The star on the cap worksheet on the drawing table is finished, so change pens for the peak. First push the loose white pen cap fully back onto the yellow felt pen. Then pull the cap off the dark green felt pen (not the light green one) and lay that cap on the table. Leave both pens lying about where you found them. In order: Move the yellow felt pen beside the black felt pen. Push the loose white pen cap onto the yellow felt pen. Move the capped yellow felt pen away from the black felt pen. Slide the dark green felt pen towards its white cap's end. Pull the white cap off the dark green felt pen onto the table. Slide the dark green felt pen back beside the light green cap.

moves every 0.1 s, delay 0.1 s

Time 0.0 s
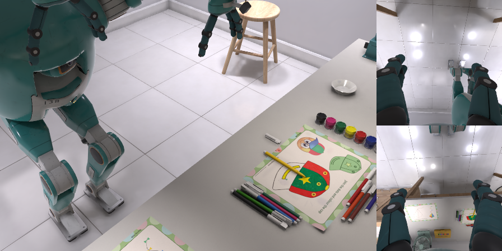C540 R438581411499600500570500571126t500425646i512574647m488574647e377552381 L521612476499600499430499428126t500575645i512426647m488426647e509574547

hold
R500503500e505509496 L500503500e502507499
R501509499e514525490 L500510499e506520497
R502518498e517535488 L501519499e509532495
R502525498501500501500e511532491 L502525499500500501500e509537495
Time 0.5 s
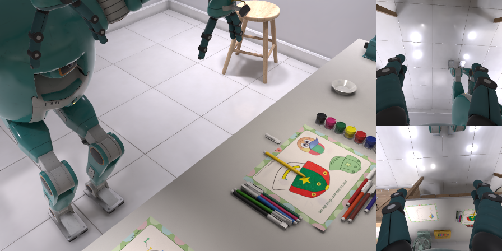C540 R438585410500600500570500571126t500425646i512574647m488574647e381561377 L521617476499600500430499428126t500575645i512426647m488426647e511581546

R500527500e505527493 L500527500500500501500e509538496
R499523500e503522495 L500523500e508534496
R500519500e502519496 L500519499e506530496
R500518500e502519497 L500518499e506529495
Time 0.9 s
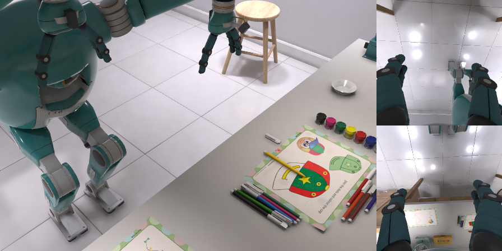C540 R438595410499600501570500571126t500425646i512574647m488574647e383569375 L521626476499600500430499428126t500575645i512426647m488426647e514593545

R500520500e503520497 L500520500e507532495
R500520500e503521496 L500520501e507532496
R500517501e502518497 L499518501e505527497
R498514501e502516498 L499514501e504521497
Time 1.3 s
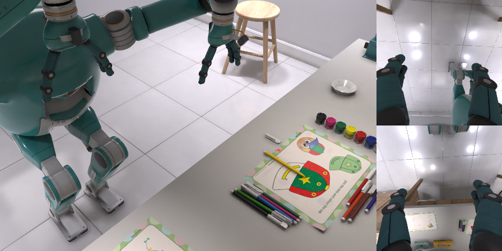C540 R439604410499600501570500571126t500425646i512574647m488574647e384580373 L521636476499600500430499428126t500575645i512426647m488426647e517610543

R498507501499500499500e502513500 L499507501e503516497
R499501501e501505501 L499501500
hold
hold
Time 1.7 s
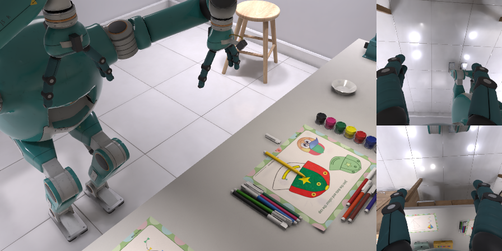C540 R438606410500600500570500571126t500425646i512574647m488574647e385583373 L521637476499600500430499428126t500575645i512426647m488426647e518614542

L500502500500500500500
hold
hold
hold
hold
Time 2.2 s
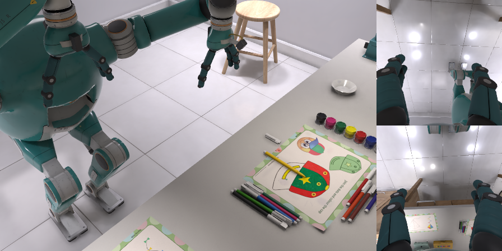C540 R438606410500600500570500571126t500425646i512574647m488574647e385583373 L521637476499600500430499428126t500575645i512426647m488426647e518613542

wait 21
R503502494499496500500 L503499492t500492500i500509500m500509500
R508504486498492501500e500502499 L505498484499500499500t500488500i500512500m500512500
R512507478498488501500e499501499 L507498475499500498500t500489500i500511500m500511500e505499478
R515508473497485500500e499502498 L508498470498501498500t500491499i500511499m500511499e505497473
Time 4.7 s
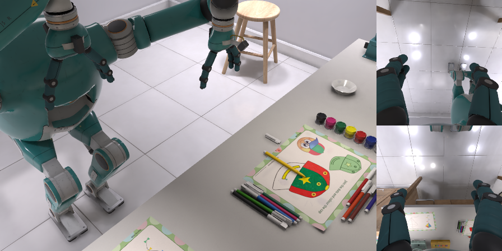C540 R440607406499600498564502577126t500425646i512574647m488574647e385584373 L522637472500600499430499428113t500566646i512436647m488436647e520614536

R516509470496484500500e502504498 L509497466498501498500t500493500i500511500m500511500e504495472
R517509470496483500500e504507497 L510498465498500498500t500494500i500511500m500511500e501491472
R517509470496483500500e505507497 L510497465498500497500t500494500i500512500m500512500e499487474
R516509469496483500500e505507497 L510496465498501497500t500493500i500512497m500512497e498486474
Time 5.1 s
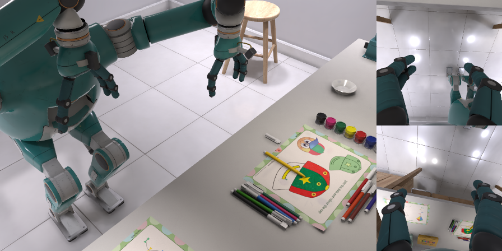C540 R446611395499600494546505589126t500425646i512574647m488574647e386585372 L526636459502600497430499429095t500558646i512446647m488446647e521611526

R516510469496483500500 L510497465498501497500t500493500i500512493m500512493e496485475
R517510469496482500500 L510498465497501497500t500492500i500513487m500513487e496488474
R517509470495482500500 L510497465t500491498i500512486m500512486
R516509470495483500500 L510496465498500498500t500491495i500511490m500511490
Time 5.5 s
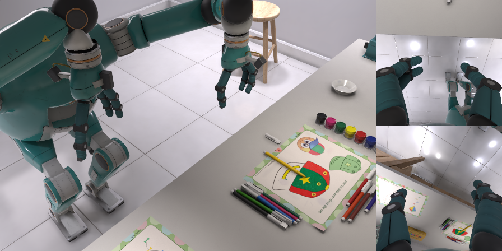C540 R454615381501599489521510597126t500425646i512574647m488574647e388589371 L531635443506600494429500430071t500551646i512462640m488462640e519605514

R516509469496483500500 L510497465498500497500t500491491i500510495m500510495
R517509469496482500500 L510498465497501497500t500490488i500509499m500509499
R517509470495482500500 L510499465t500488488i500505500m500505500
R516509470495483500500e506505500 L510500465499500498500t500490492i500505500m500505500
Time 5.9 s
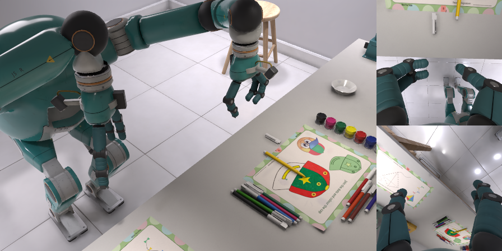C540 R461619368504599484495516599126t500425646i512574647m488574647e392593370 L535633428508599491428500430046t500538638i512475631m488475631e517604500

R516510469496483500500e506504501 L510504466t500492496i500505500m500505500
R516509469496483500500 L511508467t500494499i500504500m500504500
R516509471496483500500 L512512469t500495500
R514508474496485500500 L510512472t500495500i500500499m500500499
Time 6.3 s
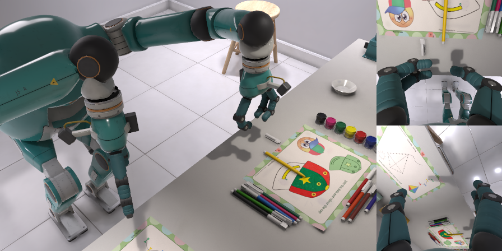C540 R468623354509598480470522593126t500425646i512574647m488574647e395595371 L540635413509599490428500430030t500527629i512480631m488480631e511604483

R511506480497488500500 L507510479t500494498i500503498m500503498
R508504486498492500500 L505507486t500497500i500501500m500501500
R504502493498496500500 L504504493t500497499i500503500m500503500
Lt500492497i500507498m500507498
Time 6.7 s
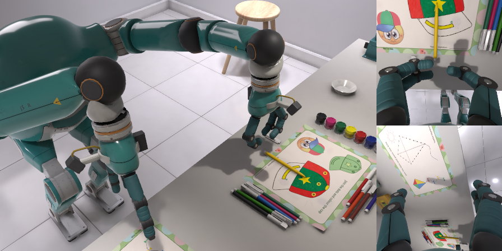C540 R473626345512597478453525585126t500425646i512574647m488574647e399598372 L544639403509599490428500430022t500521628i512482629m488482629e502606470

Lt500498500i500501500m500501500
Lt500500501i500497501m500497501
L501501500i500495502m500495502
L505506499
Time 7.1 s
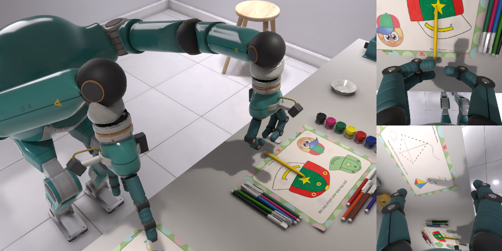C540 R474626344512597477452526584126t500425646i512574647m488574647e399598372 L544640403510599490428500430018t500518629i512484630m488484630e502606469

L509513499
R500500499 L509516498
L507515498
L504509498
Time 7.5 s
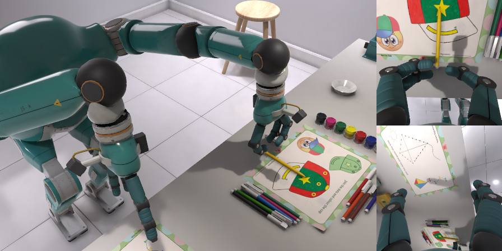C540 R474626344512597477452526584126t500425646i512574647m488574647e399598372 L548645402510599490428500430021t500519629i512482631m488482631e501609467

hold
hold
hold
L500501500
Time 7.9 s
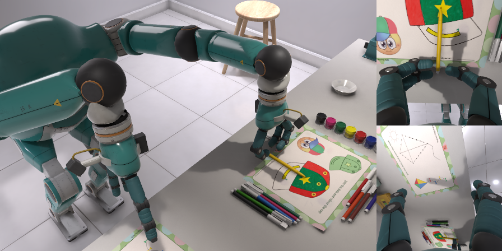C540 R474626344512597477452526584126t500425646i512574647m488574647e399598372 L548647402510599490428500430021t500519629i512482631m488482631e501609466

L500503500
L500504500
L500505500
L499505500
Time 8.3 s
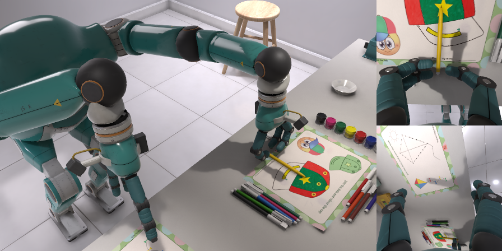C540 R474626344512597477452526584126t500425646i512574647m488574647e399598372 L548648402510599490428500430021t500519629i512482631m488482631e501610467

L500504500
L500504500
L500505500
L500505500
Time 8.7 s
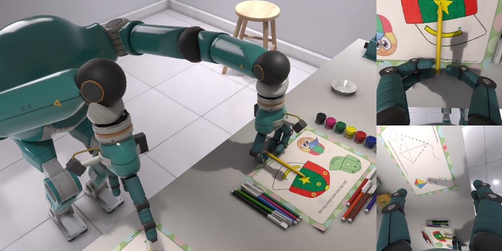C540 R474626344512597477452526584126t500425646i512574647m488574647e399598372 L548650402510599490428500430021t500519629i512482631m488482631e503611468

L500504500
L500504500
L500500500
hold
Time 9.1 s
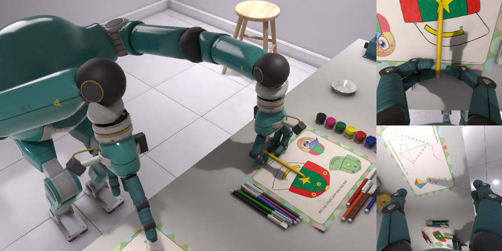C540 R474626344512597477452526584126t500425646i512574647m488574647e399598372 L548651402510599490429500430020t500519629i512482631m488482630e504612469

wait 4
Lt500494500i500505500m500505500
hold
Li500505500
Lt500497500i500505500m500505500
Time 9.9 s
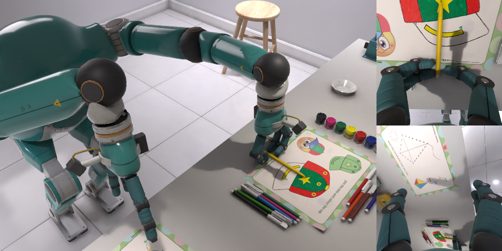C540 R474626344512597477452526584126t500425646i512574647m488574647e399598372 L548651402510599490428500430012t500515629i512485631m488485630e504612469

Lt500498500i500505500m500505500
Lt500498500i500505500m500505500
Lt500497500i500505500m500505500
Lt500496500i500505500m500505500
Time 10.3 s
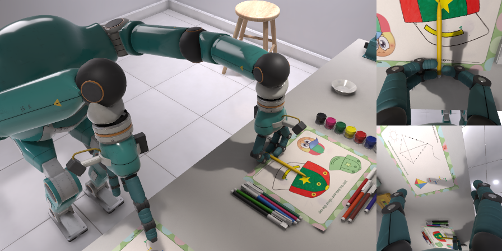C540 R474626344512597477452526584126t500425646i512574647m488574647e399598372 L548651402510599490428500430006t500513629i512490631m488490630e504612469

Lt500501500i500505500m500505500
Lt500499499i500501499m500501499
L500502500t500497497i500502497m500501498
hold
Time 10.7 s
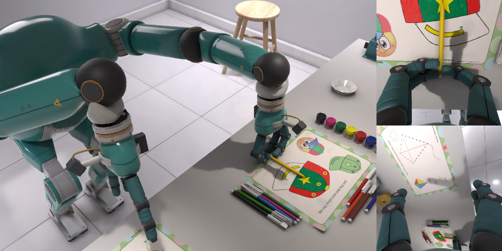C540 R474626344512597477452526584126t500425646i512574647m488574647e399598372 L548651402510599490428500430003t500513630i512493632m488493631e504612469

Lt500495498i500503498m500502499
hold
Lt500496499
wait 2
L500502500
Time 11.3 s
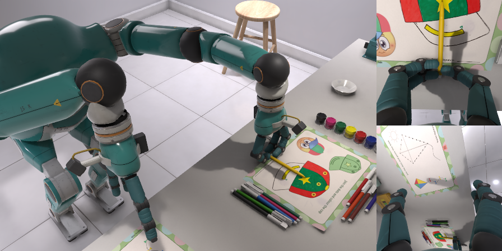C540 R474626344512597477452526584126t500425646i512574647m488574647e399598372 L548651402510599490428500430002t500511629i512492631m488492630e504612469

hold
hold
L500497499
L498493499
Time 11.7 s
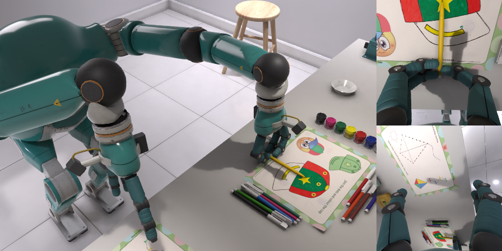C540 R474626344512597477452526584126t500425646i512574647m488574647e399598372 L548651402510599490429500430002t500511630i512492631m488492630e504612469

L493490497
L487489495500498500500
L483492493500492500500
L481496493500486500500
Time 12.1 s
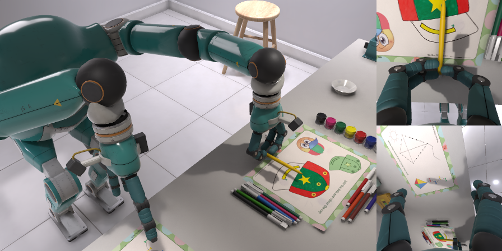C540 R474626344512597477452526584126t500425646i512574647m488574647e399598372 L543647400510599490432500426002t500511630i512492631m488492630e502609468

L480499493500482500500
L480500492500481500500
L480500492500481500500
L480500493500481500500
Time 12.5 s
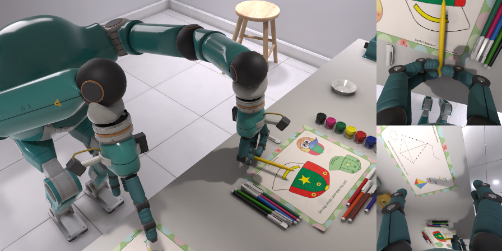C540 R474626344512597477452526584126t500425646i512574647m488574647e399598372 L536646397512599494452500412002t500511630i512492631m488492630e502609467

L480500492500481500500
L480500492500481500500
L480500493499481500500
L481500493499481500500
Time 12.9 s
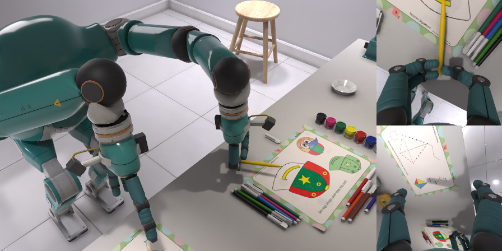C540 R474626344512597477452526584126t500425646i512574647m488574647e399598372 L527646394514599498479501402002t500511630i512492631m488492630e498609464

L481500492500481500500
L480500492500481500500
L480500493500481500500
L481500493500481500500
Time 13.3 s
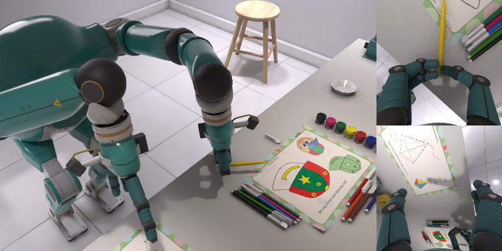C540 R474626344512597477452526584126t500425646i512574647m488574647e399598372 L518646390514599501508500400002t500511630i512492631m488492630e494608460

L480500492500481500500
L480500492500481500500
L480501492500482500500
L481502493500485500500
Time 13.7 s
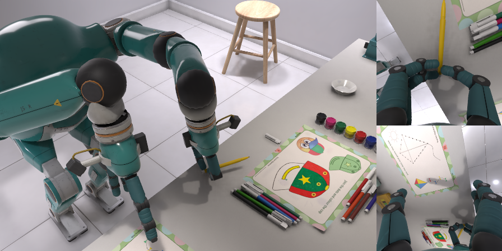C540 R474626344512597477452526584126t500425646i512574647m488574647e399598372 L510646387513599505536500407002t500511630i512492631m488492630e487608455

L483505494500491500500
L486507494
L491509496
L496508499500500500500
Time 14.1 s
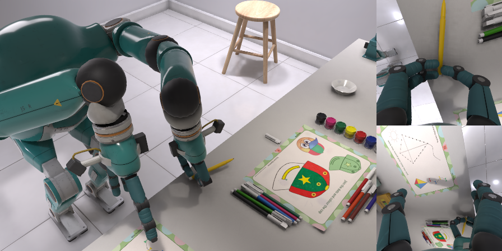C540 R474626344512597477452526584126t500425646i512574647m488574647e399598372 L503649384512599507546501411002t500511630i512492631m488492630e482609451

hold
L500501500
hold
hold
hold
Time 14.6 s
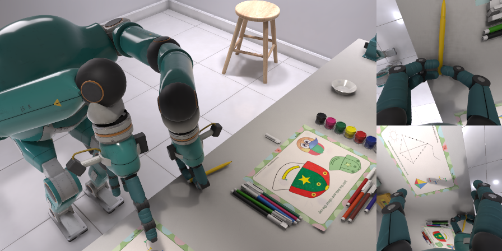C540 R474626344512597477452526584126t500425646i512574647m488574647e399598372 L502650384512599507547501412002t500511630i512492631m488492630e483610451

L500500500499500502500
L500500500498500504500
L501501500497500504500
L501501500498500503500
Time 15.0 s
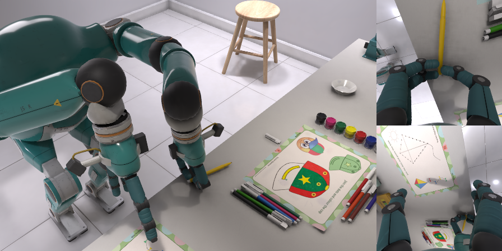C540 R474626344512597477452526584126t500425646i512574647m488574647e399598372 L502650384509599505547500412002t500511630i512492631m488492630e484610452

L500501500499500502500
L499501500
L500501500
L501501500
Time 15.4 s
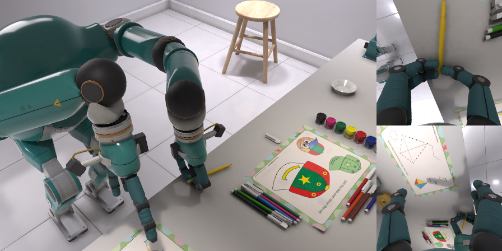C540 R474626344512597477452526584126t500425646i512574647m488574647e399598372 L502651384506600503547500412002t500511630i512492631m488492630e486611453

hold
L500500500t500496497i500503499
hold
hold
hold
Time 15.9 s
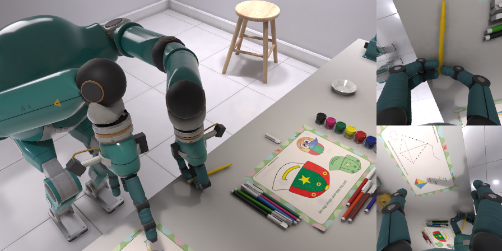C540 R474626344512597477452526584126t500425646i512574647m488574647e399598372 L502651384506600503547500412002t500511630i512492631m488492630e486611453

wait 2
Lt500497498i500502499m500502499
Lt500499500i500501500m500501500
Lt500501500i500499500m500499500
Lt500502500i500498500m500498500
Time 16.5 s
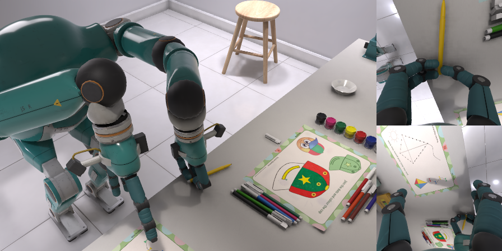C540 R474626344512597477452526584126t500425646i512574647m488574647e399598372 L502651384506600503547500412002t500511630i512492631m488492631e486611453

Lt500504500i500496500m500496500
Lt500505500i500495500m500495500
Lt500507500i500491500m500491500
hold
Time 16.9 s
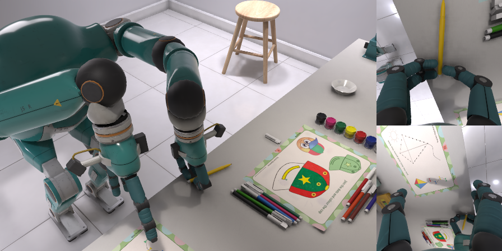C540 R474626344512597477452526584126t500425646i512574647m488574647e399598372 L502651384506600503547500412010t500515630i512488631m488488631e486611453

hold
hold
hold
hold
hold
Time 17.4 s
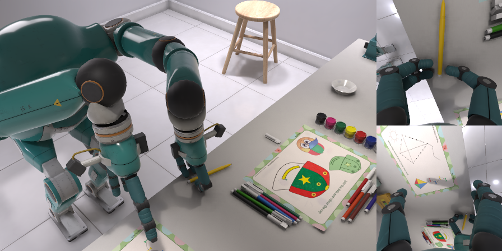C540 R474626344512597477452526584126t500425646i512574647m488574647e399598372 L502651384506600503547500412021t500520630i512481631m488481631e486611453

hold
L500494500
L501488501
L504483503
L508481506500501500500
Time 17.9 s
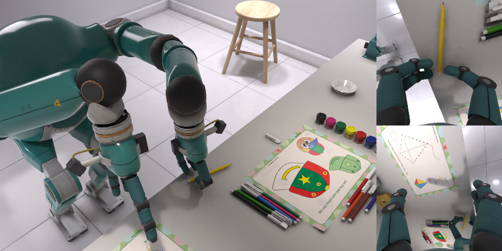C540 R474626344512597477452526584126t500425646i512574647m488574647e399598372 L503646385506600503547500412022t500520630i512481631m488481631e485608453

L514485510500506500500
L520492514500512500500
L522497516500516500500
L522499516501518501500
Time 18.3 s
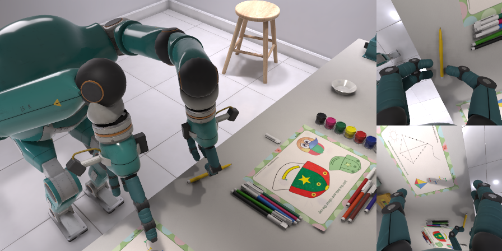C540 R474626344512597477452526584126t500425646i512574647m488574647e399598372 L511642390507600502532500405022t500520630i512481631m488481631e491606458

L522500516501518501500
L523500516500518500500
L523500516500518500500
L522500516500519501500
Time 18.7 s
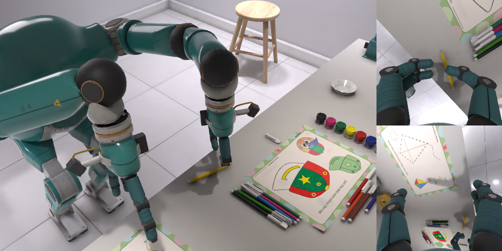C540 R474626344512597477452526584126t500425646i512574647m488574647e399598372 L520642397507600500505500400022t500520630i512481631m488481631e499607466

L522500516501519501500
L523500516501518500500
L523499516500517500500
L522499516500518500500
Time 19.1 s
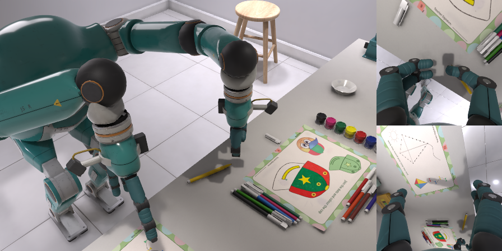C540 R474626344512597477452526584126t500425646i512574647m488574647e399598372 L530642404506600499477500403022t500520630i512481631m488481631e505607472

L522500516500518501500
L522500516501518501500
L523500516501518500500
L522500516500518500500
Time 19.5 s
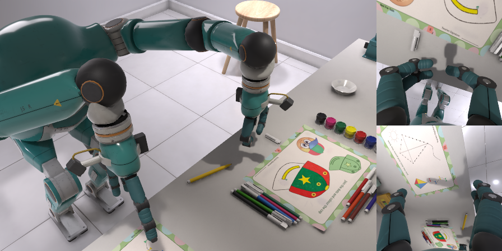C540 R474626344512597477452526584126t500425646i512574647m488574647e399598372 L539642411505600498454500411022t500520630i512481631m488481631e508607476

L521500515500517500500
L519500514500516500500
L515500510500512500500
L511499507500508500500
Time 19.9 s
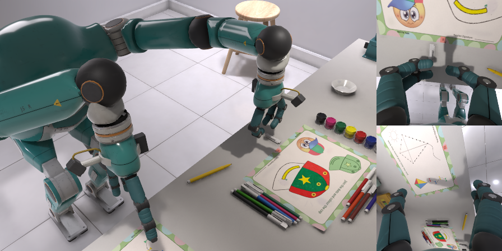C540 R474626344512597477452526584126t500425646i512574647m488574647e399598372 L548642418504600496433500426022t500520630i512481631m488481631e510608481

L505499504501504500500
hold
L500500500500501500500
hold
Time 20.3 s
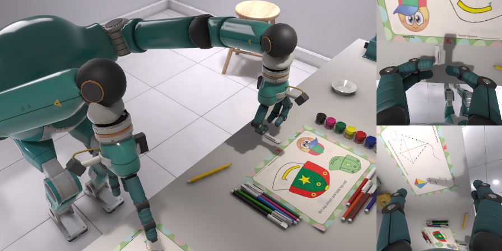C540 R474626344512597477452526584126t500425646i512574647m488574647e399598372 L549641419504600497429500429022t500520630i512481631m488481631e510608480

hold
L505507497
L510514495
L509517495500501500500
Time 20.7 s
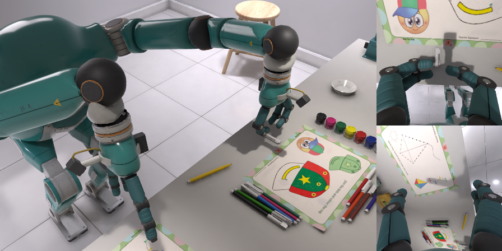C540 R474626344512597477452526584126t500425646i512574647m488574647e399598372 L551643418504600496429500429022t500520630i512481631m488481631e510608480

L505515497
L502510499
hold
hold
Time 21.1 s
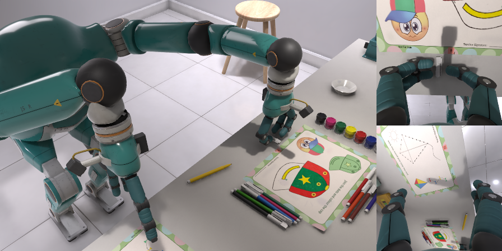C540 R474626344512597477452526584126t500425646i512574647m488574647e399598372 L553649417504600496429500430022t500520630i512481631m488481631e510611477

hold
L500501500
L500503500
L500504500
L500504500
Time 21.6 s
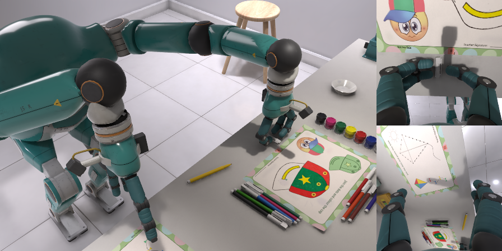C540 R474626344512597477452526584126t500425646i512574647m488574647e399598372 L553650417504600496429500430022t500520630i512481631m488481631e510611478

L500505500
L500505501
L500505500
L500500500
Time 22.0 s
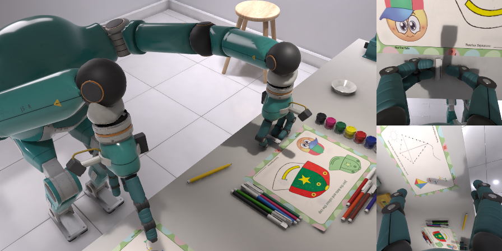C540 R474626344512597477452526584126t500425646i512574647m488574647e399598372 L553651417504600496429500430021t500520629i512481631m488482630e511613479

hold
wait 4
Lt500496500i500504500m500503500
Lt500494500i500506500m500505500
L500501500
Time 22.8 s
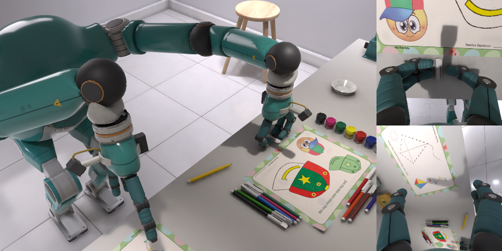C540 R474626344512597477452526584126t500425646i512574647m488574647e399598372 L553651417504600496429500430019t500518630i512483631m488482630e511612479

Lt500496500i500506500m500505500
L500502500t500497500i500506499m500505500
Li500506499m500505500
Lt500502500i500501499m500500501
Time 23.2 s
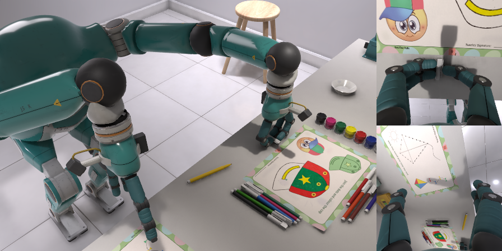C540 R474626344512597477452526584126t500425646i512574647m488574647e399598372 L553651417504600496429500430009t500514630i512489631m488487630e511613479

Lt500500499i500501499m500500499
Lt500499498i500501499m500500499
Lt500497499m500501500
Li500502499
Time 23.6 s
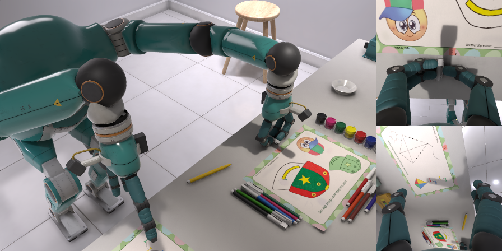C540 R474626344512597477452526584126t500425646i512574647m488574647e399598372 L553651417504600496429500430008t500514628i512490630m488488629e511613479

hold
hold
L500498500
L500495500500499500500
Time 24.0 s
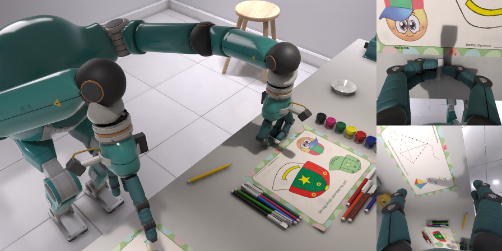C540 R474626344512597477452526584126t500425646i512574647m488574647e399598372 L553651417504600496429500430007t500513629i512490630m488488630e511612479

L498491499500493500500
L496488498500487500500i500502500m500502499
L494490496500483499500
R501500501 L491494493500482499500t500498499
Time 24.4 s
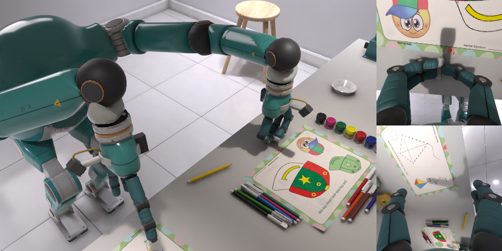C540 R474626344512597477452526584126t500425646i512574647m488574647e399598372 L552647416504600497439500421006t500513629i512491630m488489630e509610477

R506502504 L490497491500482500500
R512505508 L489498490500482500500
R519508513 L490499490499481499500
R523510516 L490499490499481499500
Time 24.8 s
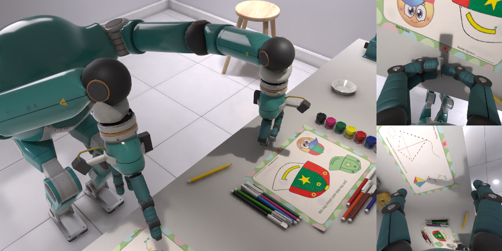C540 R476627346512597477452526584126t500425646i512574647m488574647e402598373 L548646413505600498460500409006t500513629i512491631m488489630e507609475

R526511518 L490499491500482500500
R527511519500501500500 L489500490500482500500
R527511519 L489501490500481499500
R526512518 L490501491500481499500
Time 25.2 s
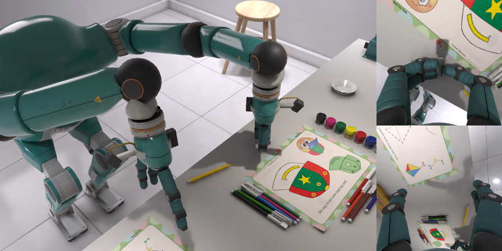C540 R489632355512597477453525585126t500425646i512574647m488574647e414601382 L543646408506600500491500400006t500513629i512491631m488489630e504609470

R525513517500500499500 L490501491500482500500
R522512515 L490501491500482500500
R517510512 L489502491500481499500
R511508508 L489502491500482499500
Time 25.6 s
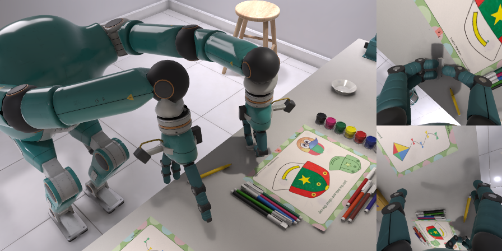C540 R499637362512597478453526585126t500425646i512574647m488574647e423604390 L538646404506600502519501402006t500513629i512491631m488489630e500609465

R506505504 L490503492499483499500
L490503493499484499500
L492503496500488500500
L494502497500492500500
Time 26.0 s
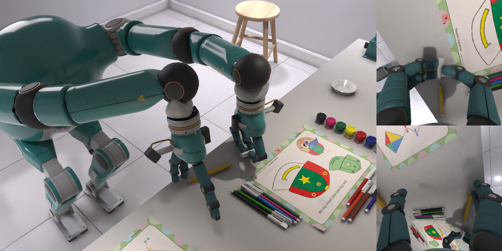C540 R501639363513597477453526585126t500425646i512574647m488574647e424604391 L534647401507600503541500409006t500513629i512491631m488489630e498609464

L497502499500495500500
L500501500
hold
hold
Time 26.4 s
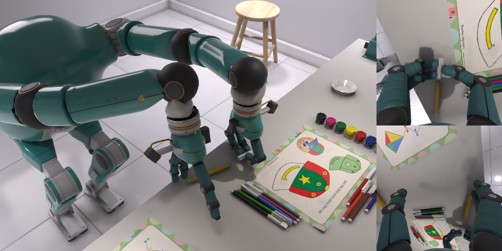C540 R501639363513597477453526585126t500425646i512574647m488574647e424604391 L533648400507600504548500412006t500513629i512491631m488489630e497610463

L500500500
R499500498 L498501499
R497501496 L496502498500501500500
R497502495 L496502497
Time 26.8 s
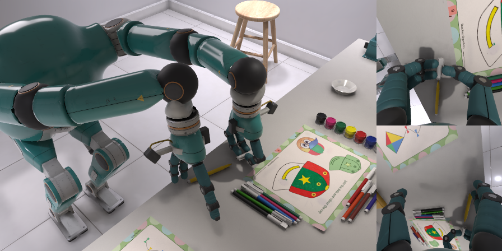C540 R501639363513597477453526585126t500425646i512574647m488574647e424604391 L532648400507600504548500412006t500513629i512491631m488489630e497610463

R498502496 L496503497
R498503498 L496504498
R499504499 L498504499
R500504500 L500503499
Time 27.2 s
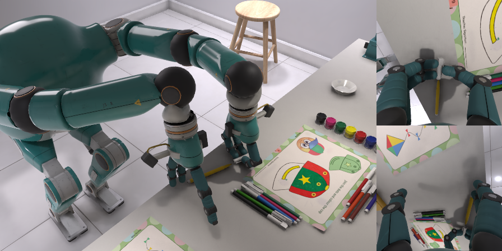C540 R500640361513597477453526585126t500425646i512574647m488574647e422605389 L531650399507600504548500412006t500513629i512491631m488489630e498611463

R500503500
R500503500 L500501500
R500504500
R500504500
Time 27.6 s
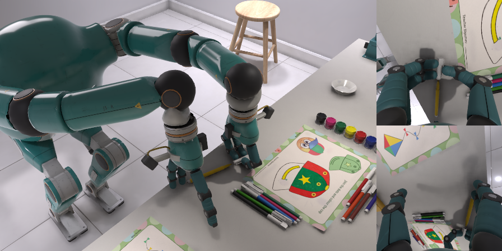C540 R500642361513597477453526585126t500425646i512574647m488574647e422606388 L531650399507600504547500412006t500513629i512491631m488489630e498611463

R500504500e498499500
R500504500
R500504500
R500505500
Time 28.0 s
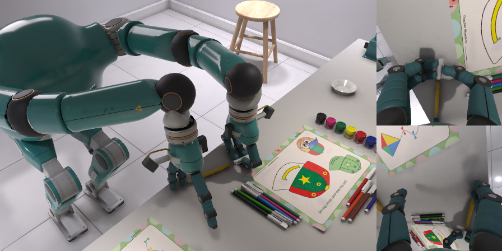C540 R500644361513597477453526585126t500425646i512574647m488574647e421606387 L531650399507600504548500412006t500513629i512491631m488490630e498611463

R500504500
R500500500
hold
hold
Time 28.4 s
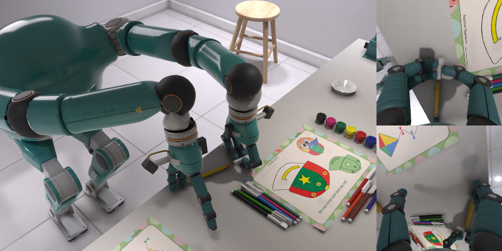C540 R500644361512597478453526585126t500425646i512574647m488574647e421606387 L531651399507600504548500412006t500513629i512491631m488490630e498611463

hold
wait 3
R501500501 L499501499
R502500502 L498501499
L497500498
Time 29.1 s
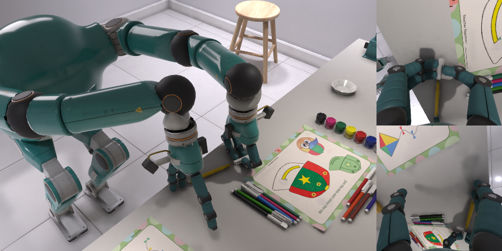C540 R500644361513597477453526585126t500425646i512574647m488574647e422606387 L530651399507600504548500412006t500513629i512491631m488490630e498611463

R500500501 L496500498
L495500497
R500500500 L495500498
L495500497
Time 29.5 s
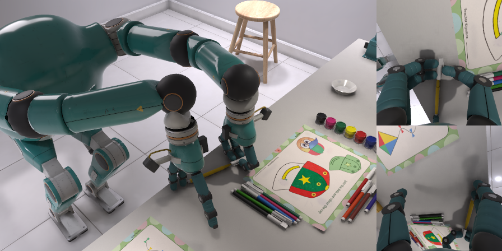C540 R500644362513597477453526585126t500425646i512574647m488574647e422606387 L529651398507600504548500412006t500513629i512491631m488490630e497611462

L495499497
L495499497
L495500498t500497498i500501501
L495500497
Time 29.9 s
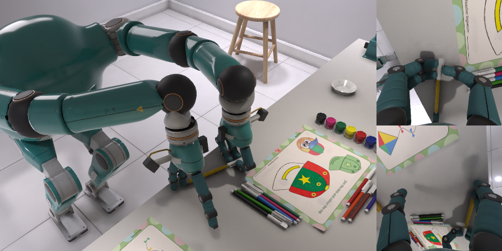C540 R500644362513597477453526585126t500425646i512574647m488574647e422606387 L527650397507600504548500412006t500513629i512491631m488490630e497611461

L495500497
L495500497
L495500498i500502499
L495500497
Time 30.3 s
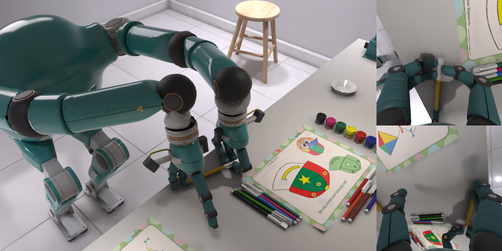C540 R500644362513597477453526585126t500425646i512574647m488574647e422606387 L524650395507600504548500412006t500513629i512490632m488490630e496611461

L495500497
L494500497
L494500497
L494500497
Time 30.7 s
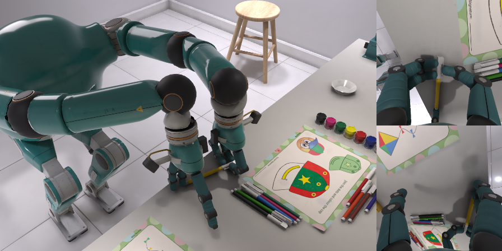C540 R500644362513597477453526584126t500425646i512574647m488574647e422606387 L522650394507600504548500412006t500513629i512490632m488490630e495611460

R501500500500501500500 L494500497
R500500500500500500500 L502500501
L504500502i500503498
hold
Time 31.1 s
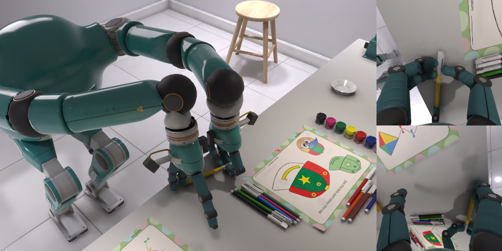C540 R500644362512597477453526584126t500425646i512574647m488574647e422606387 L521650394507600504547500412006t500513629i512490632m488490630e495611460

hold
hold
hold
Lm500501500
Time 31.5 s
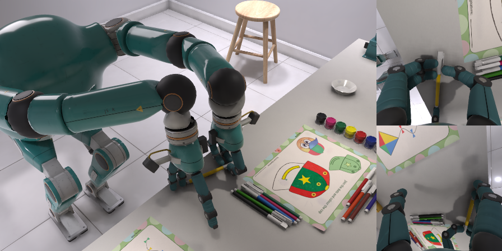C540 R500644362513597477453526584126t500425646i512574647m488574647e422606387 L522650394507600504547500412006t500513629i512490631m488490630e495611460

Lt500499499i500502499
Lt500501500i500499500m500499500
Lt500502500i500498500m500498500
Lt500503500i500496500m500496500
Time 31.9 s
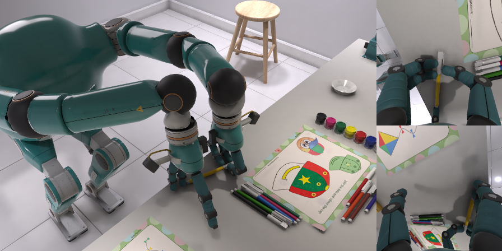C540 R500644362513597477453526584126t500425646i512574647m488574647e422606387 L522650394507600504547500412006t500513629i512490631m488490630e495611460

Lt500504500i500494500m500495500
hold
Lt500501500i500497499
hold
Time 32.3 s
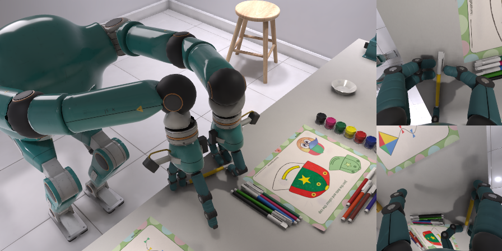C540 R500644362513597477453526584126t500425646i512574647m488574647e422606387 L522650394507600504548500412015t500517629i512485631m488485630e495611460

L502500501
R501500501 L504501502m500500501
L506501503
R501500501 L506501503
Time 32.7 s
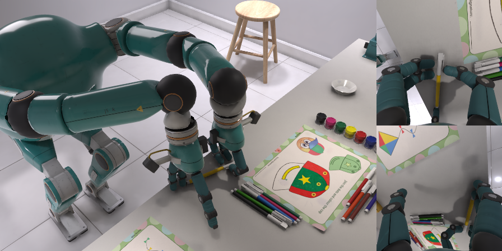C540 R500644362513597477453526584126t500425646i512574647m488574647e422606387 L523651395507600504548500412015t500517629i512484630m488484630e496611460

L504500502
hold
hold
Lt500499500i500501500m500501500
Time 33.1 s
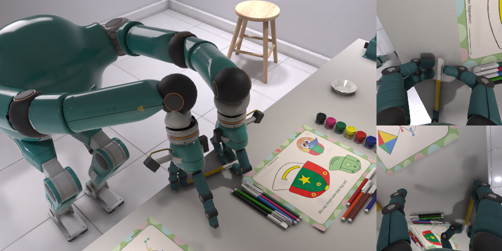C540 R500644362513597477453526584126t500425646i512574647m488574647e422606387 L524651395507600504548500412015t500517629i512484630m488484631e496611461

Lt500495500i500505500m500505500
hold
Lt500496500i500505500m500505500
Lt500497500i500505500m500505500
Lt500502500i500505500m500505500
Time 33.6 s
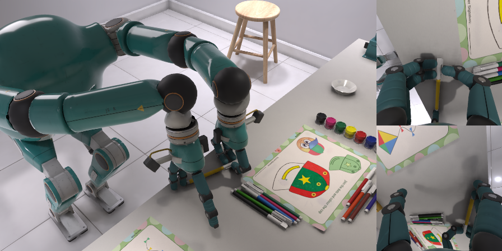C540 R500644362513597477453526584126t500425646i512574647m488574647e422606388 L524651395507600504548500412006t500513629i512489631m488489631e496611461

L500501500t500500499i500500499m500501499
L500502500t500498498i500501498m500501498
Li500500499
Lt500496499i500501500
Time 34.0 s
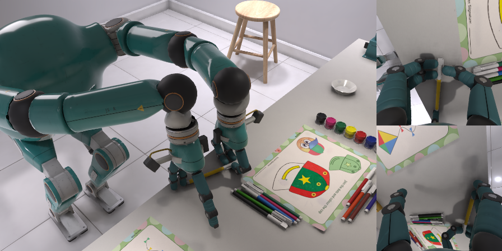C540 R500644362513597477453526584126t500425646i512574647m488574647e422606387 L524651395507600504547500412006t500513629i512490630m488490630e496611461

L500501500m500502500
Lt500497499i500502500
L500502500
Li500502499
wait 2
R501502500 L500501500t500496498i500503499m500503499
R501505499 L499499500t500492496i500506497m500506497
R501506499 L497499499t500488493i500509495m500509495
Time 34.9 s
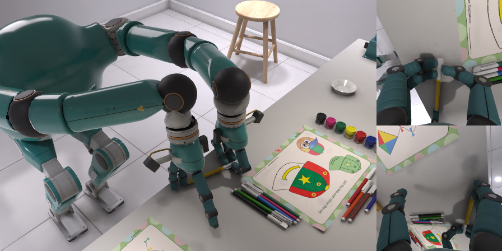C540 R500644362513597477453526584126t500425646i512574647m488574647e422606388 L524651395507600504548500412006t500513629i512490630m488491631e496611461

R501507500 L496500498t500487491i500510494m500510494
R501507500 L496500497t500486491i500511494
L495500496
L493500495
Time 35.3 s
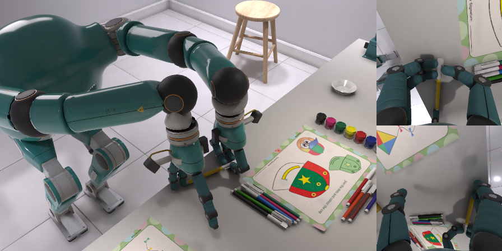C540 R500644362512597479453524585126t500425646i512574646m488574647e422607388 L523650395507600504548500412005t500513630i512490630m488491631e496611460

L492500495
L491500495
L491500494
Rm500498501 L491500494
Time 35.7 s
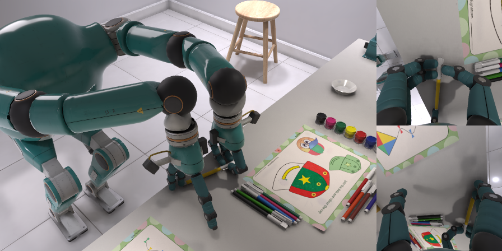C540 R499644362511597479452524584126t500425646i512575646m488575646e422607388 L522650394507600504548500412005t500512630i512490630m488491631e495611460

Ri500498501 L491500494
L491501495
Rm500497501 L491501495
Ri500497501
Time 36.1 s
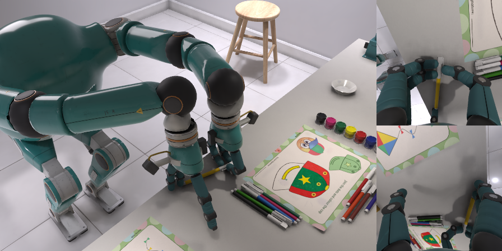C540 R499644361511597479451524584126t500425646i512575646m488576646e422607387 L521650394508600504548500413005t500513631i512490630m488491631e495611460

Rm500496502
hold
Ri500497502m500496502
Ri500497502 L493501495
Ri500496502m500495502 L497501497
R505505502 L502501500
R505502502m500495502 L506501502
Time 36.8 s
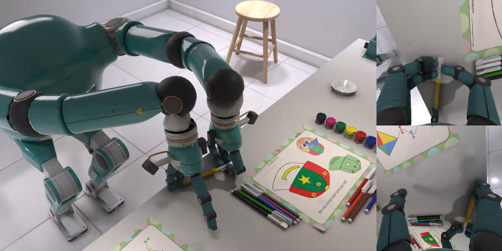C540 R499644362511597479450524584126t500425646i512575647m488575646e422607387 L521650394507600504548500412005t500513631i512490630m488491631e495611460

R505499502 L509501503
R504498500 L507501503
Ri500499500
Ri500501499m500502499
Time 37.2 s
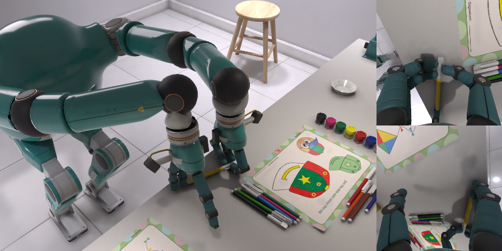C540 R500644362512597478452525584126t500425646i512572648m488571648e423606388 L524650395507600504547500412005t500513631i512490630m488491631e496611461

R500500500i500502499m500503499
hold
Ri500502499m500502499
Rt500504500i500497499m500497499 Lt500490493i500508496m500508495
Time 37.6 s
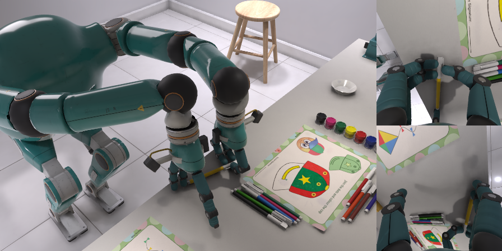C540 R500644362513597477453526584126t500425646i512573647m488573647e422606388 L524650395507600504547500412005t500513631i512491630m488491631e496611461

R500495500t500512500i500489500m500489500 Lt500496498i500503499m500503499
R500489500t500512500i500488500m500489500 Lt500501500i500499500m500499500
R499483499t500510500i500489500m500489500 Lt500502500i500498500m500498500
R495481496t500507499i500489499m500490499 Lt500504500i500496500m500496500
R487481491t500506500i500489500m500490500 Lt500505500i500495500m500495500
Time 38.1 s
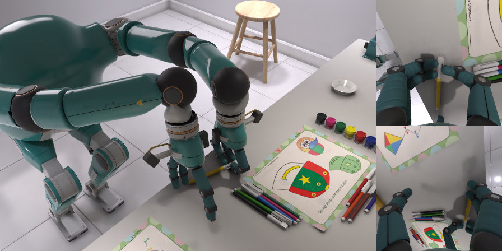C540 R500639362513597477453526584107t500437646i512561647m488562647e423604390 L524650395507600504548500412006t500513630i512490630m488490631e496611461

R481483487t500506500i500489500m500490500 Lt500508499i500491500m500491500
R486490491t500506500i500488498m500488500 Lt500506499
R495497497t500507500i500488494m500489497 Lt500503499
Rt500508499i500488489m500489492 Li500498501
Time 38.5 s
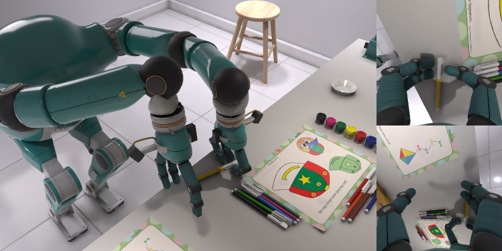C540 R494632358513597477453526584084t500445646i512546646m488547647e418601386 L524651395507600504548500412022t500521630i512482630m488482631e496611461

Rt500509500i500487486m500488486
Rt500509496i500489489m500489486 Lt500499500i500501500m500501500
R498500499501503500500t500509493i500489494m500489491 L499496499i500501500
R495500498502507500500t500509490i500490498m500490496 L498491499t500499500
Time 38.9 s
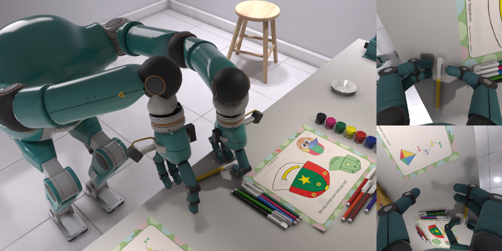C540 R494632358512597477453526585058t500456644i512530632m488532633e418601386 L524650395507600504548500412023t500521629i512481631m488481631e495611460

R491499496503511499500t500512487m500490499 L494487497500500499500
R489499496504514499500t500511490m500494499 L490485494501499498500
R487499495504516499500t500509494i500495500m500495500 L485487491
R487499495505517499500t500506498m500496500 L481492490
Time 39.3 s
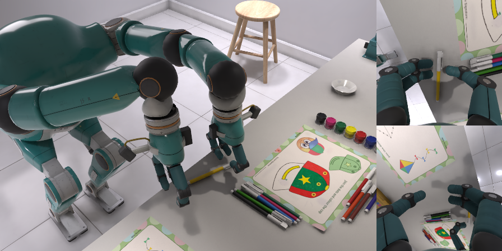C540 R491632356510597480467523592037t500468631i512522631m488523631e416601384 L521645394508600504548500412022t500520629i512481631m488481631e492608458

R487499495505517499500t500505500 L480496489501500499500
R487499495505517500500t500507500e492496496 L478498488501500498500
R487499494505517499500t500505499i500498499m500498499 L478499488
R487498494505517499500t500501500i500500499m500499500 L479498489500499499500
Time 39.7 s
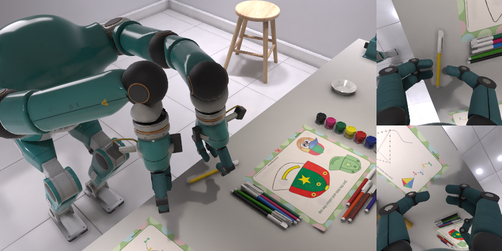C540 R485632354507599484492516598027t500475630i512519631m488519631e413600381 L513643389510599506548500412022t500520629i512481631m488481631e484606453

R486499494505517499500t500502499i500498499m500498499 L480498489501499499500
R486499494505517499500t500507497i500494498m500493498 L481499489501500498500
R487499495505517499500t500501500i500500501m500499500 L484499492e473500489
R487499495505517500500t500501501i500502501m500502501 L489499495e482500493
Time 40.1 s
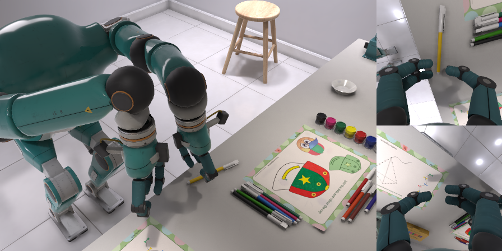C540 R478631351505599491521508597017t500481628i512515629m488515629e408600377 L503642383512599507549500413022t500520629i512481631m488481631e469606446

R487499495504516500500 L494500498
R488499495504515499500 L498501499
R491499496503512499500m500501500
R493499497503509500500 L500500500500499500500
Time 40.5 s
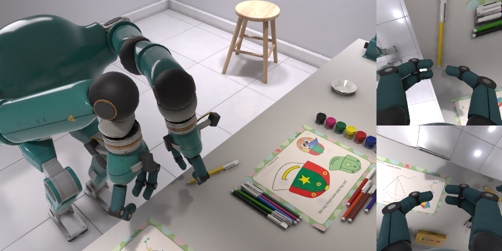C540 R473631349505600496544502590021t500480629i512518630m488518631e404601373 L501642382512599507549500413022t500520629i512481631m488481631e468606445

R496500499502505500500
L500500500500500500500
hold
hold
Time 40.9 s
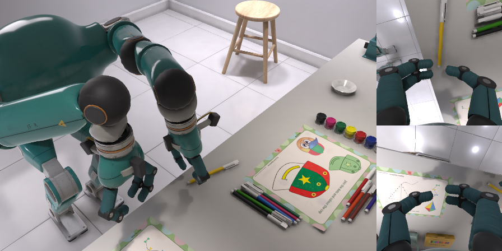C540 R471631349505600498549500587021t500480629i512518630m488518630e404601373 L501642382512599507549500413022t500520629i512481631m488481631e468606445

hold
hold
L505506501e517503507
L510512503e535505512
L510516505e534506512
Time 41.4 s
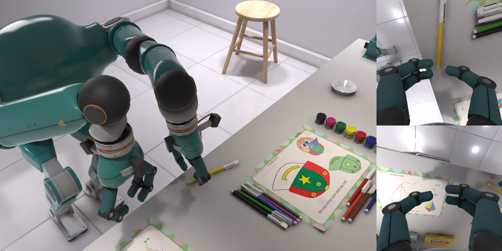C540 R471630349505600498549500587021t500480629i512518630m488518630e404601373 L502644383512599507549500413022t500520629i512481631m488481631e471607446

L505514504e523505508
Re501501501 L501508502e511503504
hold
hold
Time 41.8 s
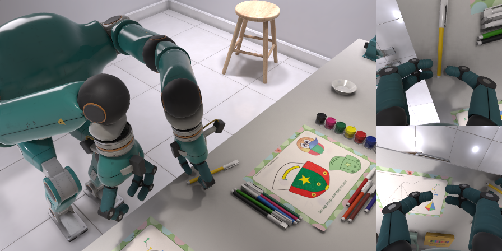C540 R471631349504600498549500587021t500480629i512518630m488518630e404601373 L504649384512599507549500413022t500520629i512481631m488481631e481609450

hold
L499499501500500500500
hold
L501502499
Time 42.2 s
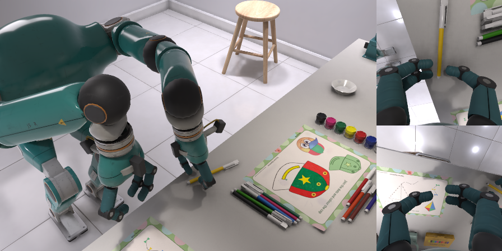C540 R471630349505600498549500587021t500480629i512518630m488518630e404601373 L504648384512599507549500413022t500520629i512481631m488481631e481609450

hold
hold
hold
L500502500
L500503500
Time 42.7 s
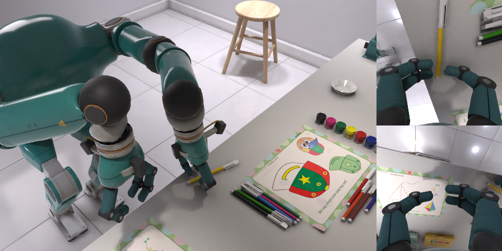C540 R471631349505600498549500587021t500480629i512518630m488518630e404601373 L504649384512599507549500413022t500520629i512481631m488481631e481609450

L501504500
L500504500
L500505500
L500505500
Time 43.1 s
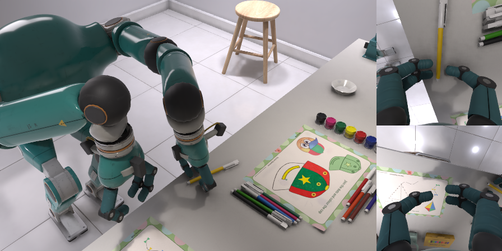C540 R471631349505600498549500587021t500480629i512518630m488518630e404601373 L505650384512599507549500413022t500520629i512481631m488481631e482610451

L500500500
hold
hold
hold
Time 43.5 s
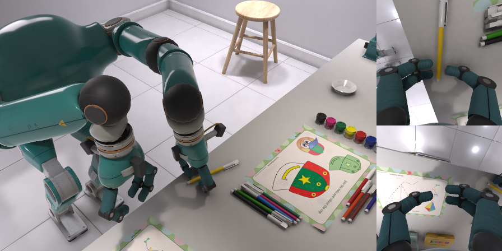C540 R471631349505600498549500587021t500480629i512518630m488518630e404601373 L504651384512599507549500413021t500520629i512481631m488482630e482610451

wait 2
Lt500497500i500503500m500503500
Lt500496500i500505500m500505500
Lt500496500
Lt500496500i500505500m500505500
Lt500497500i500505500m500505500
Lt500497500i500505500m500505500
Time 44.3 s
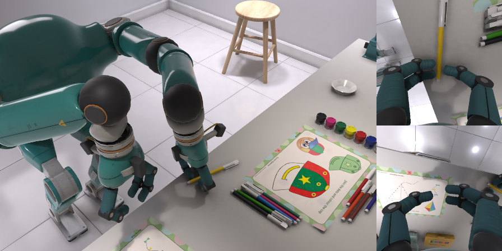C540 R471631349505600498549500587021t500480629i512518630m488518630e404601373 L504651384512599507549500413011t500515629i512487631m488487630e482610451

Lt500497500i500505500m500505500
Lt500496500i500505500m500505500
Lt500496500i500505500m500505500
Lt500500499i500500499m500500499
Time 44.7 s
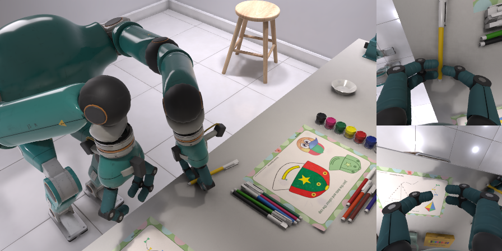C540 R471630349505600498549500587021t500480629i512518630m488518630e404601373 L504651384512599507549500413003t500512630i512492631m488492631e482610451

Lt500499498i500502498m500501499
Lt500498497m500501498
L500501500t500497498i500503499m500503499
L500502500t500497499
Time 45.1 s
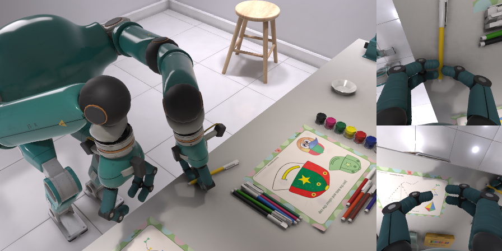C540 R471631349505600498549500587021t500480629i512518630m488518630e404601373 L504651384512599507549500413003t500512629i512492630m488492630e482610451

hold
hold
hold
hold
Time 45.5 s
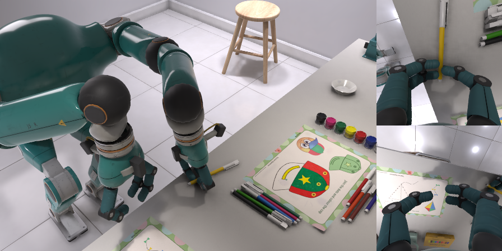C540 R471630349505600498549500587021t500480629i512518630m488518630e404601373 L504651384512599507549500413003t500512629i512493630m488493630e482610451

L501498500
L502494500
L506491502
L510490505500501500500
L514492507500506500500
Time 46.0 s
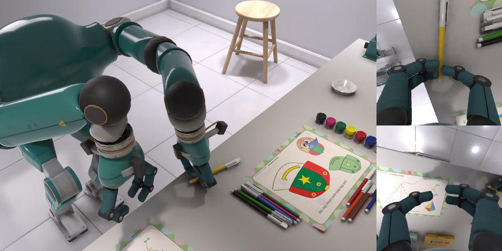C540 R471631349505600498549500587021t500480629i512518630m488518630e404601373 L506649384512599507549500413002t500512629i512493631m488493630e481609450

L516496507500512500500
L517499507500516500500
L517500508501518500500
L518500508501519500500
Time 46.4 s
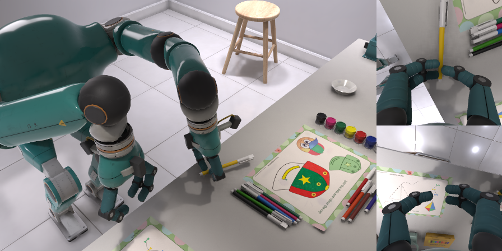C540 R471630349505600498549500587021t500480629i512518630m488518630e404601373 L512647387513599505535500406002t500512629i512493631m488493630e487608454

L518500508500519500500
L517500508500518500500
L517500508500518501500
L517500507500518501500
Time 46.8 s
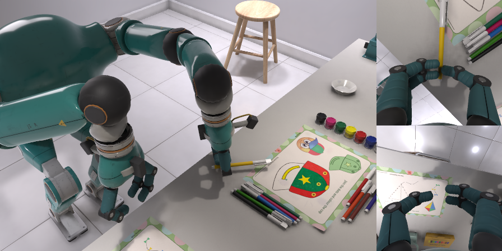C540 R471630349505600498549500587021t500480629i512518630m488518630e404601373 L520646391514599501507500400002t500512629i512493631m488493630e494608460

L518500508500518500500
L518500508500518500500
L517500507500518500500
L517500507500518500500
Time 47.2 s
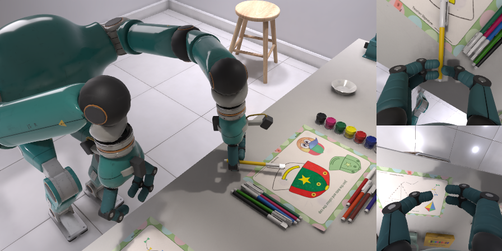C540 R471630349505600498549500587021t500480629i512518630m488518630e404601373 L529646395513599497476500403002t500512629i512493631m488493630e500608466

L517500508500519500500
L518500508500519500500
L518500508500518500500
L518500508501518500500
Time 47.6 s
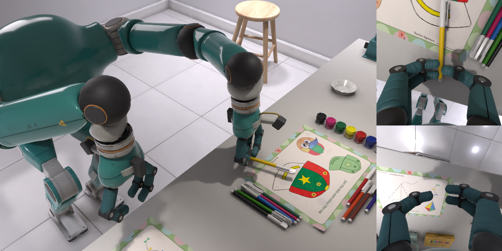C540 R471631349505600498549500587021t500480629i512518630m488518630e404601373 L536647398512599493450500414002t500512629i512493631m488493630e503609469

L517500508501518500500
L517501507500516500500
L517502507500514500500
L515504507500508500500
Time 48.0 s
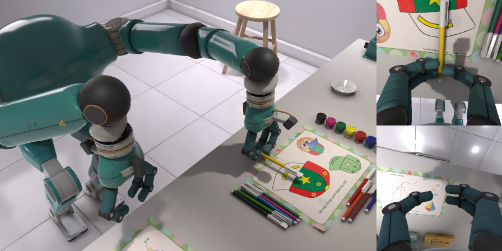C540 R471630349505600498549500587021t500480629i512518630m488518630e404601373 L544647402510599490430500429002t500512629i512493631m488493630e504609470

L512507505
L508508503
L503508501
hold
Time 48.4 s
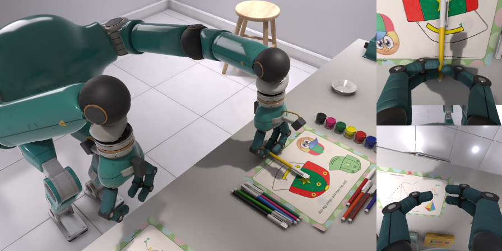C540 R471631349505600498549500587021t500480629i512518630m488518630e404601373 L548649403509599490426500432002t500512629i512493631m488493630e505611470

L500501500
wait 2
L500500500
hold
L500499500
hold
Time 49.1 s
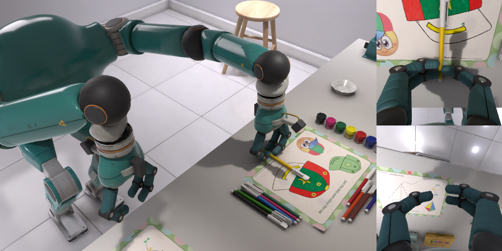C540 R471631349505600498549500587021t500480629i512518630m488518630e404601373 L548650404509599490427500432002t500512629i512493631m488493630e505611471

L499499500
hold
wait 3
L500501500
hold
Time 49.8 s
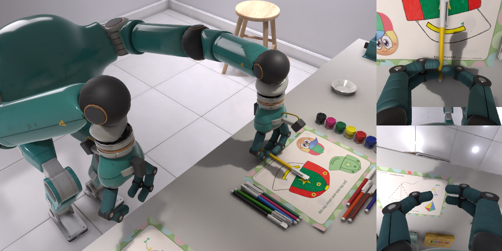C540 R471631349505600498549500587021t500480629i512518630m488518630e404601373 L548650404509599490427500432002t500512629i512493631m488493630e505611471

L501501500501501500500
L501501500
L499501500500500500500
hold
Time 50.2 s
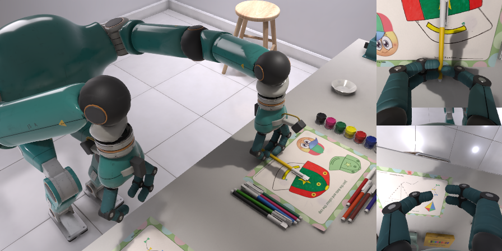C540 R471631349505600498549500587021t500480629i512518630m488518630e404601373 L548651404509599491426500433002t500512629i512493631m488493630e505611471

hold
hold
Lt500497499
Lt500499500i500501500m500501500
Lt500501500i500499500m500499500
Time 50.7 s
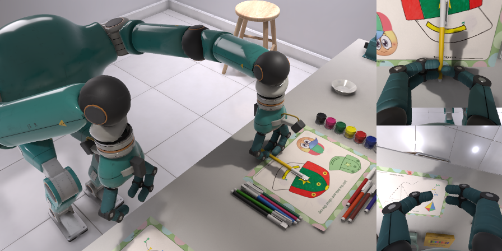C540 R471631349505600498549500587021t500480629i512518630m488518630e404601373 L548651404509599490426500432002t500512629i512493631m488493630e505611471

Lt500503500i500498500m500498500
Lt500504500i500496500m500496500
Lt500505500i500495500m500495500
Lt500506500i500490500m500490500
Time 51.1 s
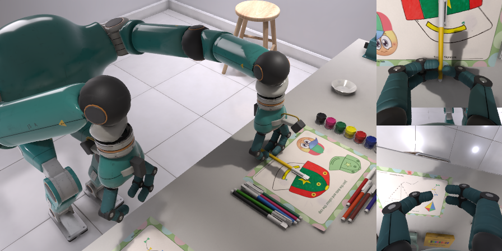C540 R471631349505600498549500587021t500480629i512518630m488518630e404601373 L548651404509599490426500432006t500515630i512491631m488491631e505611471

Lt500504500i500492500m500492500
hold
hold
hold
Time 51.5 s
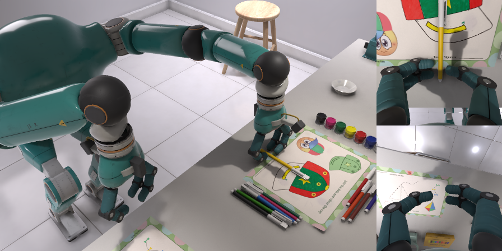C540 R471631349505600498549500587021t500480629i512518630m488518630e404601373 L548651404509599490426500432021t500520630i512482631m488482631e505611471

hold
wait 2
L499493501t500507500i500492500m500492500
L498485502t500514501i500484503m500484503
L501478499498502499500t500517508i500476514m500476514
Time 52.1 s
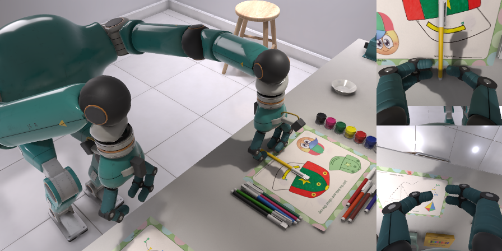C540 R471631349505600498549500587021t500480629i512518630m488518630e404601373 L548649404509599490426500432027t500523630i512479631m488479631e505611471

R501500501 L504477494496504497500t500524515i500475515m500475515
R505502506500501500500 L509481488493506494500t500527514i500476511m500476511
R510503513500502499500 L513486484491509492500t500527508i500480504m500480504
R516505520500503499500 L515492482490510492500i500484501m500484501
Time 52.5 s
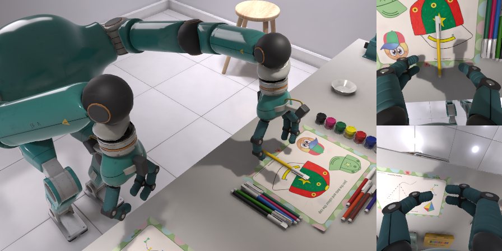C540 R474631352505600498550500586021t500480629i512518630m488518630e405601373 L551639399515597480420500440092t500556646i512446646m488446646e503606470

R520507525501503499500 L514497480490509492500t500510500
R522508528501504498500 L513501480490509492500
R522507528501504498500 L512501479490509492500
R522507528500504498500 L512501479489510492500
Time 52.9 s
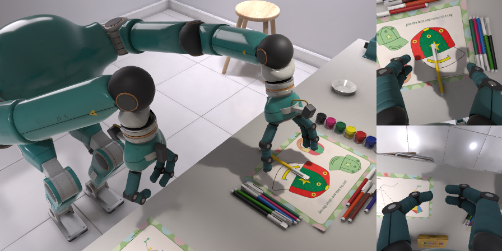C540 R481634362507600498555498584021t500480629i512518630m488518630e409603376 L557639391522591465414502450112t500565646i512437647m488437646e504608470

R523507529500504498500 L511501479489510492500
R523508529501504498500e516499514 L510501479490509492500
R523507529501504499500 L509501479490509492500
R523507528501504498500 L508502479490509492500
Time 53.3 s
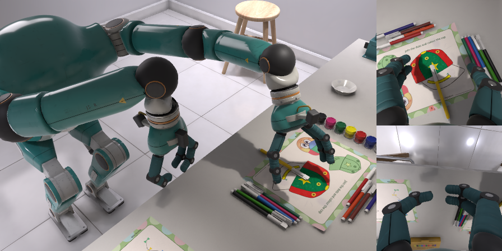C540 R493638376509600498560496580021t500480629i512518630m488518630e417604383 L562639381527580447407507463112t500566646i512436647m488436646e506613471

R523506529500504498500 L508501480489509492500
R522508528500504498500 L506502480490510492500
R523508529501504498500 L506502480490510492500
R521507527501504498500 L504503481490509493500
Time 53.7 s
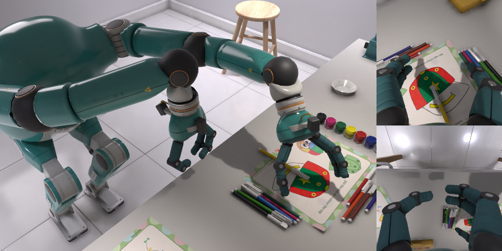C540 R502640387512599498564494576021t500480629i512518630m488518630e423605390 L565639373527569433404513474112t500566646i512436647m488436646e506616471

R519506525500503499500 L503502484491508493500
R515505519500502499500 L502502488493506494500
R511504513500502499500 L501501492495504496500
R506501506 L501501496
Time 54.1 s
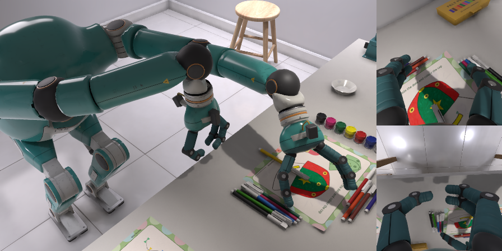C540 R509643397513599498567493573021t500480629i512518630m488518630e430606400 L566640366526558423404520482112t500566646i512436647m488436646e506620469

R502500502
L500499499499500500500
hold
hold
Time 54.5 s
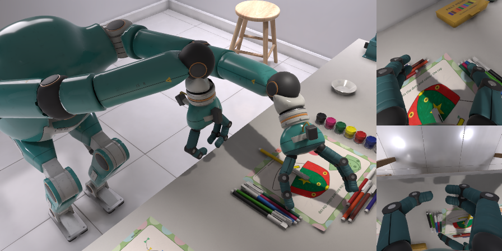C540 R510643398513599498568492573021t500480629i512518630m488518630e431606402 L566640365526557422404520483112t500566646i512436647m488436646e506621469

L500500501
L501501502
L503502503
L503503502
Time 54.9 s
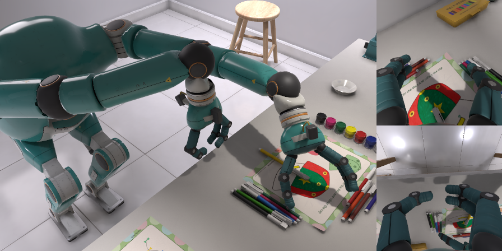C540 R510643398513599498568492573021t500480629i512518630m488518630e431606402 L567640366526557422404520483112t500566646i512436647m488436646e506622469

L502503502
L500504501
L500503500
L501503500
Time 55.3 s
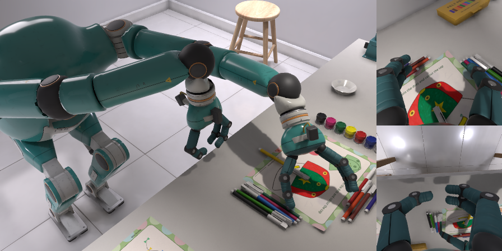C540 R510643398513599498568492573021t500480629i512518630m488518630e431607402 L567641367526557422404520483112t500566646i512436647m488436646e507622470

L500503500
L500503500
L500503500
L500503500
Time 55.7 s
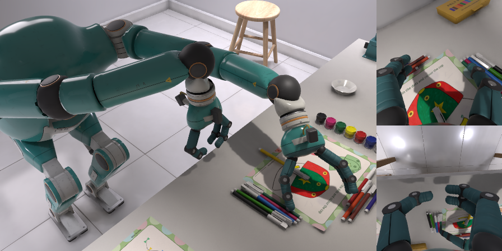C540 R510643398513599498568492573021t500480629i512518630m488518630e431607402 L567643367526557422404520483112t500566646i512436647m488436646e508623471

L500503500
L500500500
hold
hold
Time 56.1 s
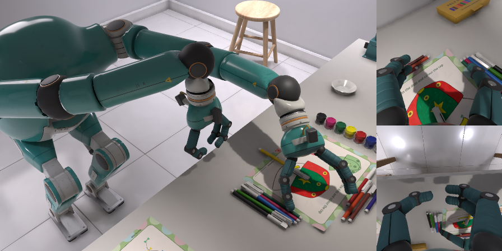C540 R510643398513599498568492573021t500480629i512518630m488518630e431606402 L567643367526557422404520483112t500565646i512436647m488436646e508624471

hold
hold
hold
L500501500t500500499
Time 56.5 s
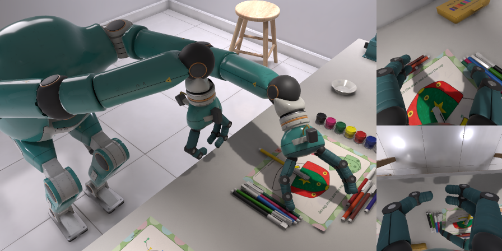C540 R510643398513599498568492573021t500480629i512518630m488518630e431607402 L567643367526557422404520483112t500565646i512436647m488436646e508623471

L500502500
L498502502
L495502505
L492502509
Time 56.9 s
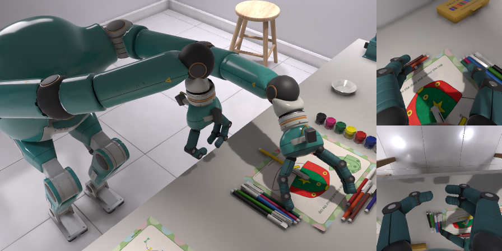C540 R510643398513599498568492573021t500480629i512518630m488518630e431606402 L566643367526556422404520483111t500564645i512436647m488436646e509624472

L490502511t500501500
L489502512
L489502512
L489502511
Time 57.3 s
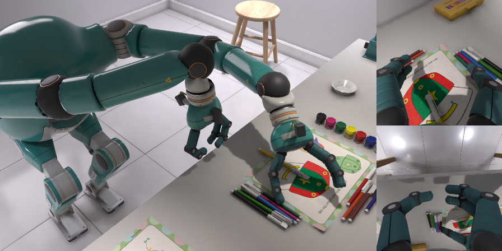C540 R510643398514599498568492573021t500480629i512518630m488518630e431607402 L562643372526556422404520482111t500564645i512436647m488436646e515625482

L490502510501501500500
L492502509t500502500
L494502506
L497502503t500502501
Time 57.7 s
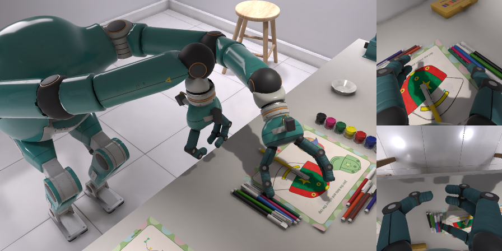C540 R510643398513599498568492573021t500480629i512518630m488518630e431607402 L558643376526557422404520483111t500565645i512436647m488436646e518624490

hold
hold
hold
L502502498507502502500t500502499
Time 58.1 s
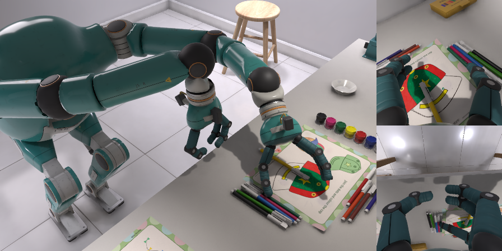C540 R510643398513599498568492573021t500480629i512518630m488518630e431607402 L558643376525557422403520483111t500565646i512436647m488436646e518624490

L503502495513504504500
L502502494515504504500
L502502495513503503500
L501502497511503503500
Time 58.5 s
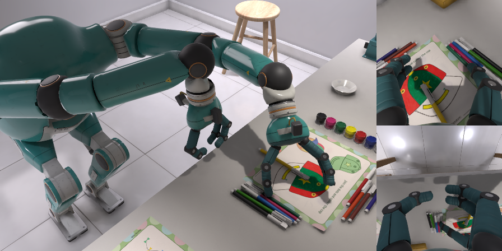C540 R510643398513599498568492573021t500480629i512518630m488518630e431607402 L558643374518570431402515490113t500566646i512436647m488436646e513621480

L499502499
hold
L499502502501500499500t500500499
L497502503
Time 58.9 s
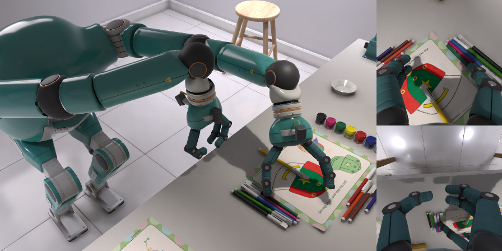C540 R510643398513599498568492573021t500480629i512518630m488518630e431606402 L557644374514575436401513494112t500566645i512436647m488436646e506617470

L496502505
L494502506
L494502506t500500501
L494501506
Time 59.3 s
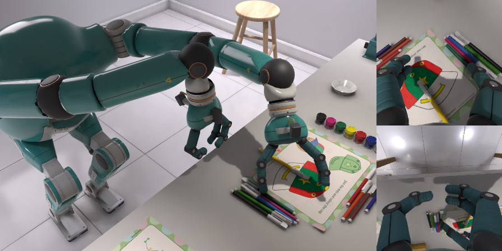C540 R510643398513599498568492573021t500480629i512518630m488518630e431607402 L555644376514576436401513494112t500565645i512436647m488436646e510618475

L494502506
L494502505
L496502504
L498502502
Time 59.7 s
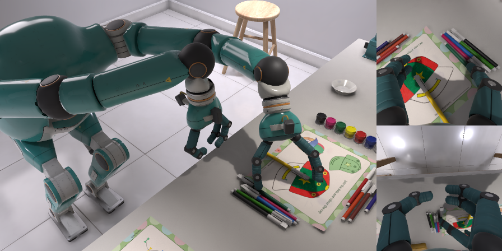C540 R510643398513599498568492573021t500480629i512518630m488518630e431607402 L553644379515576436401514494111t500564646i512436647m488436646e513619481

Lt500502500
hold
hold
L500499500t500502499
L500497499
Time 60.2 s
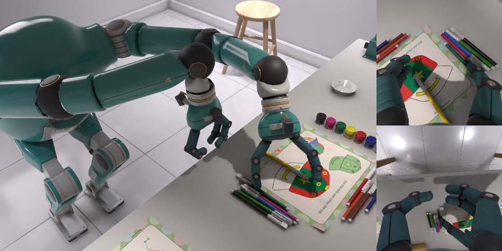C540 R510643398513599498568492573021t500480629i512518630m488518630e431607402 L553644379514576436401513493111t500565646i512436647m488436646e514619481

L505496494
L511496489
L511498488t500499500
L510499489
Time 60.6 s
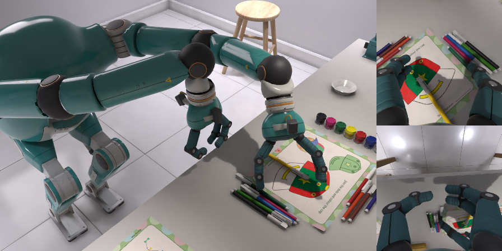C540 R510643398513599498568492573021t500480629i512518630m488518630e431606402 L555642377514576436401514494113t500567645i512436647m488436646e510618476

L510500491
L506502494
L503504497
L503504499
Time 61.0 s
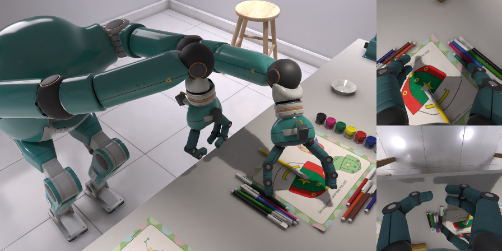C540 R510643398513599498568492573021t500480629i512518630m488518630e431606402 L558643373514576436401513494112t500566645i512436647m488436646e500615464

L501503499
L500502500e508503509
R501502500 L498502503t500499501e522507522
R502502499 L495502507
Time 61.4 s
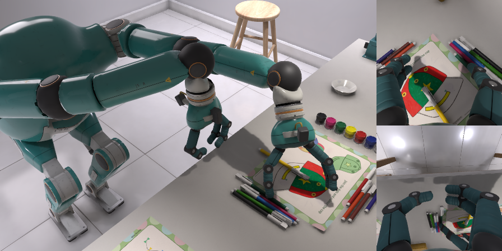C540 R510643398513599498568492573021t500480629i512518630m488518630e431607402 L559644373514576436401514494112t500566645i512436647m488436646e503616466

R503503499 L491502509
R503504499 L489502510
R503504499 L489503511
R502503498 L489503511
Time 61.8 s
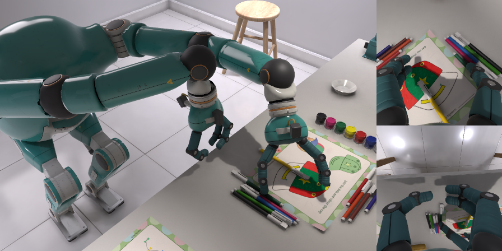C540 R511644397514599498568492573021t500480629i512518630m488518630e432607404 L555644377515575436401514493110t500564646i512436647m488436646e512618479

R503503498 L489503511
R503504499 L489503511t500502499
R503504499 L490503511
R502503498 L490502510
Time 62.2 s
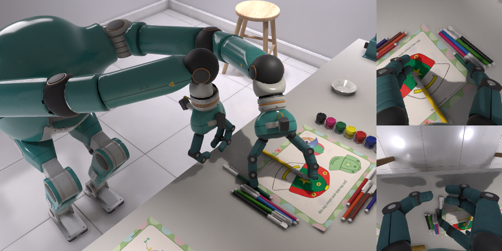C540 R512646397513599498568492573021t500480629i512518630m488518630e433608406 L550644382515575436401514493111t500564646i512436647m488436646e516619487

R503503499 L491502509
L492502507t500502500
R502502500 L494502506
R501501499
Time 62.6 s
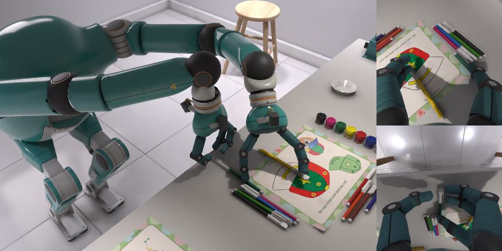C540 R513647397513599498568492573021t500480629i512518630m488518630e434608407 L546644385515575436401514493112t500565645i512436647m488436646e518619491

L499503501
hold
hold
hold
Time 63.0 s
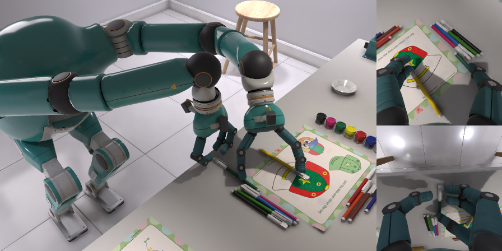C540 R513647396514599498568492573021t500480629i512518630m488518630e434609408 L546644386514575436401514494112t500566645i512436647m488436646e518619492

R501501499500502500500 L500502500
R503503499500504499500
R504504499500504499500
R504505498
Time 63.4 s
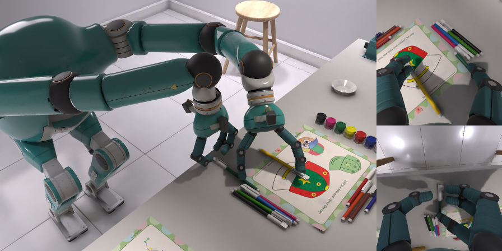C540 R514647396514599497570492571021t500480629i512518630m488518630e434609408 L545644386514576436401513494112t500566645i512436647m488436646e518619492

R503505499 Lt500500499
R502505499 Lt500500499
R501505499 Lt500500499
R501504500 Lt500500501
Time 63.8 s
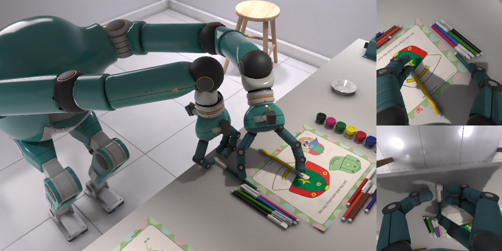C540 R515649396514599497571492570021t500480629i512518630m488518630e436610411 L545644386514576436401513494112t500565645i512436647m488436646e518619492

R500504500 Lt500500501
R500505499
R500505499
R501504501
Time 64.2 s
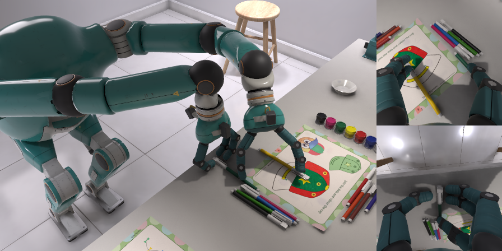C540 R515652395514599497571492570021t500480629i512518630m488518630e435611408 L545644386514576436401513494112t500565645i512436647m488436646e518619492

R500504500
R500500500 L500500500500500500500
hold
Rt500499501
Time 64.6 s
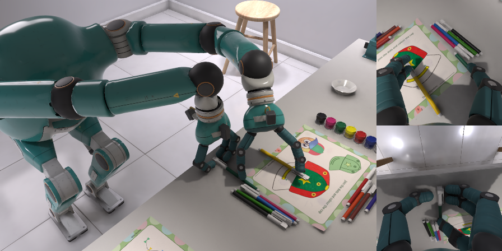C540 R515652396514599497571492570021t500481629i512518630m488518630e435611408 L545644386514576436401513494111t500565646i512436647m488436646e518619492

hold
hold
hold
hold
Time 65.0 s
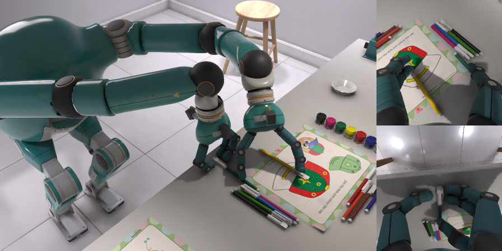C540 R515652396514599497571492570021t500480629i512518630m488518630e435611408 L545643386514576436401513494112t500565646i512436647m488436646e518619492

Rt500505500i500495500m500495500 Lt500501500
hold
R501501500i500495500m500495500
Rt500503500i500495500m500495500
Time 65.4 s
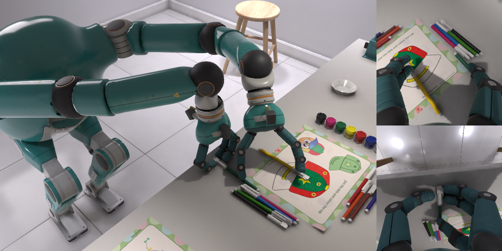C540 R515652395514599497571492570013t500485629i512514631m488514631e435611409 L545643386514576436401513494112t500566646i512436647m488436646e518619492

Rt500503500i500495500m500495500
Ri500495500m500495500
Rt500501500i500500499m500495500
R500501500t500500499i500499499m500499499
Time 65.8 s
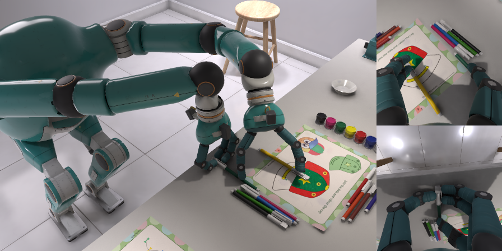C540 R515652396514599497571492570007t500486630i512511631m488510631e435611409 L545643386514576436401513494112t500566646i512436647m488436646e518619492

Rt500502498i500498498m500498498 Lt500499500
Ri500497499
Rt500503499
hold
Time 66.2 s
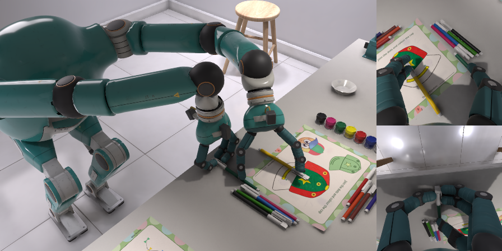C540 R515652396514599497571492570007t500486629i512511630m488510630e435611409 L545643386514576436401513494112t500565645i512436647m488436646e518619492

hold
R500500500 L501505500
R500499500 L501508501
Ri500497499m500497499 L502510502t500499500
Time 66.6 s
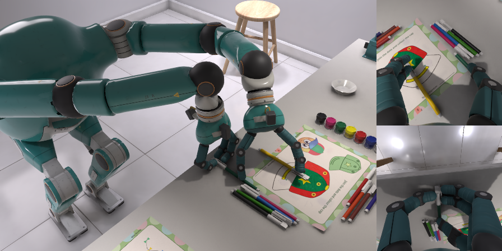C540 R515652396514599497571492570007t500487629i512511630m488510630e435611409 L545644386514575436401513494112t500566645i512436647m488436646e518619492

L502512501
R499500501t500503498i500496499 L502512501
R497500503t500504498m500496499
R496500504t500505497i500495498m500496498
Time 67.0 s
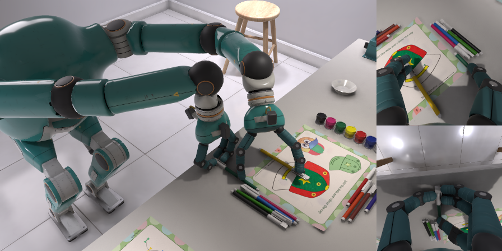C540 R515652396514599497571492570006t500487629i512510631m488510630e435611408 L545644386513575435401511493113t500566645i512436647m488436646e519620493

R496500505t500506497m500495498
R495501506i500495497m500494497 Lt500496502
R495501506t500507497
R496501505 Lt500495502
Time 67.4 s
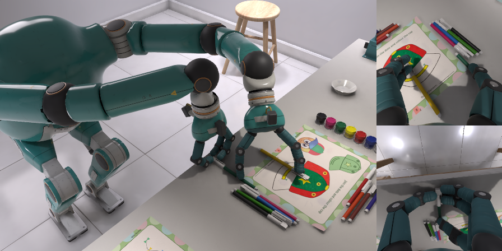C540 R513651398514599497571492570005t500488629i512508630m488510631e432612401 L545645386512575435401510494115t500568644i512436647m488436646e519620493

R497501505t500507496i500495497m500492495 Lt500494502
R498501504 Lt500493502
Ri500497499m500490494
Lt500492503
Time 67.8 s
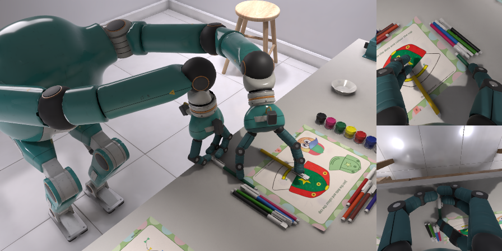C540 R512651399514599497571492570001t500489629i512503627m488511632e431612399 L545645386512575435401510494114t500568645i512436647m488436646e519620493

hold
Rt500507496i500498500m500488493 Lt500491503
Rt500508496 L503512499
Rm500487493 L503514500t500491502
Rt500508496i500498500 L504515500
Rt500508495m500486492 Lt500491502
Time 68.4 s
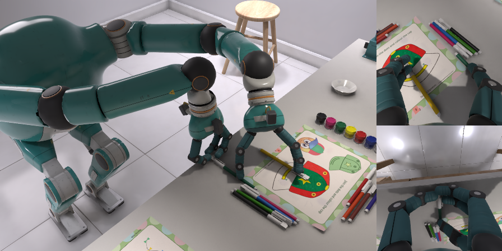C540 R511651399514599497571492570000t500490629i512501627m488511632e431612399 L545645386511575434401510494113t500567645i512436647m488436646e519620493

R499502503 Lt500491502
R498502504 L504515500
R498501503 Lt500490502
R498501502
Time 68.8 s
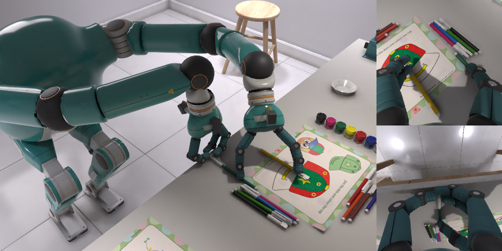C540 R510651400514599497571492570000t500490629i512500627m488511632e430612397 L545645386511575434401509494112t500565645i512436647m488436646e519620494

hold
Lt500491503
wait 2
Rt500508496i500499499m500485490
hold
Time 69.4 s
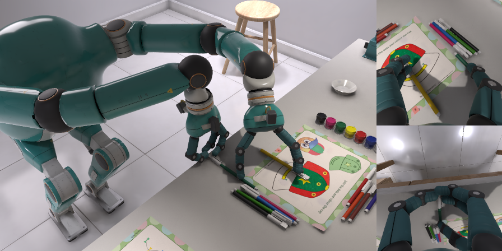C540 R510651401514599497571492570000t500490629i512500627m488511633e430612397 L545645387511575434401509494112t500565646i512436647m488436646e519620494

R502503499
hold
R502503499 Lt500492502
hold
hold
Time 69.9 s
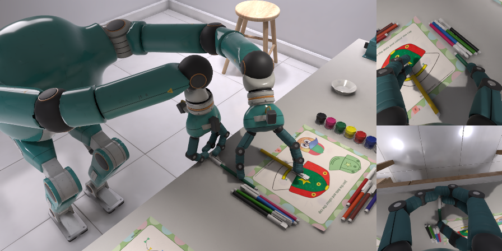C540 R510651401514599497571492570000t500490629i512500627m488511632e430612397 L545645387511575434401509494112t500565646i512436647m488436646e519620494

Rt500504498m500491495
Rt500501500i500499500m500499500
Rt500499500i500501500m500501500
Rt500497500i500503500m500503500 Lt500492501
Rt500495500i500505500m500505500
Rt500492500i500512501m500508499
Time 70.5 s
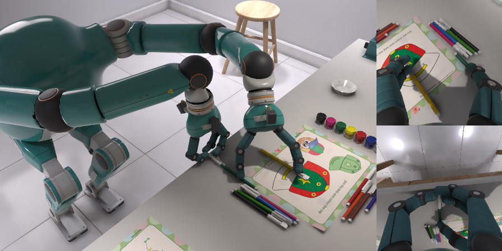C540 R510652401514599497571492570001t500489629i512501627m488512632e430612397 L545645387511575434401509494112t500565646i512436647m488436646e519620494

Rt500494500i500513502m500505499
Ri500511503m500502499
Rt500499500i500507502m500500499
Rm500499499
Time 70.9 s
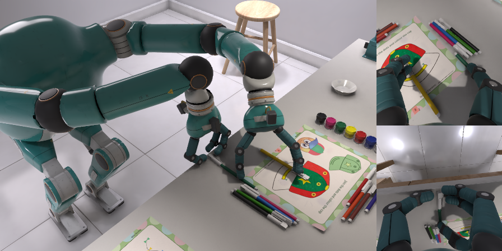C540 R510652401514599497571492570018t500482629i512514629m488518632e430612397 L545645386511575434401509494112t500565645i512436647m488436646e519620494

R503501497i500502501 Lt500492503
R505501494
R507502492
R508502491
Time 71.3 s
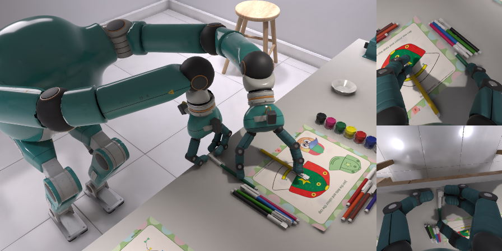C540 R511652400514599497571492570019t500481629i512517630m488518631e431612398 L545645386511575434401509494112t500566645i512436647m488436646e519620494

R507503493 Lt500491502
hold
hold
R501502499
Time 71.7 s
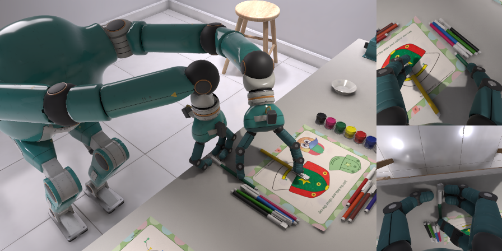C540 R513652397514599497571492570018t500482629i512517630m488518631e433612402 L545645387511575434401509494112t500565646i512436647m488436646e519620494

hold
hold
hold
R502502500t500503501i500497500m500496500
R503502501t500505500i500495500m500495500
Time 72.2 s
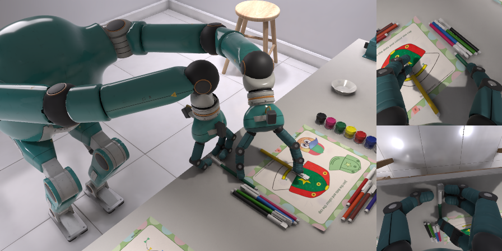C540 R513652397514599497571492570018t500482629i512517631m488518631e433612402 L545645387511575434401509494111t500565646i512436647m488436646e519620494

Rm500495500 Lt500492502
Rt500504500i500495500m500495500
Rt500503500i500495500m500495500
Rt500498500i500499500m500495500
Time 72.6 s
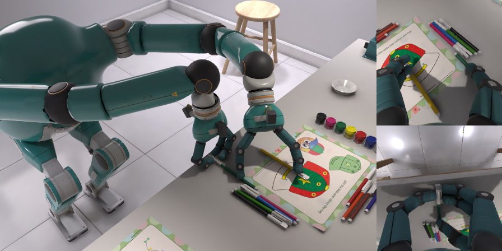C540 R514652398514599497571492570008t500487629i512512631m488512631e433612403 L545645387511575434401509494111t500565646i512436647m488436646e519620494

Ri500501500m500495500 L505514499
Rt500500499i500499499m500499499 L504510498
Rt500503499i500497499m500498499 L503506498
L502503497
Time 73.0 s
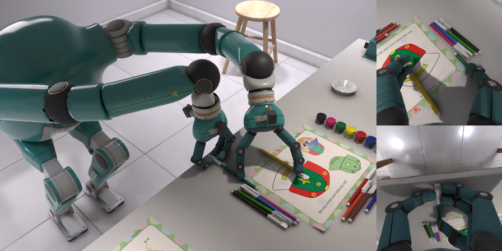C540 R514652398514599497571492570008t500485629i512512631m488509631e433612403 L545645386511575435401510494111t500565646i512436647m488436646e519620493

L502501497t500494501
R501501499m500498499 L504501496t500496501
L506502495t500499500
L508502493
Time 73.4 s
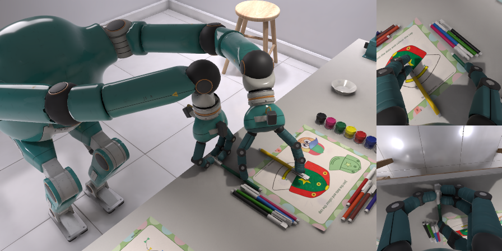C540 R514652398514599497571492570006t500486629i512510630m488509631e433612403 L546644385513576436401512494106t500560647i512436647m488436646e518619491

L510502490t500501500
L511502489t500502500
L510502489t500503499
R500500500 L510502490t500503499
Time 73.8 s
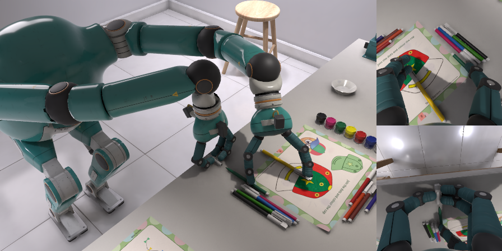C540 R514652398514599497571492570006t500486629i512510630m488509631e433612403 L549644382513576436401512494108t500561647i512436647m488436646e516619486

R500499499 L510502491
R501497499 L507502493t500501500
R501496500 L505502494
hold
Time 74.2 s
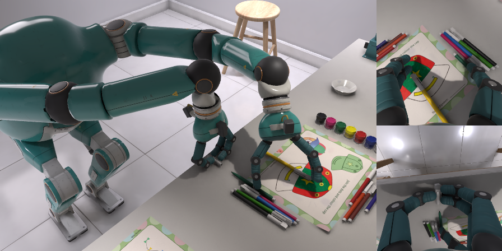C540 R514651397514599497571492570006t500487629i512510630m488509631e433612404 L553644379513576436401512494112t500565645i512436647m488436646e513619480

hold
hold
hold
hold
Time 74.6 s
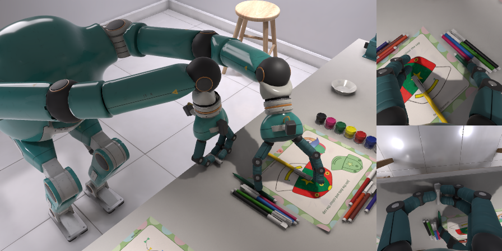C540 R514651397514599497571492570006t500487629i512510630m488509631e434611404 L553644378514576436401513494112t500566645i512436647m488436646e512619479

hold
R499500501
hold
hold
hold
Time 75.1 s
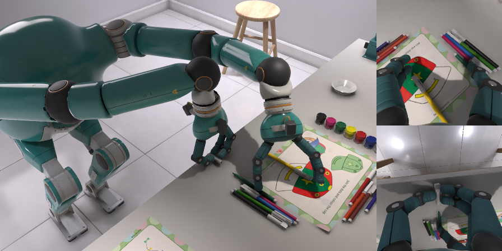C540 R514651398514599497571492570006t500487629i512510630m488509631e433611404 L554644378514575436401513494112t500566645i512436647m488436646e512619479

R498501497 L501500499
R496500495 L500497500
R495500492 L496496503
R494500492 L492496508
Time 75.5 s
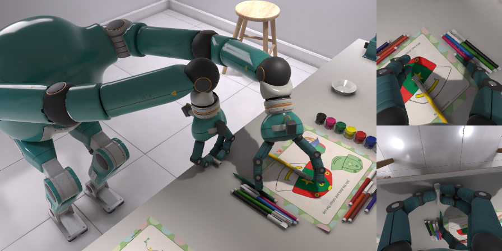C540 R513651396514599497571492570006t500487629i512510630m488509631e432611400 L553643378514576436401513494112t500565646i512436647m488436646e513618480

R493500490 L490499510
R494500488 L490501510
R495500487 L492503508
R495501487 L495504505
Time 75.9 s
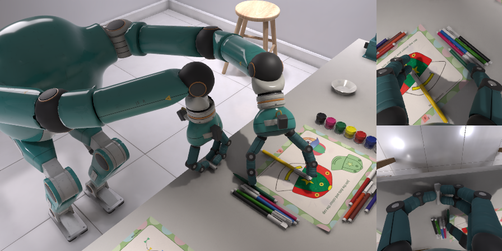C540 R510651392514599497571492570006t500487629i512510630m488509631e430612396 L550643382515576436401514494112t500565646i512436647m488436646e516619486

R496501487 L498504502
R497500487 L500504500
R498499490 L502503498
R499500493 L504503495
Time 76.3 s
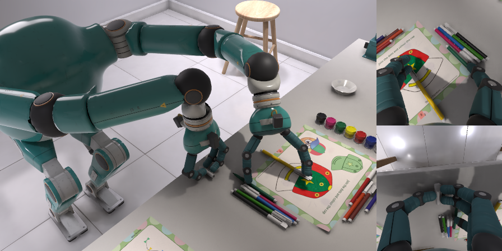C540 R508651386514599497571492570006t500487629i512510630m488509631e428612394 L548644383514575436401513493112t500565646i512436647m488436646e517619488

R500502496 L507502493
R501503498 L510502491
R501503500 L511502490
R500503500 L510502490
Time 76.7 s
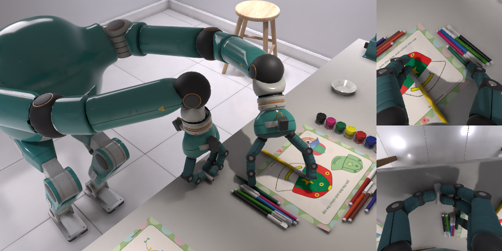C540 R508651385514599497571492570006t500487629i512510630m488509631e428612394 L551644380513576436401512494112t500566645i512436647m488436646e515619484

L510502490
R500502500 L511502490
R500502500 L510502490
L509502491
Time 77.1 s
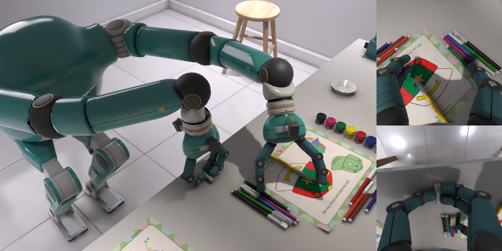C540 R508652385514599497571492570006t500487629i512510630m488509631e428613393 L556644376513575436401512494112t500566645i512436647m488436646e509618473

L508501492
L506502494t500498500
hold
hold
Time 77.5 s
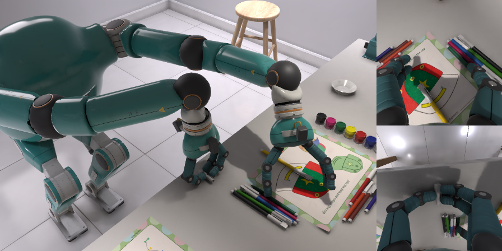C540 R508652385514599497571492570006t500487629i512510630m488509631e428613393 L558644374513575436401512494112t500566645i512436647m488436646e503617466

hold
Ri500499500m500499499 L501499500
Rt500501500i500499500m500499500 L501497500t500499501
Rt500498500i500502500m500502500 L501491500t500499501
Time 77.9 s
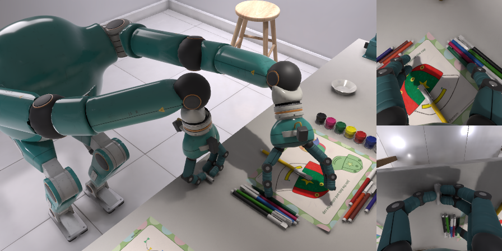C540 R508652385514599497571492570006t500487629i512510630m488509631e428613393 L558644374513575436401512494112t500565645i512436647m488436646e503617466

Rt500497500i500503500m500503500 L500484501
Rt500495500i500505500m500505500 L498479506t500501500
Rt500492500i500509501m500510500 L498477513
Rt500495500 L500478523
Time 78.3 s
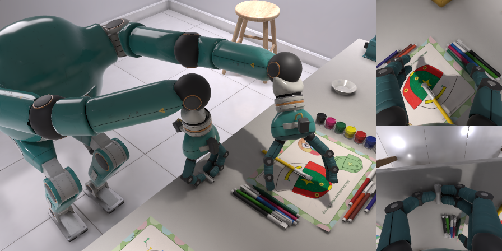C540 R508652385514599497571492570013t500483629i512513630m488513631e428613393 L558636375514575436401513494111t500565646i512436647m488436646e504612469

L500478530
L503481535
L504484535
L503488527
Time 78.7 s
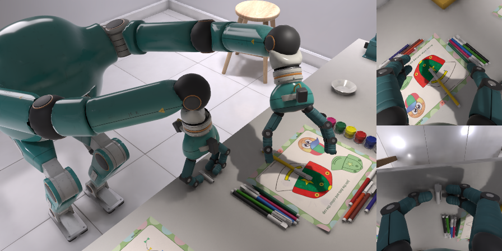C540 R508652385514599497571492570024t500479629i512519631m488520631e428613393 L559627389515575436401514493112t500565646i512436647m488436646e514611487

L502492519
L502497509
hold
L500500500
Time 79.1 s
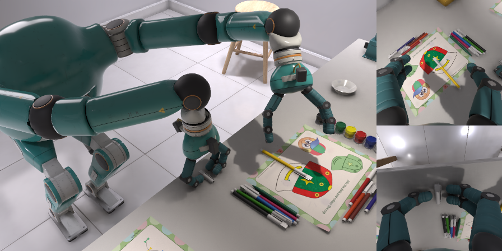C540 R508652385514599497571492570024t500479629i512520631m488520631e428613393 L559624396514575436401513494112t500565646i512436647m488436646e516610492

hold
hold
hold
R500490500
R499479500
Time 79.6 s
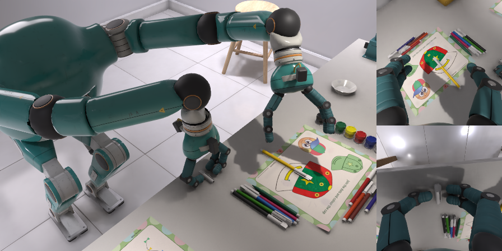C540 R508651385514599497571492570024t500479629i512520631m488520631e428612394 L559624396514575436401513494112t500565646i512436647m488436646e516610492

R492467500
R485462500e491477497
R479462499e484477488
R476467500 L500500500
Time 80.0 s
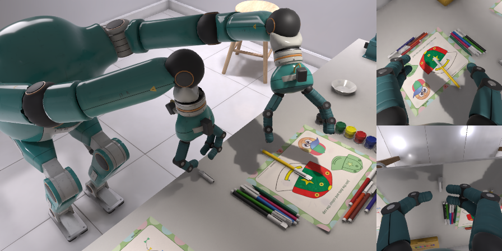C540 R502635385514599497571492570024t500479629i512520631m488520631e424603393 L559624396514575436401513494112t500565646i512436647m488436646e516610492

R479475499
R486483500
R493491500
hold
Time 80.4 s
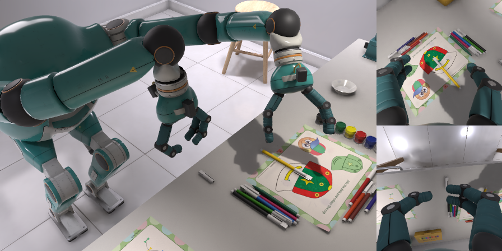C540 R496627385514599497571492570024t500479629i512520631m488520631e420600388 L559624396514575436401513494112t500565646i512436647m488436646e516610492

hold
hold
hold
hold
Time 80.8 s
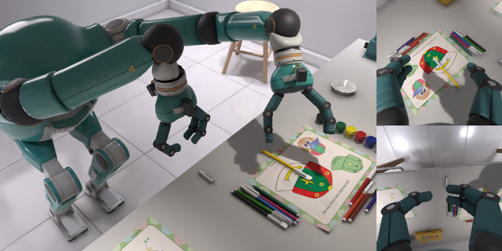C540 R496627384514599497571492570024t500479629i512520631m488520631e420600388 L559624396514575436401513494112t500565646i512436647m488436646e516610492

hold
hold
hold
hold
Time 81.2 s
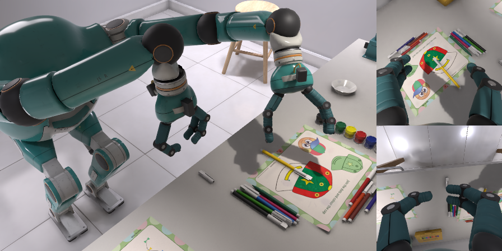C540 R496627384514599497571492570024t500479629i512520631m488520631e420600388 L559624396514575436401513494112t500565646i512436647m488436646e516610492

done
